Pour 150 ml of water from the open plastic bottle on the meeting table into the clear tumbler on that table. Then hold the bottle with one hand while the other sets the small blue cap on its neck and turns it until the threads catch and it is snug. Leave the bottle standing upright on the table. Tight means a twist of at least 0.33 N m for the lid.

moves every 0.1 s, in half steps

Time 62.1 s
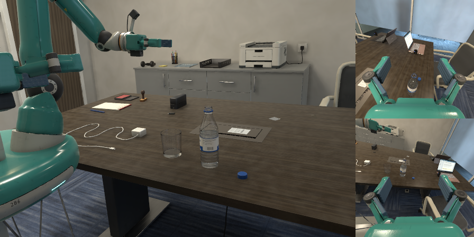C517 R453513370560507579578473443096e363470349 L491511503595507471471493405096e392455495

R500498500 L500498500
L512514499501500503500
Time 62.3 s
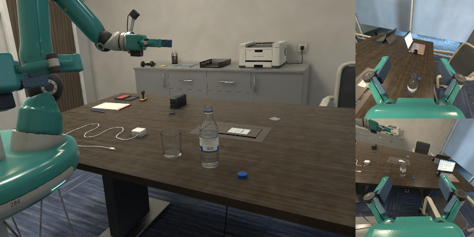C517 R453513370560507579578473443096e363470349 L492511503595507471471493404096e392455495

L528540497503500503500
L544562494504502506500
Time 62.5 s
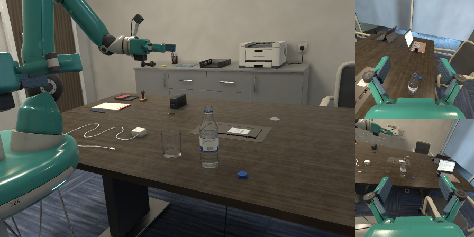C517 R453513370560507579578473443096e364470349 L495517502595509471471493404096e396456499

L553574493505502509500
L556582492507502510500
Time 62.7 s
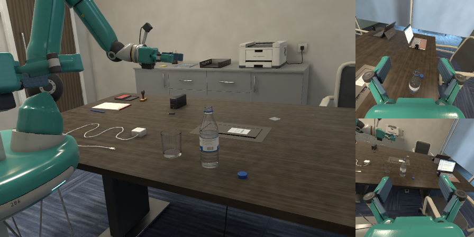C517 R453513370560507579578473443096e364470349 L502526501594513470470494405096e405458505

L554584491507502510500
L551586490507502510500
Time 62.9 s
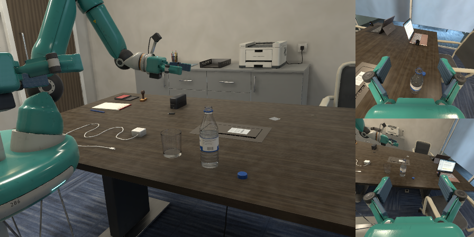C517 R453513370560507579578473443096e363470349 L508536500594517469470496405096e415462510

L542590488507502510500
L526596485506502511500
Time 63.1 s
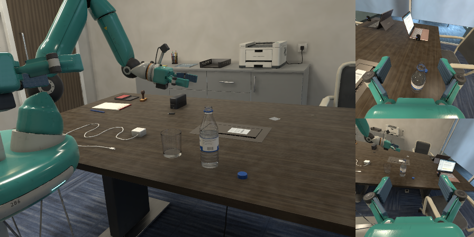C517 R453513370560507579578473443096e363470349 L512546499593522469469497405096e425467514

L510598483508502512500
L496596481509502510500
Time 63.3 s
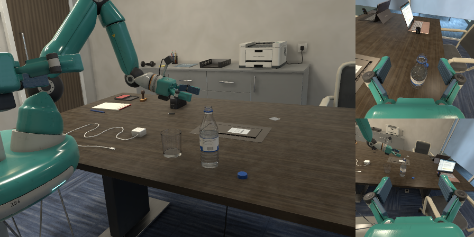C517 R453513370560507579578473443096e363470349 L513557497591527469468498405096e433473517

L483592479507502510500
L480580480505500509500
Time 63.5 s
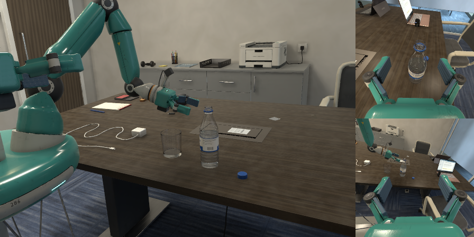C517 R453513370560507579578473443096e364470349 L511568494590531469467499405096e440479519

L483564484505500509500
L487540490
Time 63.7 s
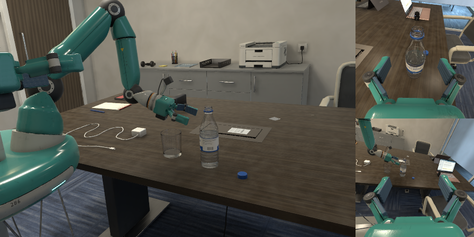C517 R453513370560507579578473443096e364470349 L510574493589534469467500405096e444483520

hold
hold
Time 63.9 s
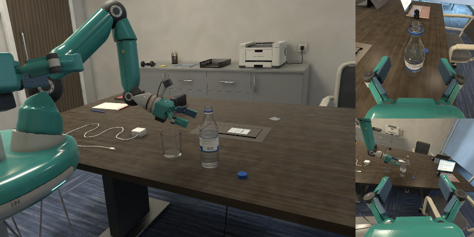C517 R453513370560507579578473443096e364470349 L509575493589534469468500405096e446485520

L500496500
hold
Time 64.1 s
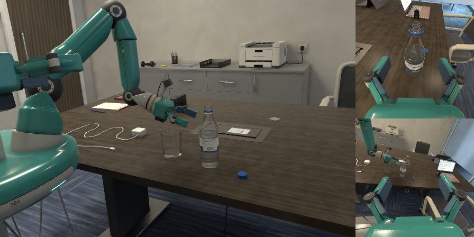C517 R453513370560507579578473443096e364470349 L509575492589534469467500405096e446485520

hold
L500496500
hold
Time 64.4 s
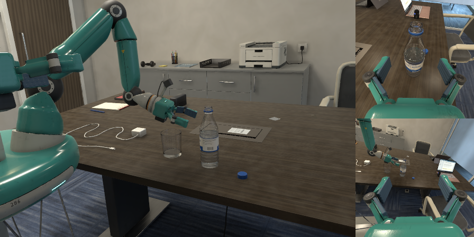C517 R453513370560507579578473443096e364470349 L509575492589534469467500405096e446485520

hold
L502500501
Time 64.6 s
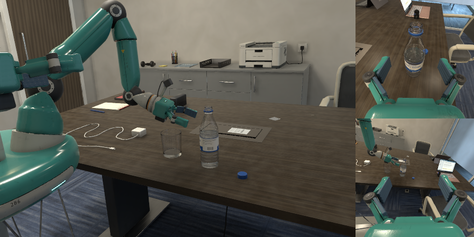C517 R453513370560507579578473443096e364470349 L509575492589534469467500405096e446485520

L511514496
L524532491
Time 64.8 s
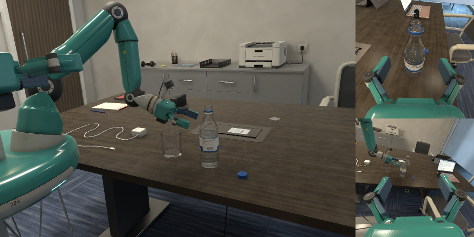C517 R453513370560507579578473443096e364470349 L511577492589534469467500405096e447486520

L534548489
L539554487
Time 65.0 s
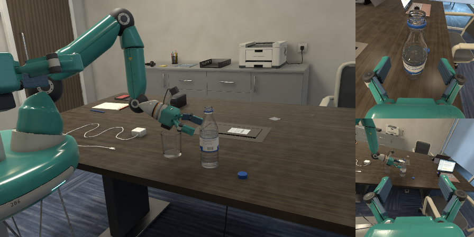C517 R453513370560507579578473443096e364470349 L515583490589534469467500405096e452491520

L541548486
L542540484502500501500
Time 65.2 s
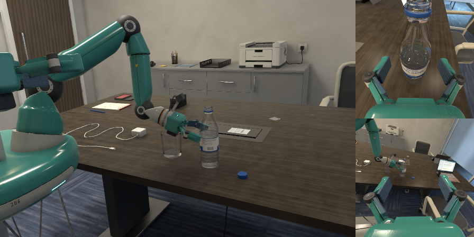C517 R453513370560507579578473443096e363470349 L520589489589534469467500406096e457497519

L537528486
L529516489
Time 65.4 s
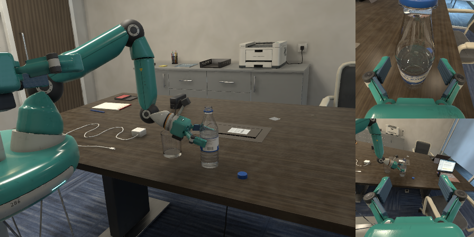C517 R453513370560507579578473443096e363470349 L524592487589534469467500406096e460501518

L516506494
L505500498
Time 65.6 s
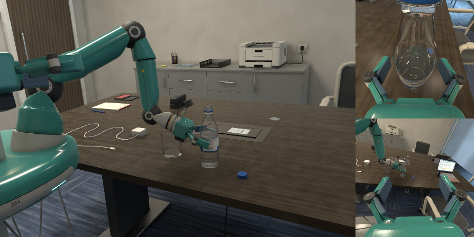C517 R453513370560507579578473443096e364470349 L526592487589534469467500405096e461502517

hold
L497498501500500500460
L497498501500500500460
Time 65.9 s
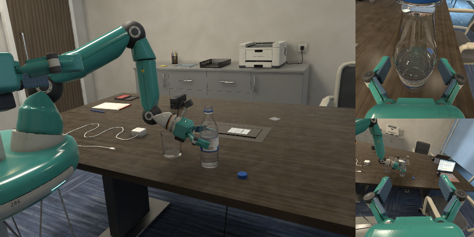C517 R453513370560507579578473443096e364470349 L526592487589534469467500405096e461502517

L499496502500500500460
hold
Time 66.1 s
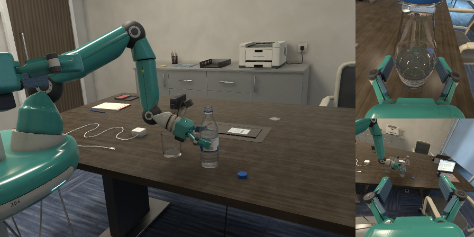C517 R453513370560507579578473443096e364470349 L526592487589534469467500405082e461502517

L500498500500500500467
hold
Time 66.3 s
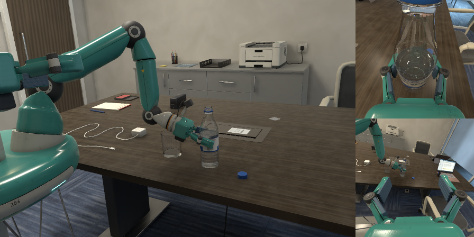C517 R453513370560507579578473443096e364470349 L526592487589534470467500405061e461502517

hold
hold
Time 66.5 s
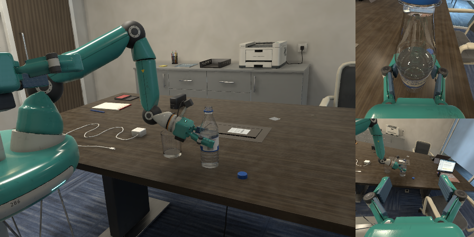C517 R453513370560507579578473443096e364470349 L526592487589534470467500405058e461502517

hold
hold
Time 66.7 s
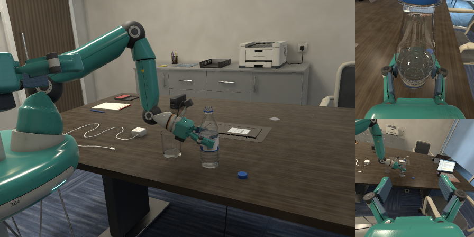C517 R453513370560507579578473443096e364470349 L526592487589534470467500405058e461502517

L502472510503502499496
L506446525506504496500
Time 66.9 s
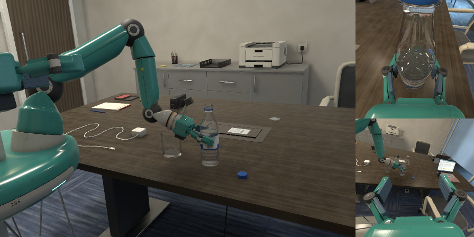C517 R454513370560507579578473443096e364470349 L526589488589535469466502406058e460501517

L516432553515506491500
L523438576522508486500
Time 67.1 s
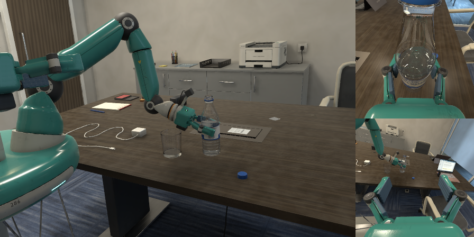C517 R453513370560507579578473443096e364470349 L528582495589533469464509407058e456495519

L526454590528510482500
L522468593530510481500
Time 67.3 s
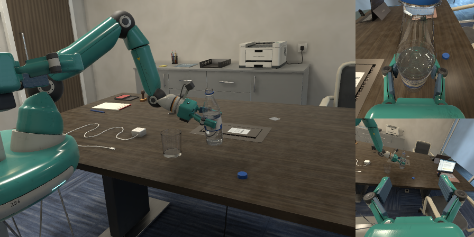C517 R454513370560507579578473443096e364470349 L531578505590531469461522411058e452493522

L508482585530510481500
L494492572532510482500
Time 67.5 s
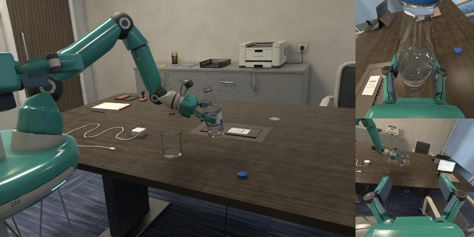C517 R454513370560507579578473443096e364470349 L531577514591528469460535416058e450494526

L482504560531510483500
L473510551530510483500
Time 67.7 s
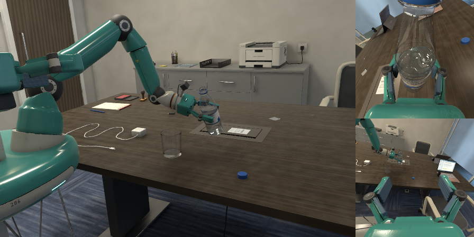C517 R454513370560507579578473443096e364470349 L529578520591526468459548422058e449496529

L464516545530510481500
L460518541530510481500
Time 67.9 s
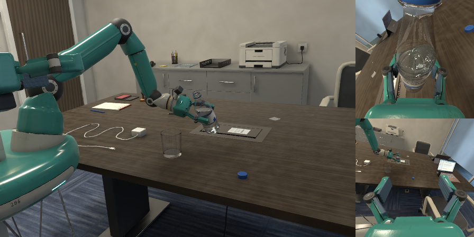C517 R454513370560507579578473443096e364470349 L525581525592523468460560430058e447499533

L457522538530510483500
L456522535531510483500
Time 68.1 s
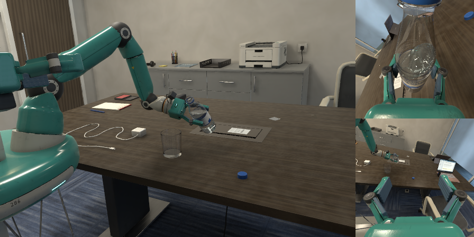C517 R453513370560507579578473443096e364470349 L520583529592521467462570439058e446502537

L456522535531510483500
L459520534530510483500
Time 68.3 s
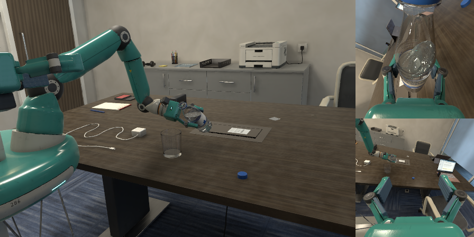C517 R453513370560507579578473443096e364470349 L515586533592520465464579450058e444505540

L465516530524510485500
L472512523518506488500
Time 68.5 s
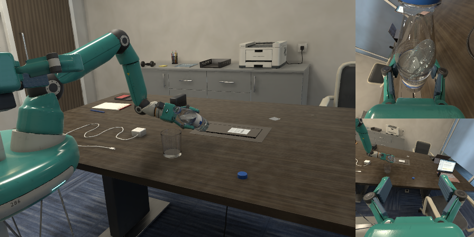C517 R453513370560507579578473443096e364470349 L512588536592518464467585458058e442508543

L484506511511504494500
L495498502
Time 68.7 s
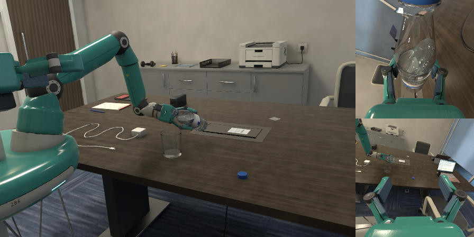C517 R453513370560507579578473443096e364470349 L510589536591517463468586461058e441510545

hold
hold
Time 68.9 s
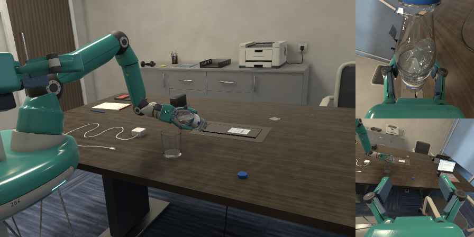C517 R454513370560507579578473443096e364470349 L510589537591518463468586461058e441509544

L501498503508498492500
L504498506517498486500
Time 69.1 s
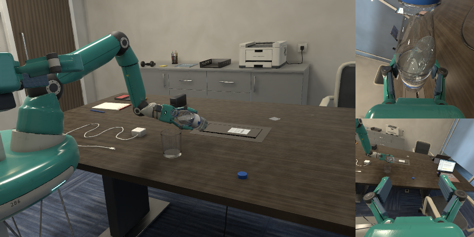C517 R453513370560507579578473443096e364470349 L511589537592516465471589465058e442510545

L506498507522500481500
L504496506525500478500
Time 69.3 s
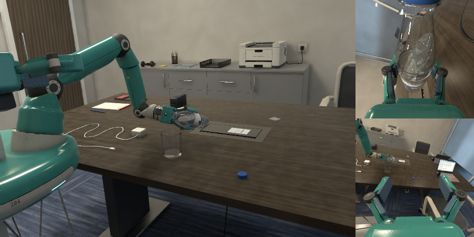C517 R453513370560507579578473443096e364470349 L511589538593512466478594473058e442512545

L502498505524500480500
L502496505521500483500
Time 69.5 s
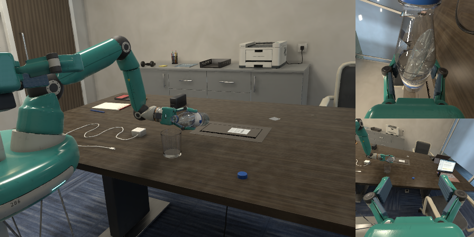C517 R453513370560507579578473443096e364470349 L512589538594508467485597481058e442514546

L501496503515500487500
L500496500513500490500
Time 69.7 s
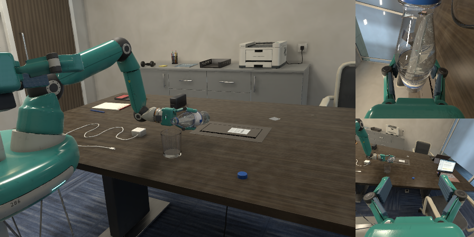C517 R453513370560507579578473443096e364470349 L512589538594506467489598486058e443516546

L500494500510500491500
L499494502508500492500
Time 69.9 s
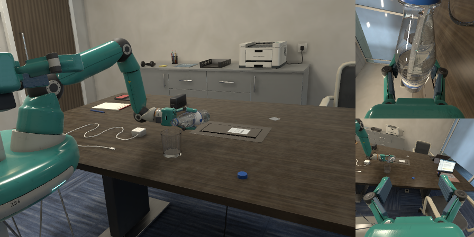C517 R453513370560507579578473443096e364470349 L512589538594504467492599490058e443516546

L499496502507500494500
L500494500507500494500
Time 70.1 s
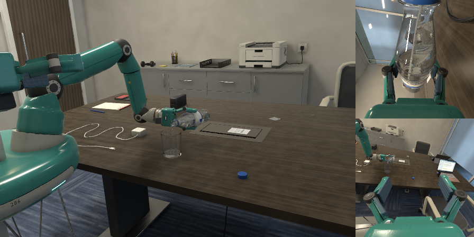C517 R453513370560507579578473443096e364470349 L512589539594504467494600493058e443517546

L498492499504500495500
L498490499503500497500
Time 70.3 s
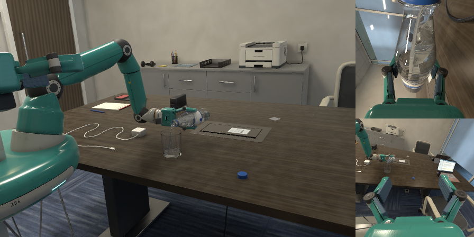C517 R454513370560507579578473443096e364470349 L512589538594503467495600494058e443517546

L498490499503500497500
L500492500504500495500
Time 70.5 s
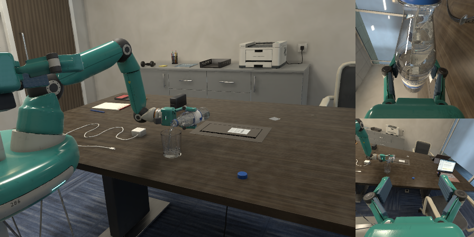C517 R453513370560507579578473443096e364470349 L512588538595502467496600495058e443517546

L500492500504500495500
L498492499503500497500
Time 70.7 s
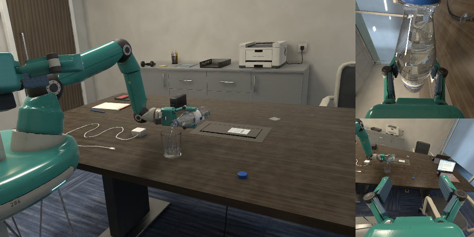C517 R454513370560507579578473443096e364470349 L512587538595501467498600497058e443517546

L498492499
L497494501503500499500
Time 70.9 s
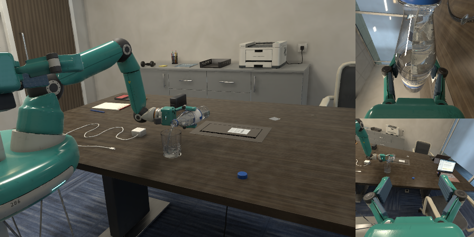C517 R453513370560507579578473443096e364470349 L512587538595501467498600498058e443516546

L499494502503500497500
L500494500
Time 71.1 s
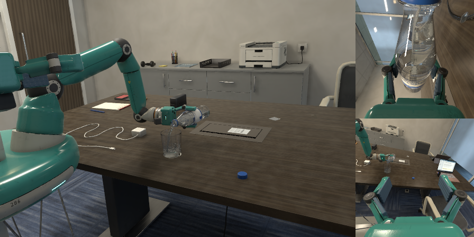C517 R453513370560507579578473443096e364470349 L512587538595500468499600499058e443516546

hold
hold
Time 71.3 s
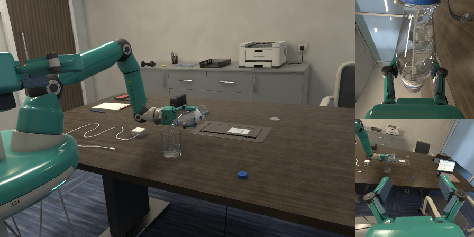C517 R453513370560507579578473443096e364470349 L512587538595500468499600499058e443516546

hold
hold
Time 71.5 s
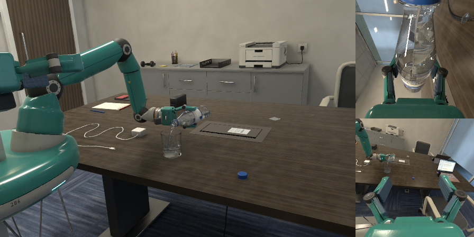C517 R453513370560507579578473443096e364470349 L512587538595500468499600499058e443516546

hold
L497496501
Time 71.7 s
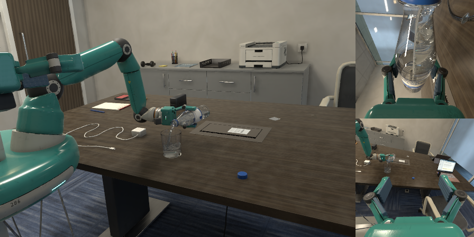C517 R453513370560507579578473443096e364470349 L512587538595500467499600499058e443516546

hold
hold
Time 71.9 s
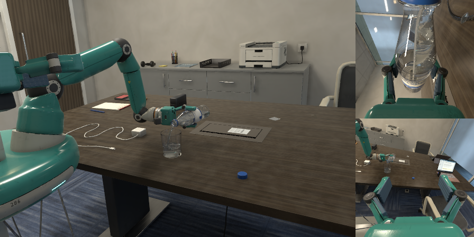C517 R453513370560507579578473443096e364470349 L512587538595500467499600499058e443516546

hold
hold
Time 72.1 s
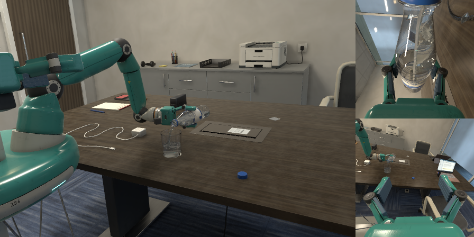C517 R453513370560507579578473443096e364470349 L512587538595500467499600499058e443516546

hold
hold
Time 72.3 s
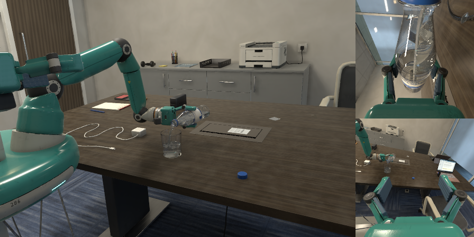C517 R453513370560507579578473443096e364470349 L512587538595500467499600499058e443516546

hold
hold
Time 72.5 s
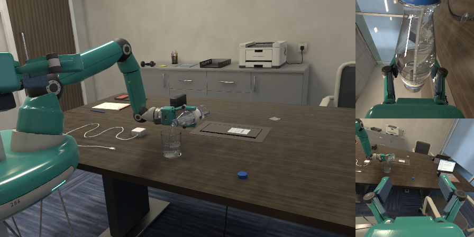C517 R453513370560507579578473443096e364470349 L512587538595500467499600499058e443516546

hold
hold
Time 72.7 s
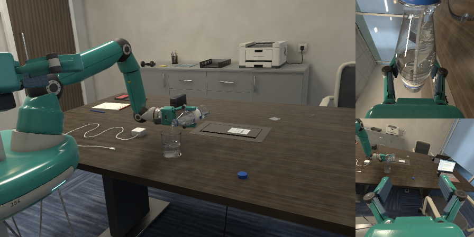C517 R453513370560507579578473443096e364470349 L512587538595500467499600499058e443516546

hold
hold
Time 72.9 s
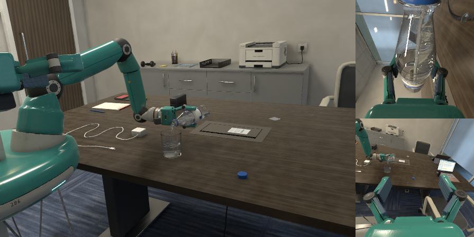C517 R453513370560507579578473443096e364470349 L512587538595500467499600499058e443516546

hold
hold
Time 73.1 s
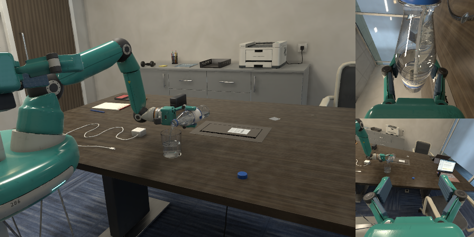C517 R453513370560507579578473443096e364470349 L512587538595500467499600499058e443516546

hold
hold
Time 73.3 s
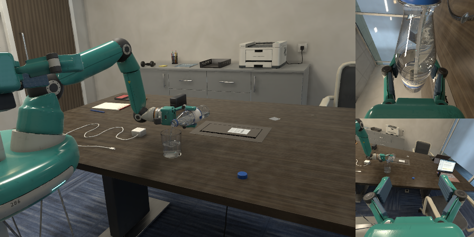C517 R453513370560507579578473443096e364470349 L512587538595500467499600499058e443516546

hold
hold
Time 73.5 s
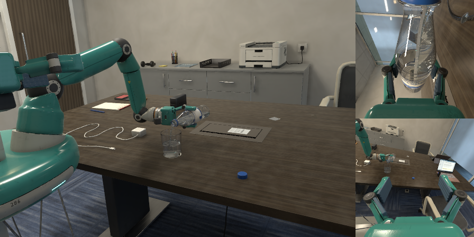C517 R453513370560507579578473443096e364470349 L512587538595500467499600499058e443516546

hold
hold
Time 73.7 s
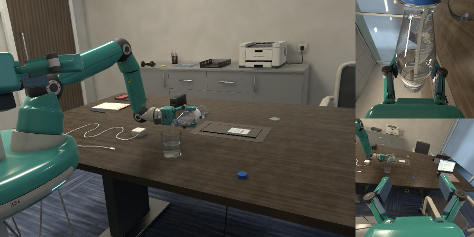C517 R453513370560507579578473443096e364470349 L512587538595500467499600499058e443516546

hold
hold
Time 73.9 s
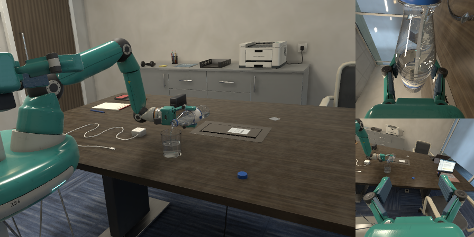C517 R453513370560507579578473443096e364470349 L512587538595500467499600499058e443516546

hold
hold
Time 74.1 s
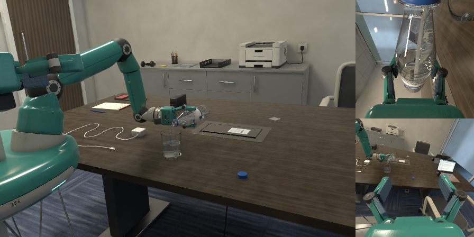C517 R453513370560507579578473443096e364470349 L512587538595500467499600499058e443516546

hold
hold
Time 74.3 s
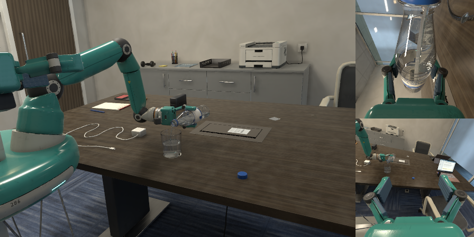C517 R453513370560507579578473443096e364470349 L512587538595500467499600499058e443516546

hold
L500498500499500502500
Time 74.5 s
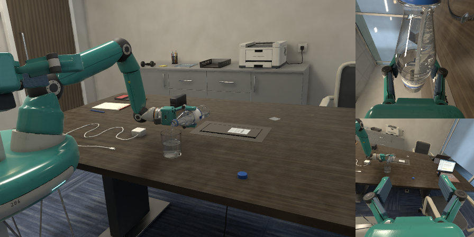C517 R453513370560507579578473443096e364470349 L512587538595501467499600499058e443516546

L500500500497500503500
L497506501487500510500
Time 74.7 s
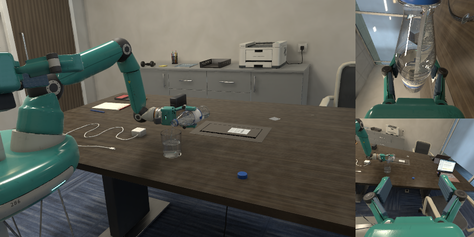C517 R453513370560507579578473443096e364470349 L512587538595502467497600496058e443516546

L497512501479500517500
L498508499475500522500
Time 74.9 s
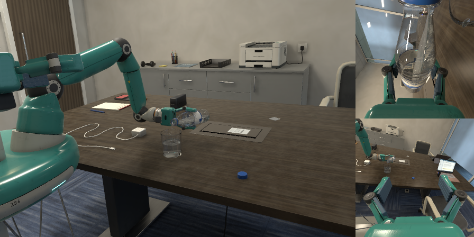C517 R453513370560507579578473443096e364470349 L512589538594506467490599487058e443516546

L497498497472500523500
L494474489472502525500
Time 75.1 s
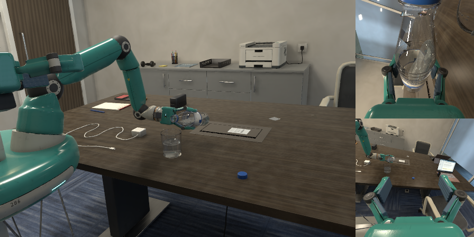C517 R454513370560507579578473443096e364470349 L511589538593511466481595476058e442514546

R498500504 L492452483473502525500
R501512513501500503500 L491442481474502524500
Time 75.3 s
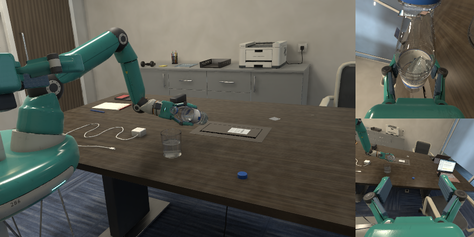C517 R453514371560507579578473443096e364470349 L510583536592516464471590467058e441506543

R505526528 L492442479474504524500
R509538539500500504500 L491446476474504524500
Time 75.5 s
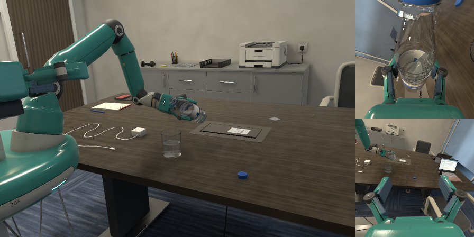C517 R454518374560507579578474443096e365470349 L510577533590521461463583458058e439499541

R510544546501500507500 L489450471474504524500
R511548549501500507500 L484456462474506524500
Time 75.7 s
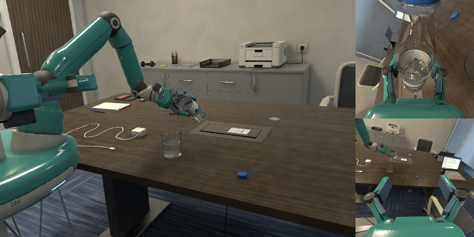C517 R456523380560509580579477443096e367471350 L508572530587525457455574451058e437492537

R511550549501500507500 L483462455475508526500
R510550551501500507500 L480466447475508526500
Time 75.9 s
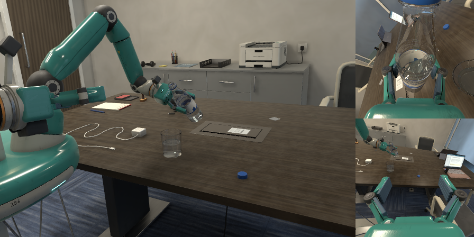C517 R457529385559510580580479443096e371472350 L506568524583529452446564445058e435487534

R510550551502500505500 L478470442476508524500
R510550551502498505500 L475476434476510524500
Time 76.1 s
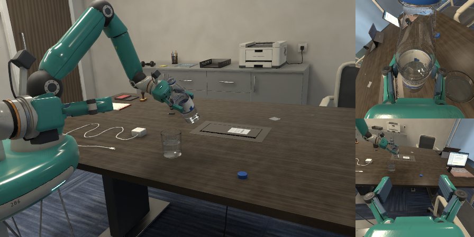C517 R458535391559510580580481443096e375474350 L504565518578532447439553442058e433483531

R512550551501498507500 L473480429476510524500
R512550551501500507500 L472482426478512525500
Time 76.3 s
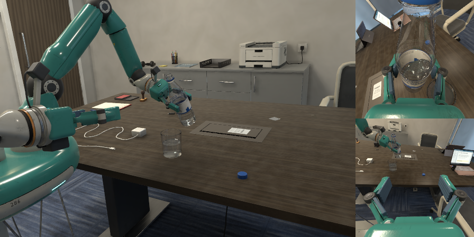C517 R460541397558511580581484444096e380476350 L501564509573534441432541440058e432479528

R510550551501500507500 L469484423478514525500
R510548551501500507500 L466486415478516525500
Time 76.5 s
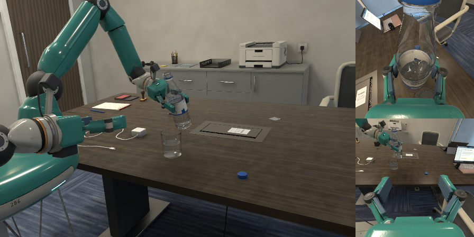C517 R461546402558512581581486444096e385479351 L498562500566536434425529441058e431477525

R510550551501500507500 L465490408480520524500
R510550551503500508500 L462494402484524521500
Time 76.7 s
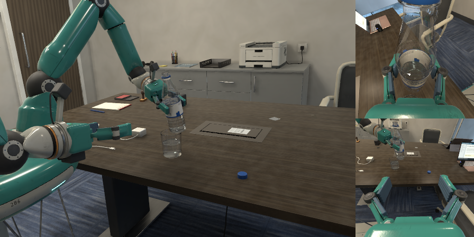C517 R462552408557513581582489444096e391482352 L494562490557537427418518445058e431475523

R510550551503500508500 L461496401486528518500
R510550551501500507500 L459500401490530513500
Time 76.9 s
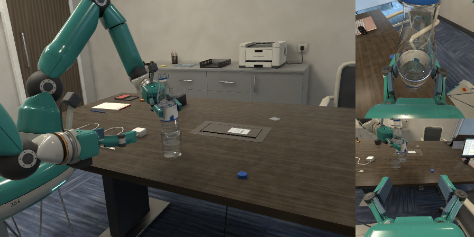C517 R463558414557514581582492444096e397485354 L490562479547536419412510453058e433475521

R510550551501500507500 L460504399493534510500
R511548549501500507500 L460508399494536508500
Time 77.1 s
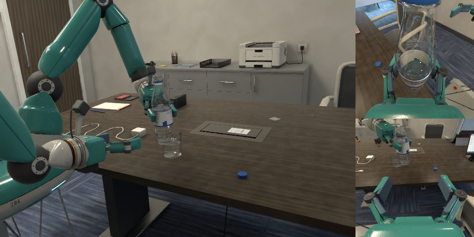C517 R465564419556515581582495444096e402489357 L485563467534536413406505465058e436475518

R511548549501500507500 L459510401498536505500
R510546546502500505500 L460510403498536505500
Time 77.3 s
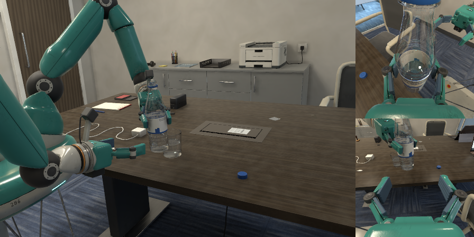C517 R466570425556516581583497444096e407493360 L481564456521536409402503478058e440477516

R510540542500500504500 L462508409498534505500
R507532534500500504500 L469508423498528504500
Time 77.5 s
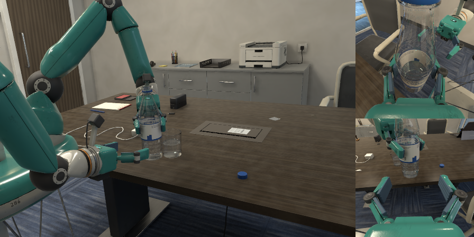C517 R467574429555517581583499444096e412497363 L477566446509535407400500491058e444478512

R506524527 L476506441497522501500
R502512516 L485502469498512499500
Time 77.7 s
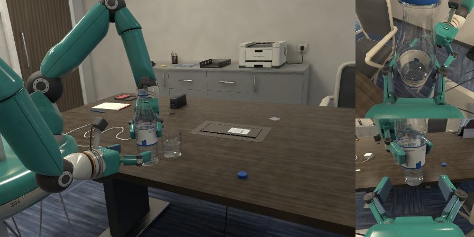C517 R468577431555517582583499444096e414500365 L475567440502534406400500498058e448480509

R499502506499500502500 L495498491
hold
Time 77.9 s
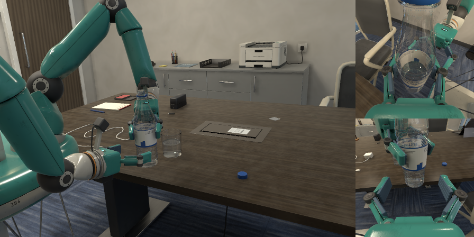C517 R468577432555518581583500444096e415500365 L475567440502534406400500498058e448480509

R498496499500500500500
hold
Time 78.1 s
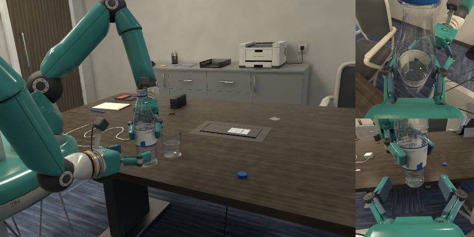C517 R468577432555518581583500444096e414500365 L475567440502534406400500498058e448480509

hold
R497496501
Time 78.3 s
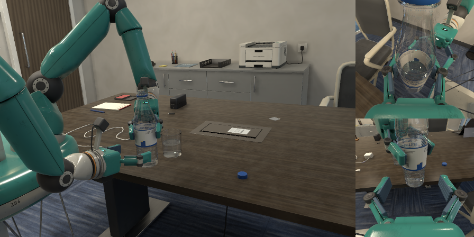C517 R468577432555518581583500444096e414500365 L475567440502534406400500498058e448480509

R497494501
hold
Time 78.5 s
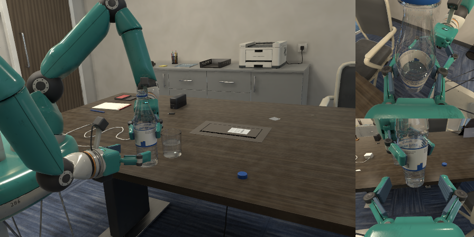C517 R468576432555518581583500444096e414500365 L475567440502534406400500498058e448480509

hold
hold
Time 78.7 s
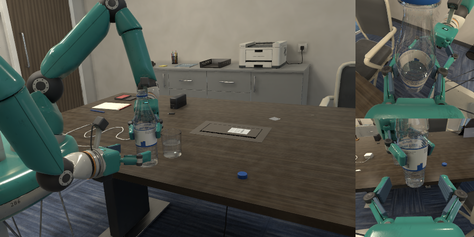C517 R468576432555518581583500444096e414500365 L475567440502534406400500498058e448480509

R510502517
R521506536
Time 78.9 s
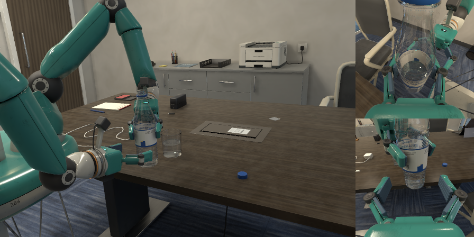C517 R469577434555518582583500444096e415500367 L475567440502534406400500498058e448480509

R530508546
R532508547
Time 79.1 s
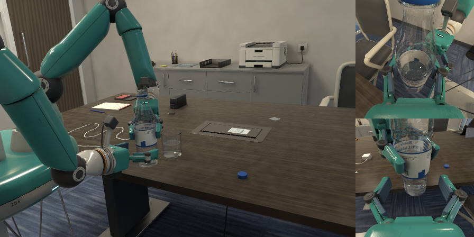C517 R473578439555518582583500444096e418502371 L475567440502534406400500498058e448480509

R526506540
R519504530
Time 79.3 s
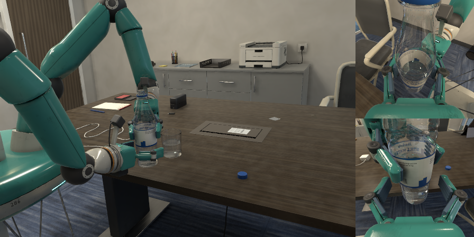C517 R475579444555518582583500444096e420503376 L475567440502534406400500498058e448480509

R510500517
hold
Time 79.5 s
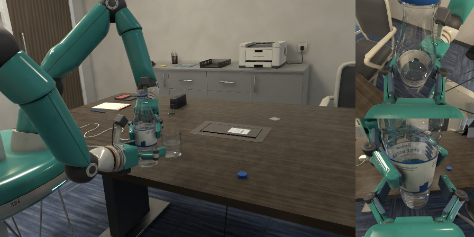C517 R476579445555518581583500444096e420504378 L475567440502534406400500498058e448480509

hold
R498498499500500500460
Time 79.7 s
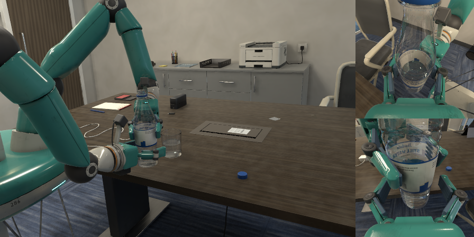C517 R476579445555518581583500444096e420504378 L475567440502534406400500498058e448480509

R498498499500500500460
R498498499500500500460
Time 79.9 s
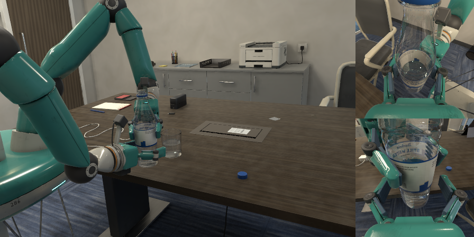C517 R476580445555518581583500444094e420504378 L475567440502534406400500498058e448480509

R499496502
R499496502500500500463
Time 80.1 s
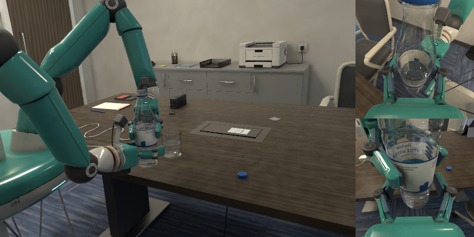C517 R476579445555518581583500444071e420504378 L475567440502534406400500498058e448480509

hold
hold
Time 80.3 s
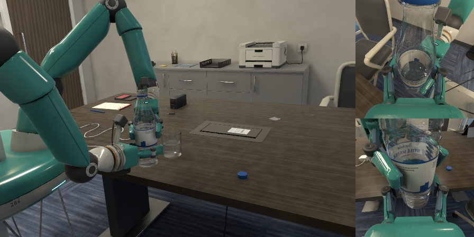C517 R476579445555518581583500444059e420504378 L475567440502534406400500498057e448480509

hold
hold
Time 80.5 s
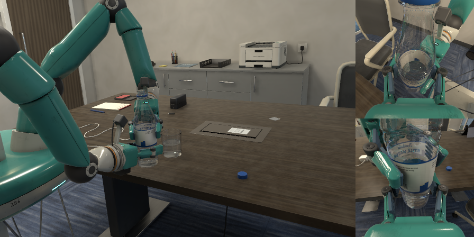C517 R476579445555518581583500444058e420504378 L475567440502534406400500498057e448480509

R500498500501500498493
R500498500501500498504
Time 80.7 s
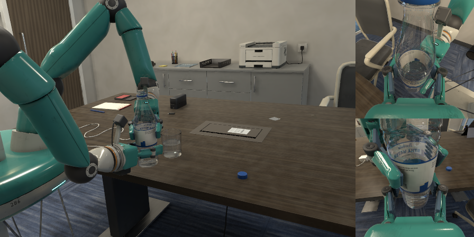C517 R476579445555517582583500444057e421504378 L475567440502534406400501498057e448480509

R500498500500500500500
hold
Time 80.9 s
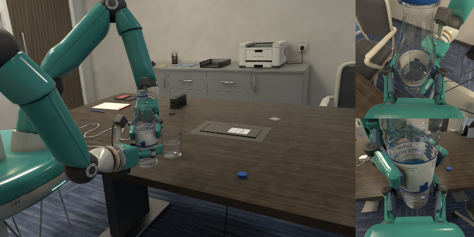C517 R476579445555517582583500444057e421504378 L475567440502534406400501498057e448480509

hold
hold
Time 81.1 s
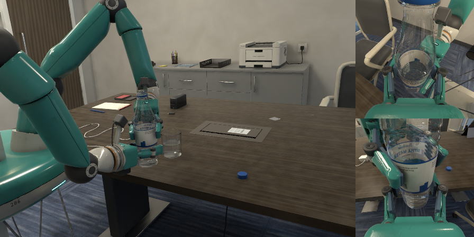C517 R476579445555517582583500444057e421504378 L475567440502534406400501498057e448480509

L497496501499502502533
hold
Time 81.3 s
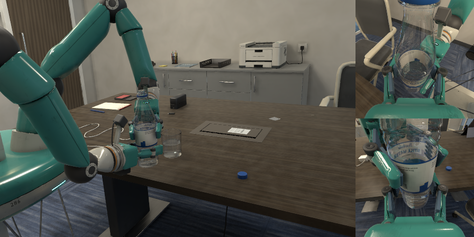C517 R476580445556518581583500444057e420504378 L475567440501534406400500499059e449480509

hold
L499498502
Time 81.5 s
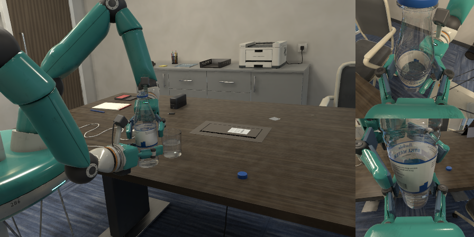C517 R476580445555517582583500444057e421504378 L475566440501534406400500499080e448480509

hold
hold
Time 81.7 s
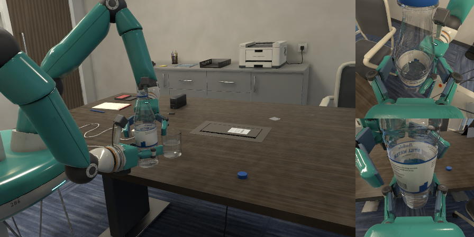C517 R476580445555517582583500444057e421504378 L475566440501534406400500499090e449480509

L499488517503500499500
R497496501500500500504 L499470548507500499500
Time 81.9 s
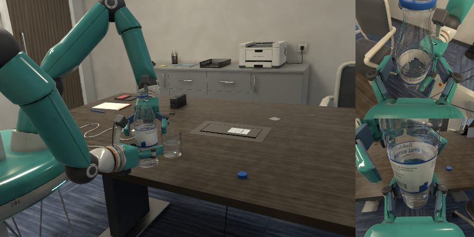C517 R476580445555517582583500444057e421504378 L475565443501535406400500499090e447480509

L512464567513500499500
L538476567524500500500
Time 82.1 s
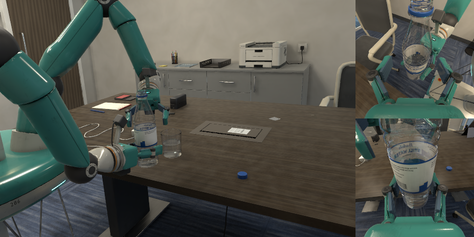C517 R476579445555517582583500444057e421504378 L477561451501541409400500499090e442476511

R500496500 L564498553530500500500
L583520530535500500500
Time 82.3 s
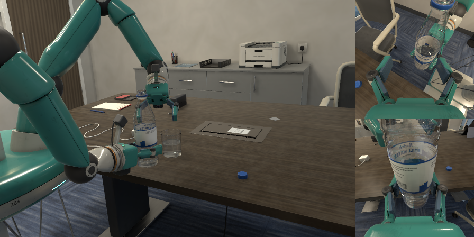C517 R476579445555517581583500444057e421504378 L485562456501552415400500499090e440474511

L592534515538502499500
L594538511538500499500
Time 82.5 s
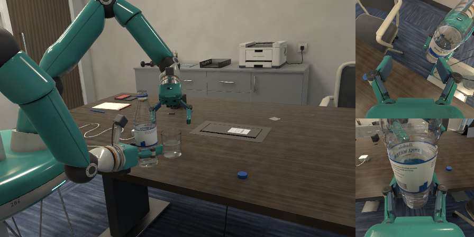C517 R476579445555518581583500444057e421504378 L495566457500564423400500500090e444476509

L591540508538500499500
L586542508538500499500
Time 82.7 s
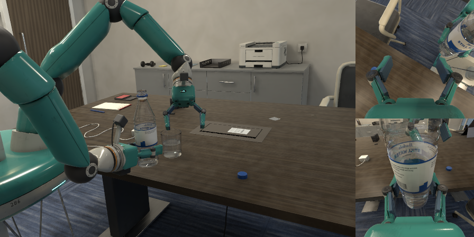C517 R476579445555518581583500444057e420504378 L505571459500574433400500500090e449480506

L582544508538500499500
L578544506538500499500
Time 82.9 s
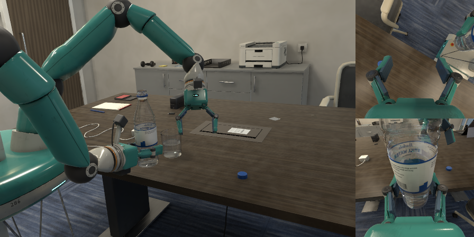C517 R476579445555518581583500444057e420504378 L514576460499583444400499500090e455485502

L574544507538500497468
L572546506537500497500
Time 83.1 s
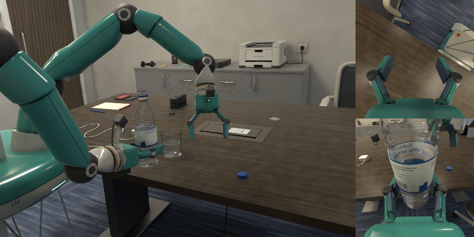C517 R476579445555518581583500444057e420504378 L522581460500590456400500500087e460490498

L569546507536500498500
L567546508538500499500
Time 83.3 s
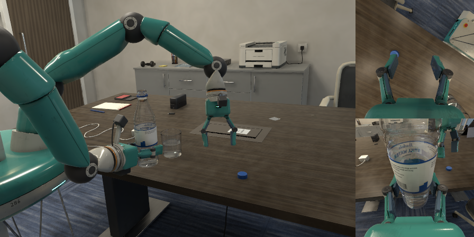C517 R476579445555518581583500444057e420504378 L530587461500595469400500500064e466497493

L565546507538500499500
L566544505538502499500
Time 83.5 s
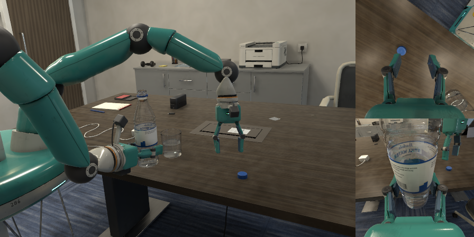C517 R476579445555518581583500444057e420504378 L538592462499598482400499501058e471505487

L558540506533502499500
L547534503527500499500
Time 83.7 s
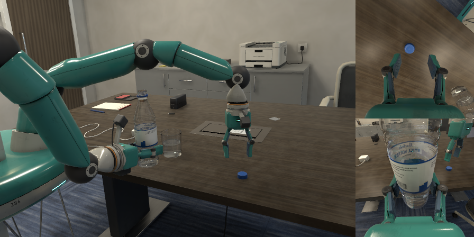C517 R476580445555518581583500444057e420504378 L544596463499600494400499501058e475517481

L528522501519500497500
L511508500
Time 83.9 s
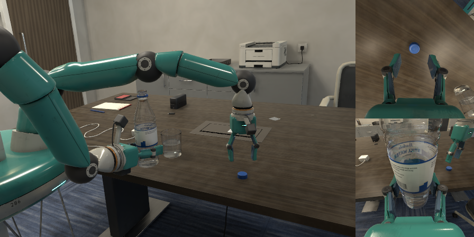C517 R476580445555518582583500444057e420504378 L547598463500600500400500501058e477526476

hold
L497498501
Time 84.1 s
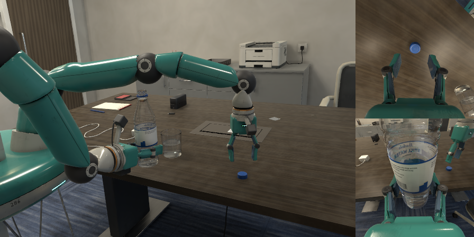C517 R476579445555517582583500444057e421504378 L547598463500600500400500501058e477527476

hold
hold
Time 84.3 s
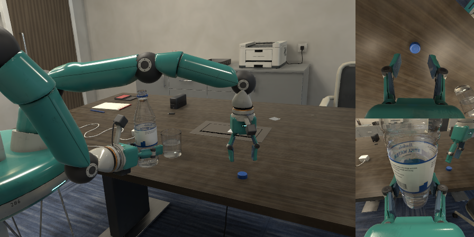C517 R476579445555517582583500444057e421504378 L547598463500600500400500501058e477526476

L497516501
L497534501
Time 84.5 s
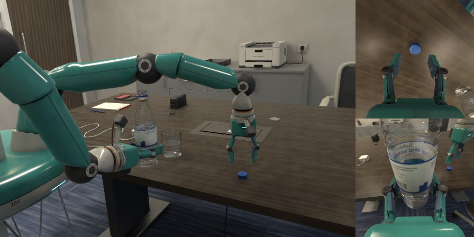C517 R476579445555517582583500444057e421504378 L546601463500600500400500501058e477527476

L497546501
L500546500
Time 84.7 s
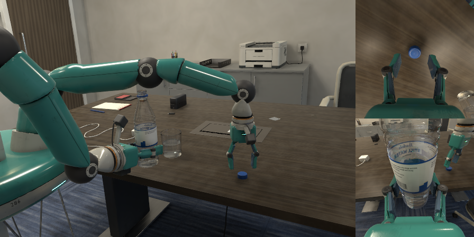C517 R476580445555517582583500444057e421504378 L546606463500600500400500501058e477530476

L497540501
L497530501
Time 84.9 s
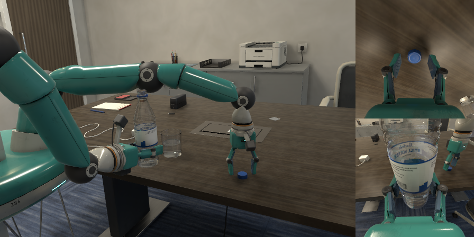C517 R476579445555517582583500444057e421504378 L546611463500600500400500501058e477534475

L499514502
hold
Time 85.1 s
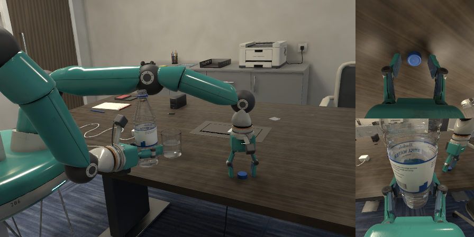C517 R476579445555517582583500444057e421504378 L546612463500600500400500501058e477536475

L500496500
L498496499500500500462
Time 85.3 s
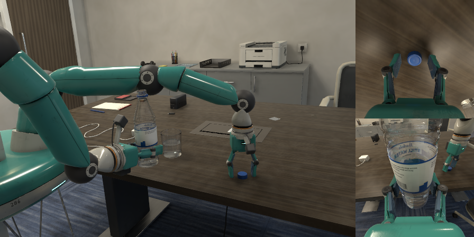C517 R476579445555517582583500444057e421504378 L546612463500600500400500501058e477536475

hold
hold
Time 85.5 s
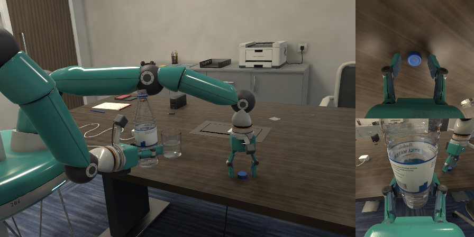C517 R476579445555517582583500444057e421504378 L546612463500600500400500501056e477536475

hold
hold
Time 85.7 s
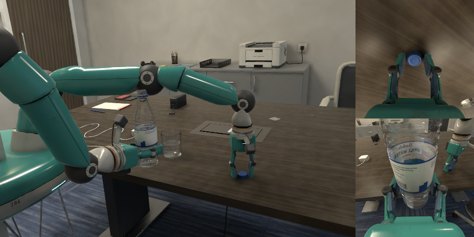C517 R476579445555517582583500444057e421504378 L546612463500600500400500501034e477536475

hold
hold
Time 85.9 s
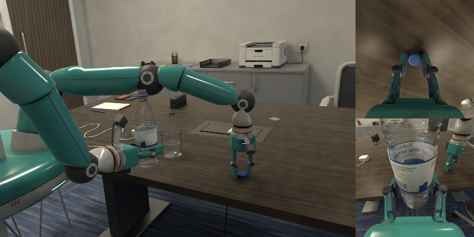C517 R476579445555517582583500444057e421504378 L546612463500600500400500501030e477536475

hold
hold
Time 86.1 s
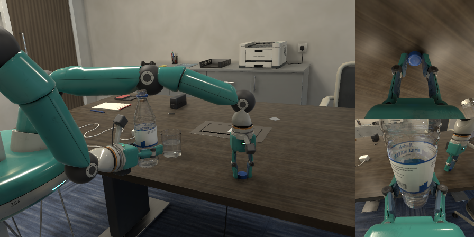C517 R476579445555517582583500444057e421504378 L546612463500600500400500501030e477536475

hold
L494466499500498500500
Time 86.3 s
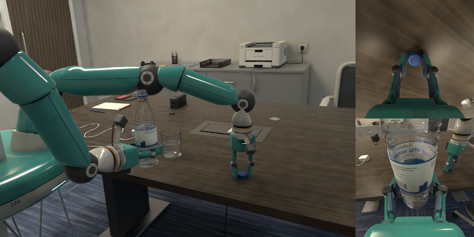C517 R476580445555517582583500444057e421504378 L546612463500600500400500501030e477536475

L487434499
L478412495500496500500
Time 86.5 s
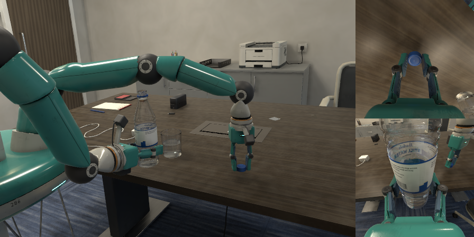C517 R476579445555517582583500444057e421504378 L545603463500600500400500500030e477528476

L468406492500494500500
L462404492500494500500
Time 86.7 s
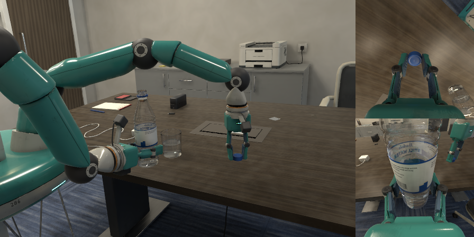C517 R476580445555517582583500444057e421504378 L541593462501600500400501497030e475516478

L457406489499494502500
L453406488499492502500
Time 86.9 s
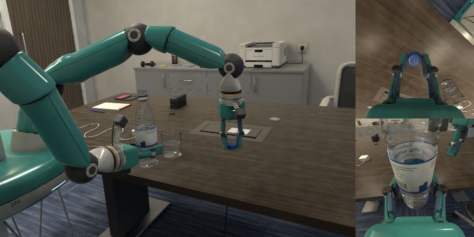C517 R476579445555517582583500444057e421504378 L536583460501600500400501495030e471505480

L451408487499492502500
L451408487501492503500
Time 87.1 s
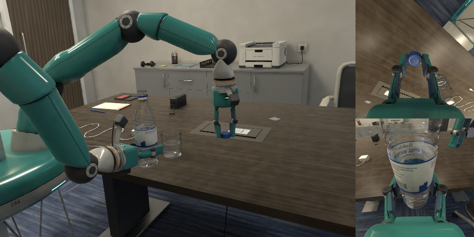C517 R476579445555517582583500444057e421504378 L531573459500600500400500492030e466496481

L449410486501492503500
L449410486500492500500
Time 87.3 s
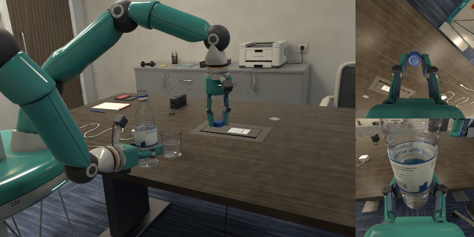C517 R476579445555517582583500444057e421504378 L526563457500600500401500489030e462489482

L448410488500492500500
L447410487499494502500
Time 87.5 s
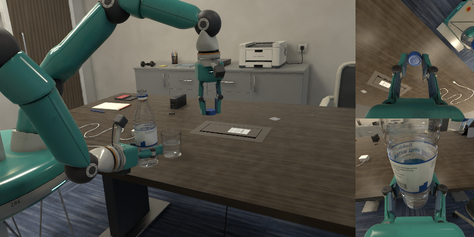C517 R476579445555517582583500444057e421504378 L520554456501600500401501486030e456482483

L446412485499494502500
L444414484499492502500
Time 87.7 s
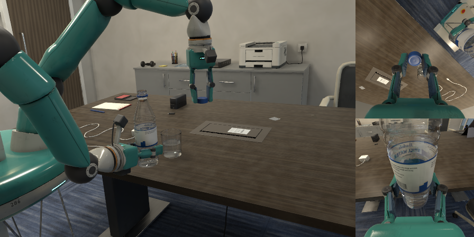C517 R476579445555517582583500444057e421504378 L514544454500600500401500483030e450476484

L441418485499490502500
L437422485502490501500
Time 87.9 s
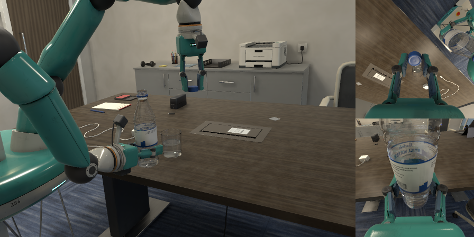C517 R476579445555517582583500444057e421504378 L507536452500600500402500479030e445472485

L431426483502492501500
L422438478499490502500
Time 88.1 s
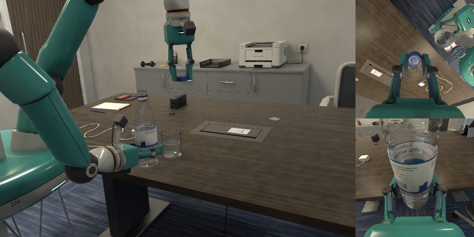C517 R476579445555517582583500444057e421504378 L500528450500600500403501476030e439467486

L414456477499490502500
L409480477500490500500
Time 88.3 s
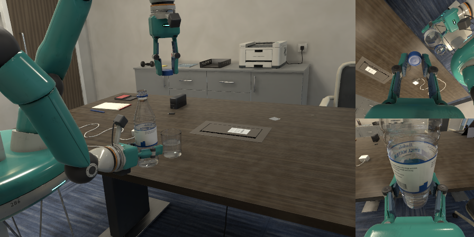C517 R476579445555517582583500444057e421504378 L490524447500600500404500472030e433464488

L412498476500490500500
L424506479499492502500
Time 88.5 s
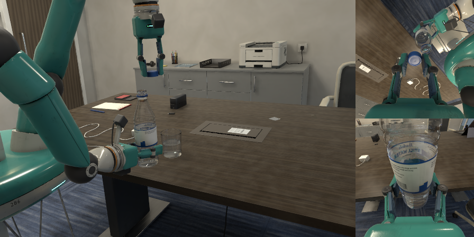C517 R476579445555517582583500444057e421504378 L481525444501600500405501469030e427461490

L441506485499494502500
L468502492499496502500
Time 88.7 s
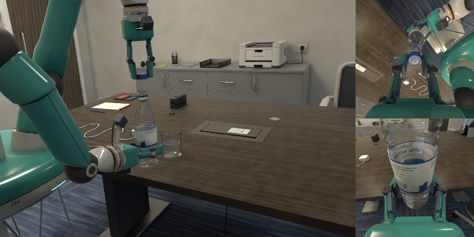C517 R476579445555517582583500444057e421504378 L475526443500600500406500467030e423460492

hold
hold
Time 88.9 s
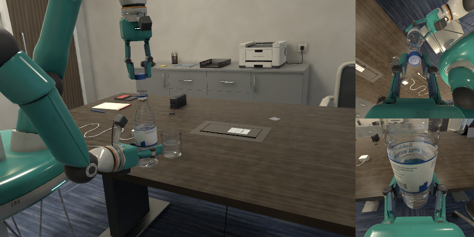C517 R476579445555517582583500444057e421504378 L475526443500600500406500467030e423460492

hold
L497516501
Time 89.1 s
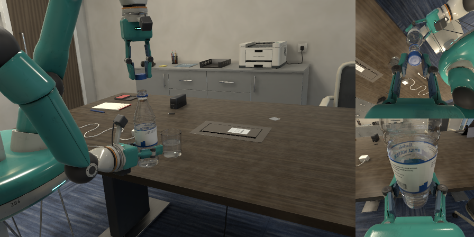C517 R476579445555517582583500444057e421504378 L475526443500600500406500467030e423460492

L497532503
L498532504
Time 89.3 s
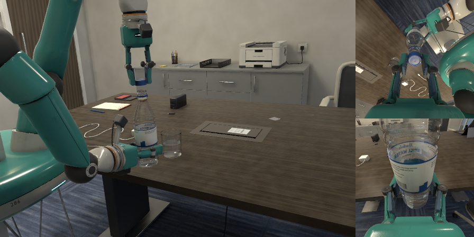C517 R476579445555517582583500444057e420504378 L475530443500600500406500467030e423460492

L499526502
L500520500
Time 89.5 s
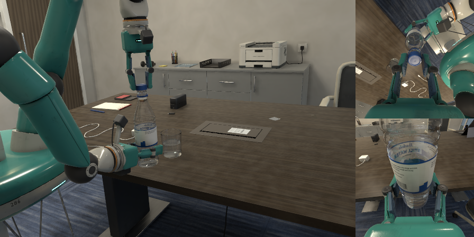C517 R476579445555517582583500444057e420504378 L475533443500600500406500467030e424460492

L498514499
L497510501
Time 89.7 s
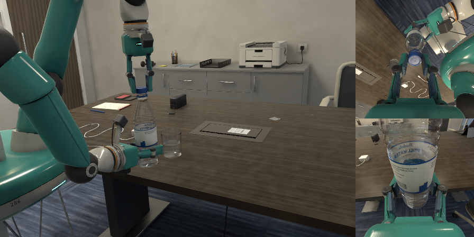C517 R476579445555517582583500444057e420504378 L475535443500600500406500467030e424461492

L499506502500504500500
L499502502500528500500
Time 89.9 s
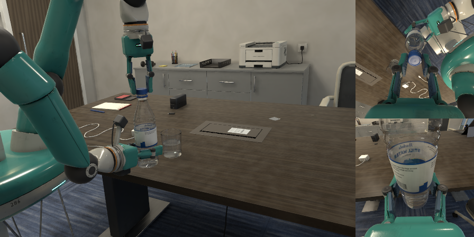C517 R476580445555518581583501444057e421504378 L475535443500600500404500470030e425461492

L498502499500556500500
L497500501500582500500
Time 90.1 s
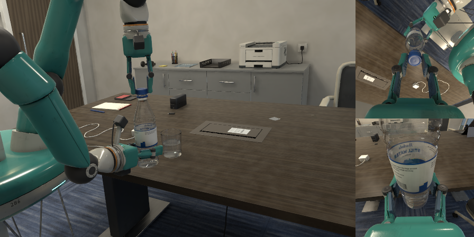C517 R476580445555518581583500444057e421504378 L475535443500600500400500495030e425461492

L497500501500600500500
L497502501500608500500
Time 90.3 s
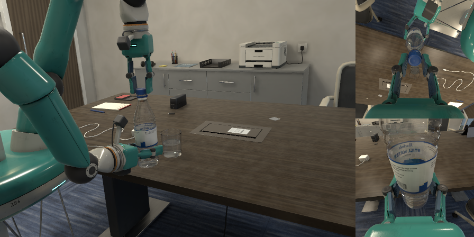C517 R476580445555518581583500444057e421504378 L475535443500600500406500533030e424461492

L497502501500610500500
L497502501500610500500
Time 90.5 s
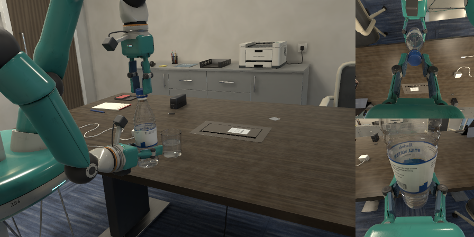C517 R476580445555518581583500444057e421504378 L475536443500600500427500568030e424461492

L497500501500608500500
L497500501500608500500
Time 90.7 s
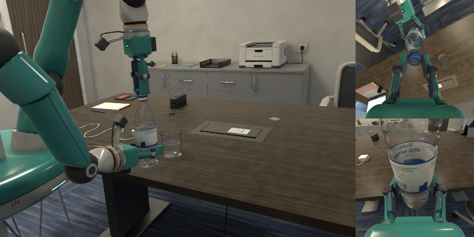C517 R476580445555518581583500444057e421504378 L475535443500600500460500592030e424461492

L497500501500610500500
L497502501500610500500
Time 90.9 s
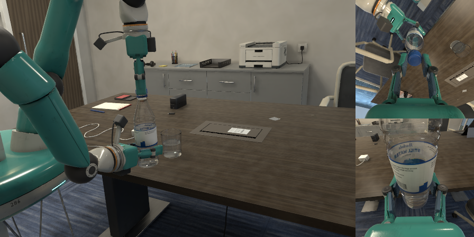C517 R476580445555518581583500444057e421504378 L475536443500600500500500600030e424460492

L497502501500610500500
L497500501500610500500
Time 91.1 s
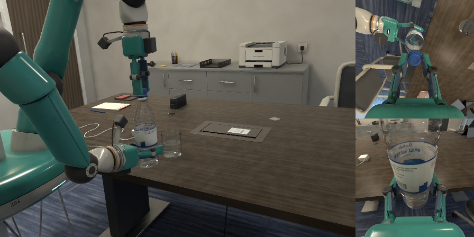C517 R476580445555518581583500444057e421504378 L475536443501600500540500592030e424460492

L497500501500610500500
L497500501500610500500
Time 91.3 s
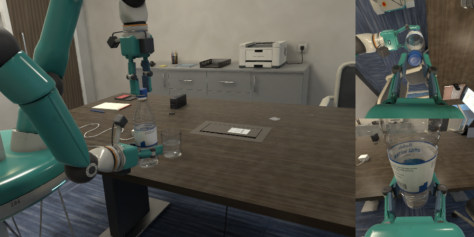C517 R476580445555518581583500444057e421504378 L475536443501600500573500568030e424460492

L499500502502608501500
L499500502502608501500
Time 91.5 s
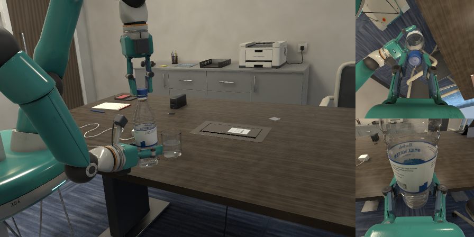C517 R476580445555518581583500444057e420504378 L475536443500600500594500534030e424461492

L499500502500610500500
L497500501500610500500
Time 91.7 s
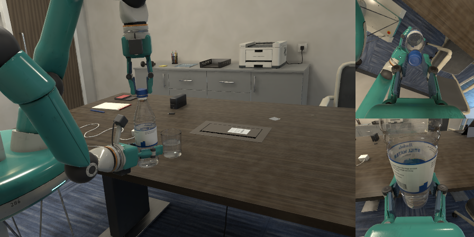C517 R476580445555518581583500444057e420504378 L475536443500600500600499493030e424461492

L497500501500610500500
L499500502502610501500
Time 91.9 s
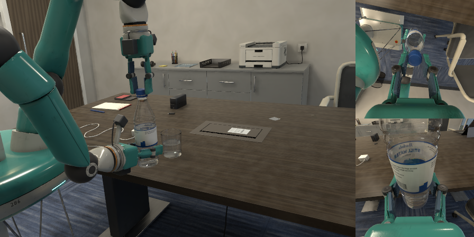C517 R476580445555518581583500444057e420504378 L475536443500600500589499454030e424461492

L499500502502608501500
L499500502500606500500
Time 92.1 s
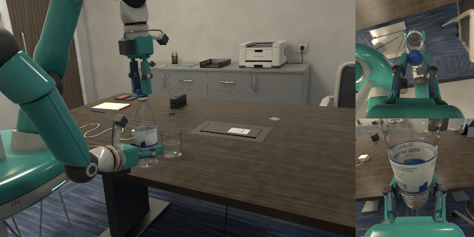C517 R476580445555518581583500444057e420504378 L475536443500600500564500423030e424461492

L497500501500602500500
L497500501502590501500
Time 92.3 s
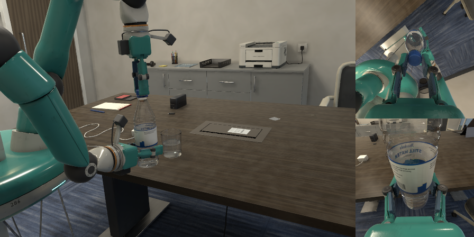C517 R476579445556518581582500443055e420504378 L475536443500600499533499406030e424461492

L499500502502578501500
L499498502500564500500
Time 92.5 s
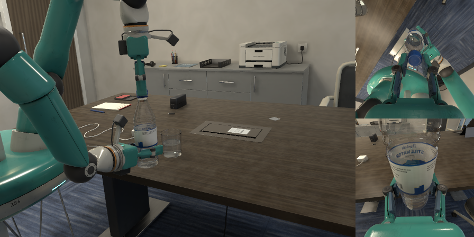C517 R476580445557518580582500442056e421504378 L475536443500600499508499400031e425461492

L499498502500548500500
L497498501503530499500
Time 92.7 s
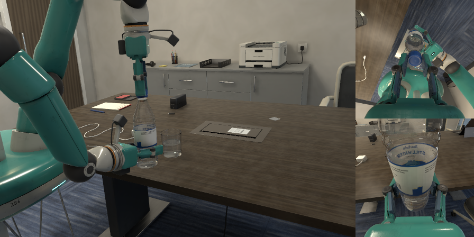C517 R476579445557518580581500442057e420503378 L475536443500600499495499400030e425461492

hold
hold
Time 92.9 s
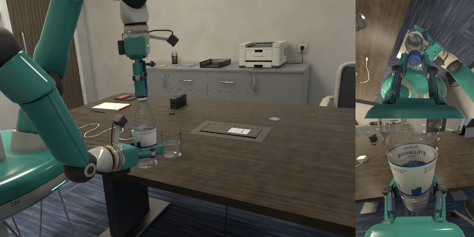C517 R476579445557517580582500442057e421504378 L475536443500600499492499400030e425461492

hold
R497496501500494500533
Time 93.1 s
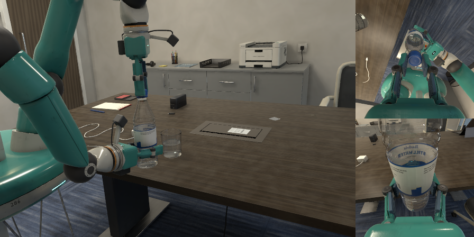C517 R476579445557517580582500442057e421504378 L475536443500600499492499400030e425461492

hold
hold
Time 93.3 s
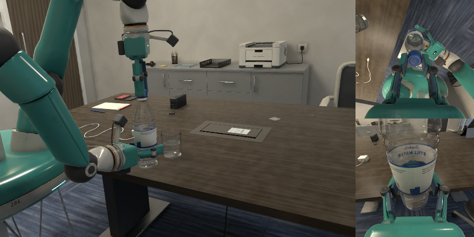C517 R476579445556517581582500443067e420504378 L475536443500600500490500400030e425461492

hold
hold
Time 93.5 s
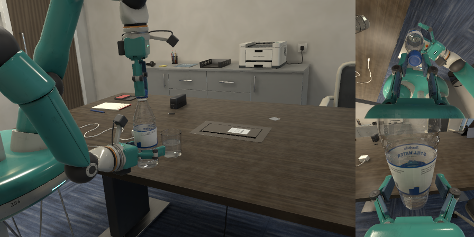C517 R476579445555517582583500444090e420504378 L475536443500600500490500401030e425461492

R497498501500500500500
R496498498 L502496505
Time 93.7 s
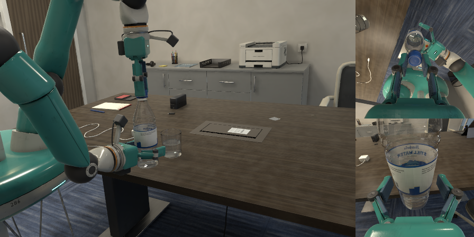C517 R476579445555517581583500444090e420504378 L475536443500600500490500400030e425461492

R488498484 L516496527500496500500
R477498468 L536496551500492500500
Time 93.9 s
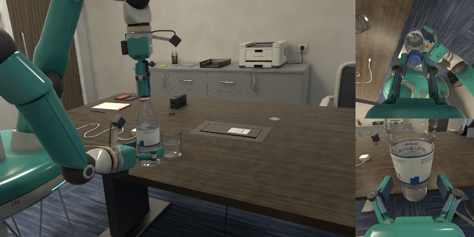C517 R475579442555517581583500444090e420504376 L478536447500600500492500400030e425461493

R473496462493502506500 L554502566500488500500
R472494464487504510500 L567510571500484500500
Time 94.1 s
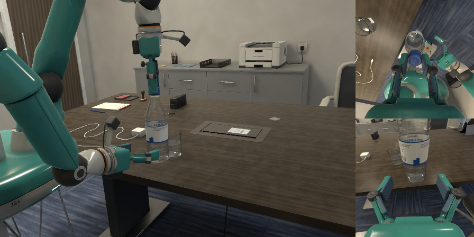C517 R472579438556522580582500443090e418502373 L484537455499600500497500400030e426462494

R477494468484506512500 L573516572501482498500
R482494477482506516500 L577520569501480498500
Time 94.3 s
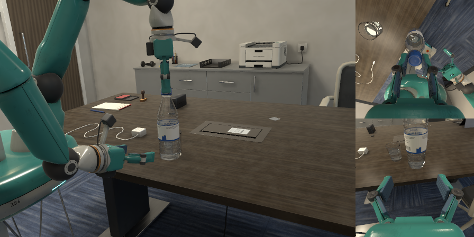C517 R469579434556529577581501441090e415497371 L492540463500600500505500400030e430463495

R487492481482508516500 L579522564501480498500
R488492484482508516500 L580524562501480498500
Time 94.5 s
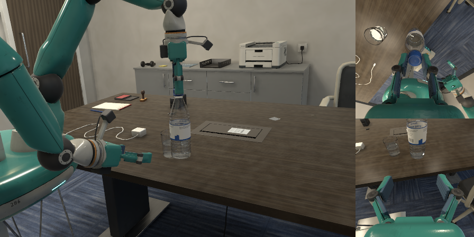C517 R468578433557538573579501438090e411492371 L501543470500600499512499401030e435466495

R488492484482506516500 L580528562501480498500
R489492484480506515500 L578532561501482498500
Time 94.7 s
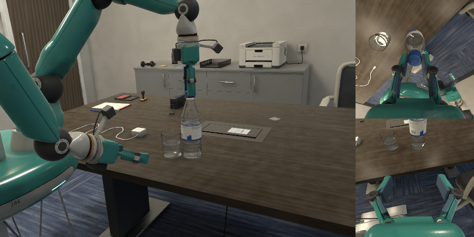C517 R467577431556546569577501436090e408487371 L510546477500600499520499402030e441470496

R489492486480508515500 L572540559501482498500
R489492486482508516500 L566548553501484498500
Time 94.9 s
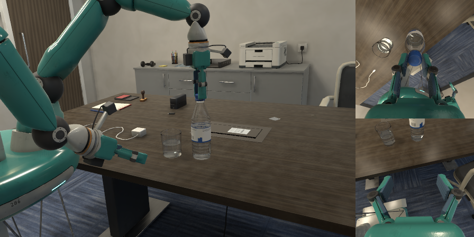C517 R466577429555554563575501434090e405483373 L518551483500600499526499403030e447475496

R489492486483506514500 L547552536
R490492487484506512500 L525550518
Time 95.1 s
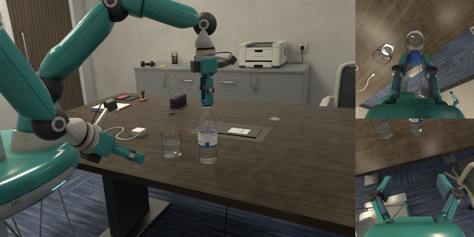C517 R465576427553561558573500432090e402479374 L522558487500600500528500404030e452480497

R491494490487506510500 L510536507500498500500
R493494490490504507500 L503518503500498500500
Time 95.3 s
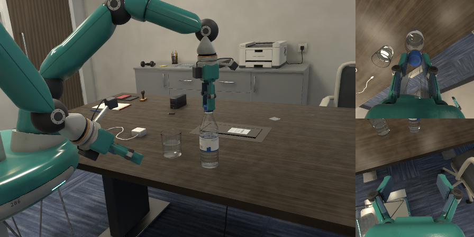C517 R464576426553565554572500431090e400477375 L523561487500600500529500404030e455482497

L502504501
R498496499499500502500 L500502500
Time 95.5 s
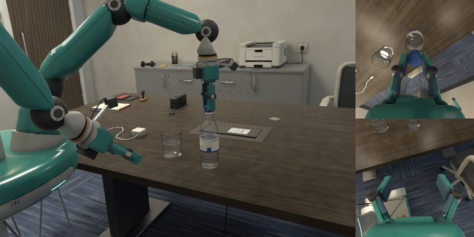C517 R464576426552567553572500430090e399476375 L523561487500600500529500404030e455483497

hold
hold
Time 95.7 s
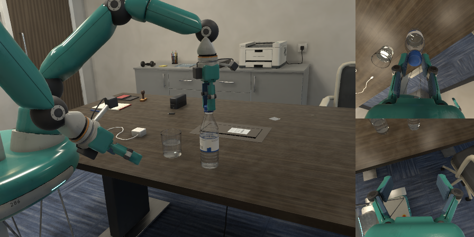C517 R463576426552567554572500430090e399476376 L523561487500600500529500404030e455483497

hold
hold
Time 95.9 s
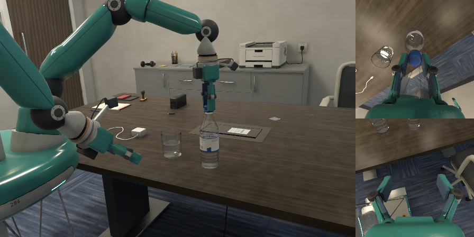C517 R464576426552567554572500430090e399476376 L523561487500600500529500404030e455483497

hold
R501498503
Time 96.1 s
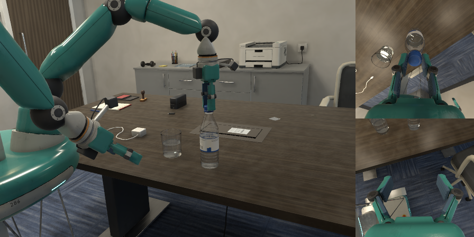C517 R464576426552567554572500430090e399476376 L523561487500600500529500404030e455483497

hold
hold
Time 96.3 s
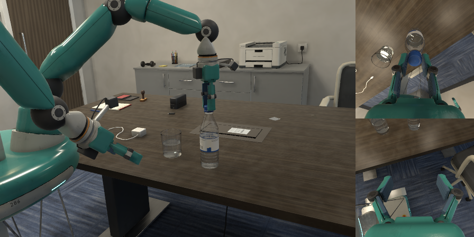C517 R464576426552567554572500430090e399476376 L523561487500600500529500404030e455483497

hold
L500502500500500500535
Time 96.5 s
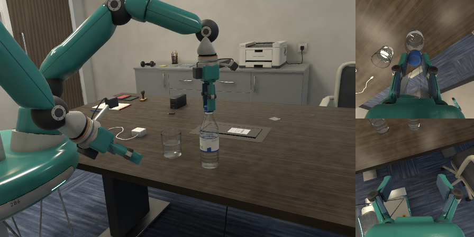C517 R464576426552567554572500430090e399476376 L523561487500600500529500404030e455483497

hold
hold
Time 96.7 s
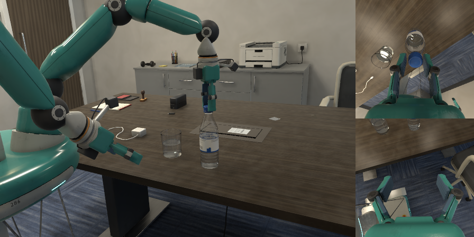C517 R464576426552567554572500430090e399476376 L523562487500600499529500404041e455483497

hold
hold
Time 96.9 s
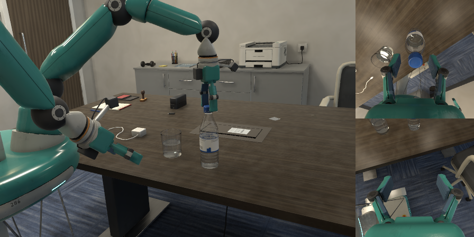C517 R464576426552567554572500430090e399476376 L523562487500600500529500404065e455483497

hold
L500484500502500496500
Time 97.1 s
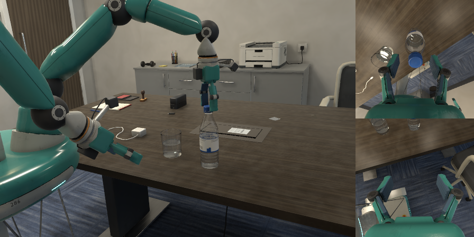C517 R464576426552567554572500430090e399476376 L523562487500600500529500404065e455483497

L500458500500500489500
L494440499502500481525
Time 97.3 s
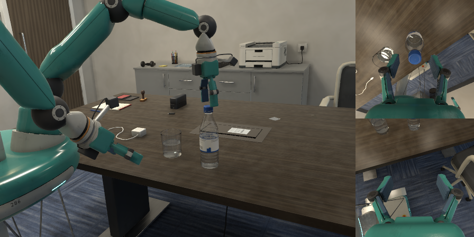C517 R464576426552567554572500430090e399476376 L524556487505600500529499404065e453480497

L486440502501500474500
L482450501500500470500
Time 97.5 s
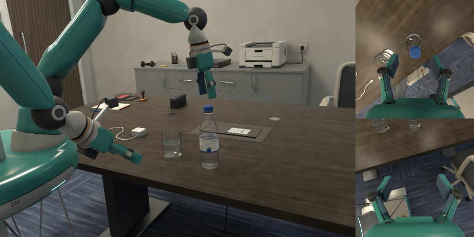C517 R464576426552567554572500430090e399476376 L522550487516599501529496404073e446475498

L478460501501500468500
L476466500501500468500
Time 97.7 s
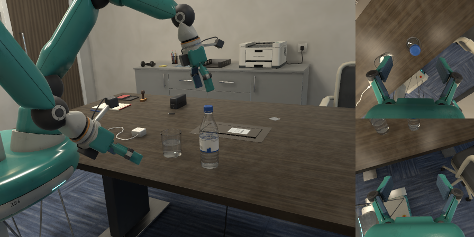C517 R464576426552567554572500430090e399476376 L519547487528596502528493404090e438469500

L476470500501500468500
L476472500500500470500
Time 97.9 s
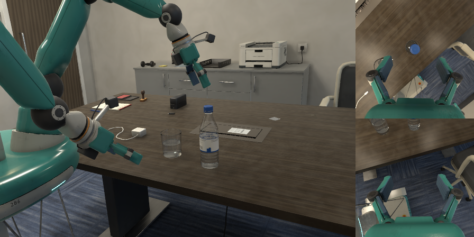C517 R464576426552567554572500430090e399476376 L517544487540592502527490404090e430465502

L477474498500500470500
L478476499501500472500
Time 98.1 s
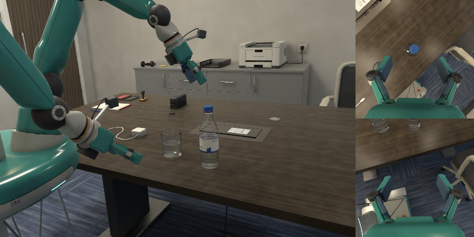C517 R464576426552567554572500430090e399476376 L514541487550586502526488404090e423462503

L483480499501500478500
R500498500 L489486500501500487500
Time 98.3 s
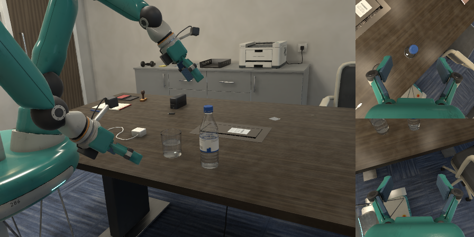C517 R464576426552567554572500430090e399476376 L513539487556583503525486404090e418461504

L496494500500500496500
hold
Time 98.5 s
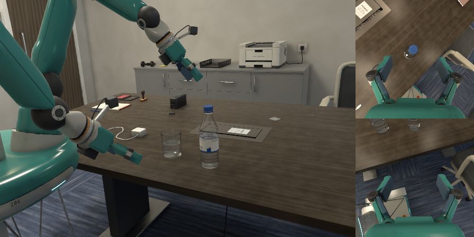C517 R464576426552567554572500430090e399476376 L512539487557582503525486404090e417461505

L499498502
hold
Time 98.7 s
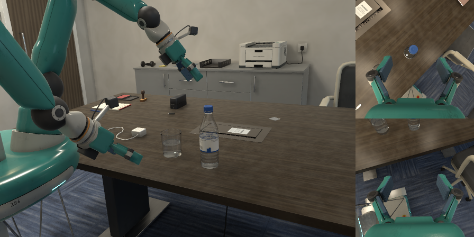C517 R464576426552567554572500430090e399476376 L512539487557582503525486404090e417461505

hold
hold
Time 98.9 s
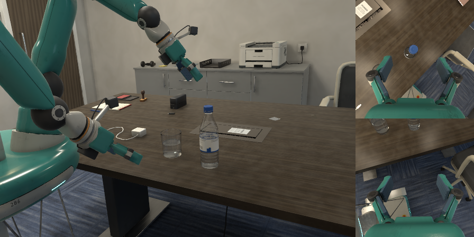C517 R464576426552567554572500430090e399476376 L512539487557582503525486404090e417461505

hold
hold
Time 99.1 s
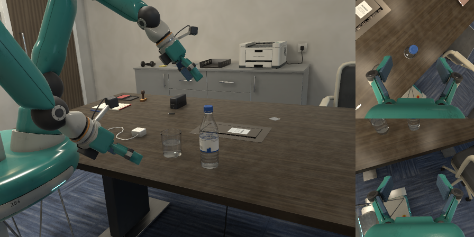C517 R464576426552567554572500430090e399476376 L512539487557582503525486404090e417461505

hold
hold
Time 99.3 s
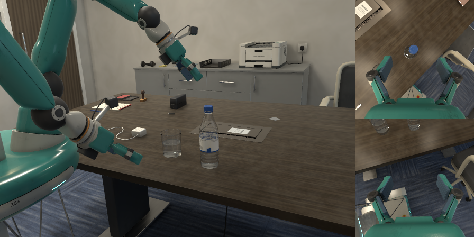C517 R464576426552567554572500430090e399476376 L512539487557582503525486404090e417461505

hold
hold
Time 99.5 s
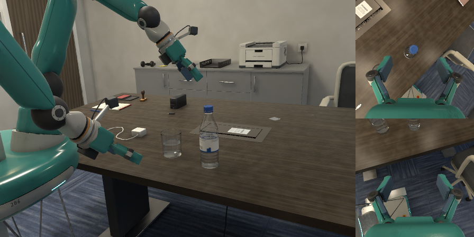C517 R464576426552567554572500430090e399476376 L512539487557582503525486404090e417461505

hold
hold
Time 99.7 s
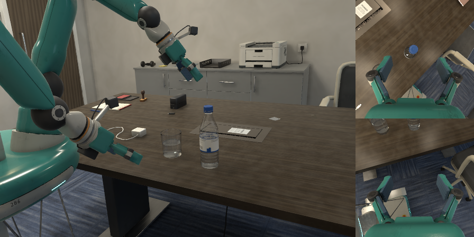C517 R464576426552567554572500430090e399476376 L512539487557582503525486404090e417461505

hold
hold
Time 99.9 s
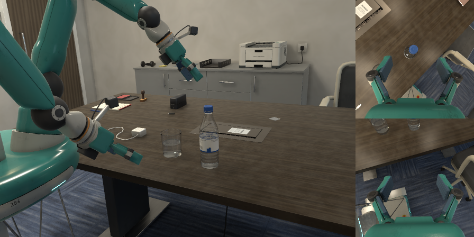C517 R464576426552567554572500430090e399476376 L512539487557582503525486404090e417461505

done
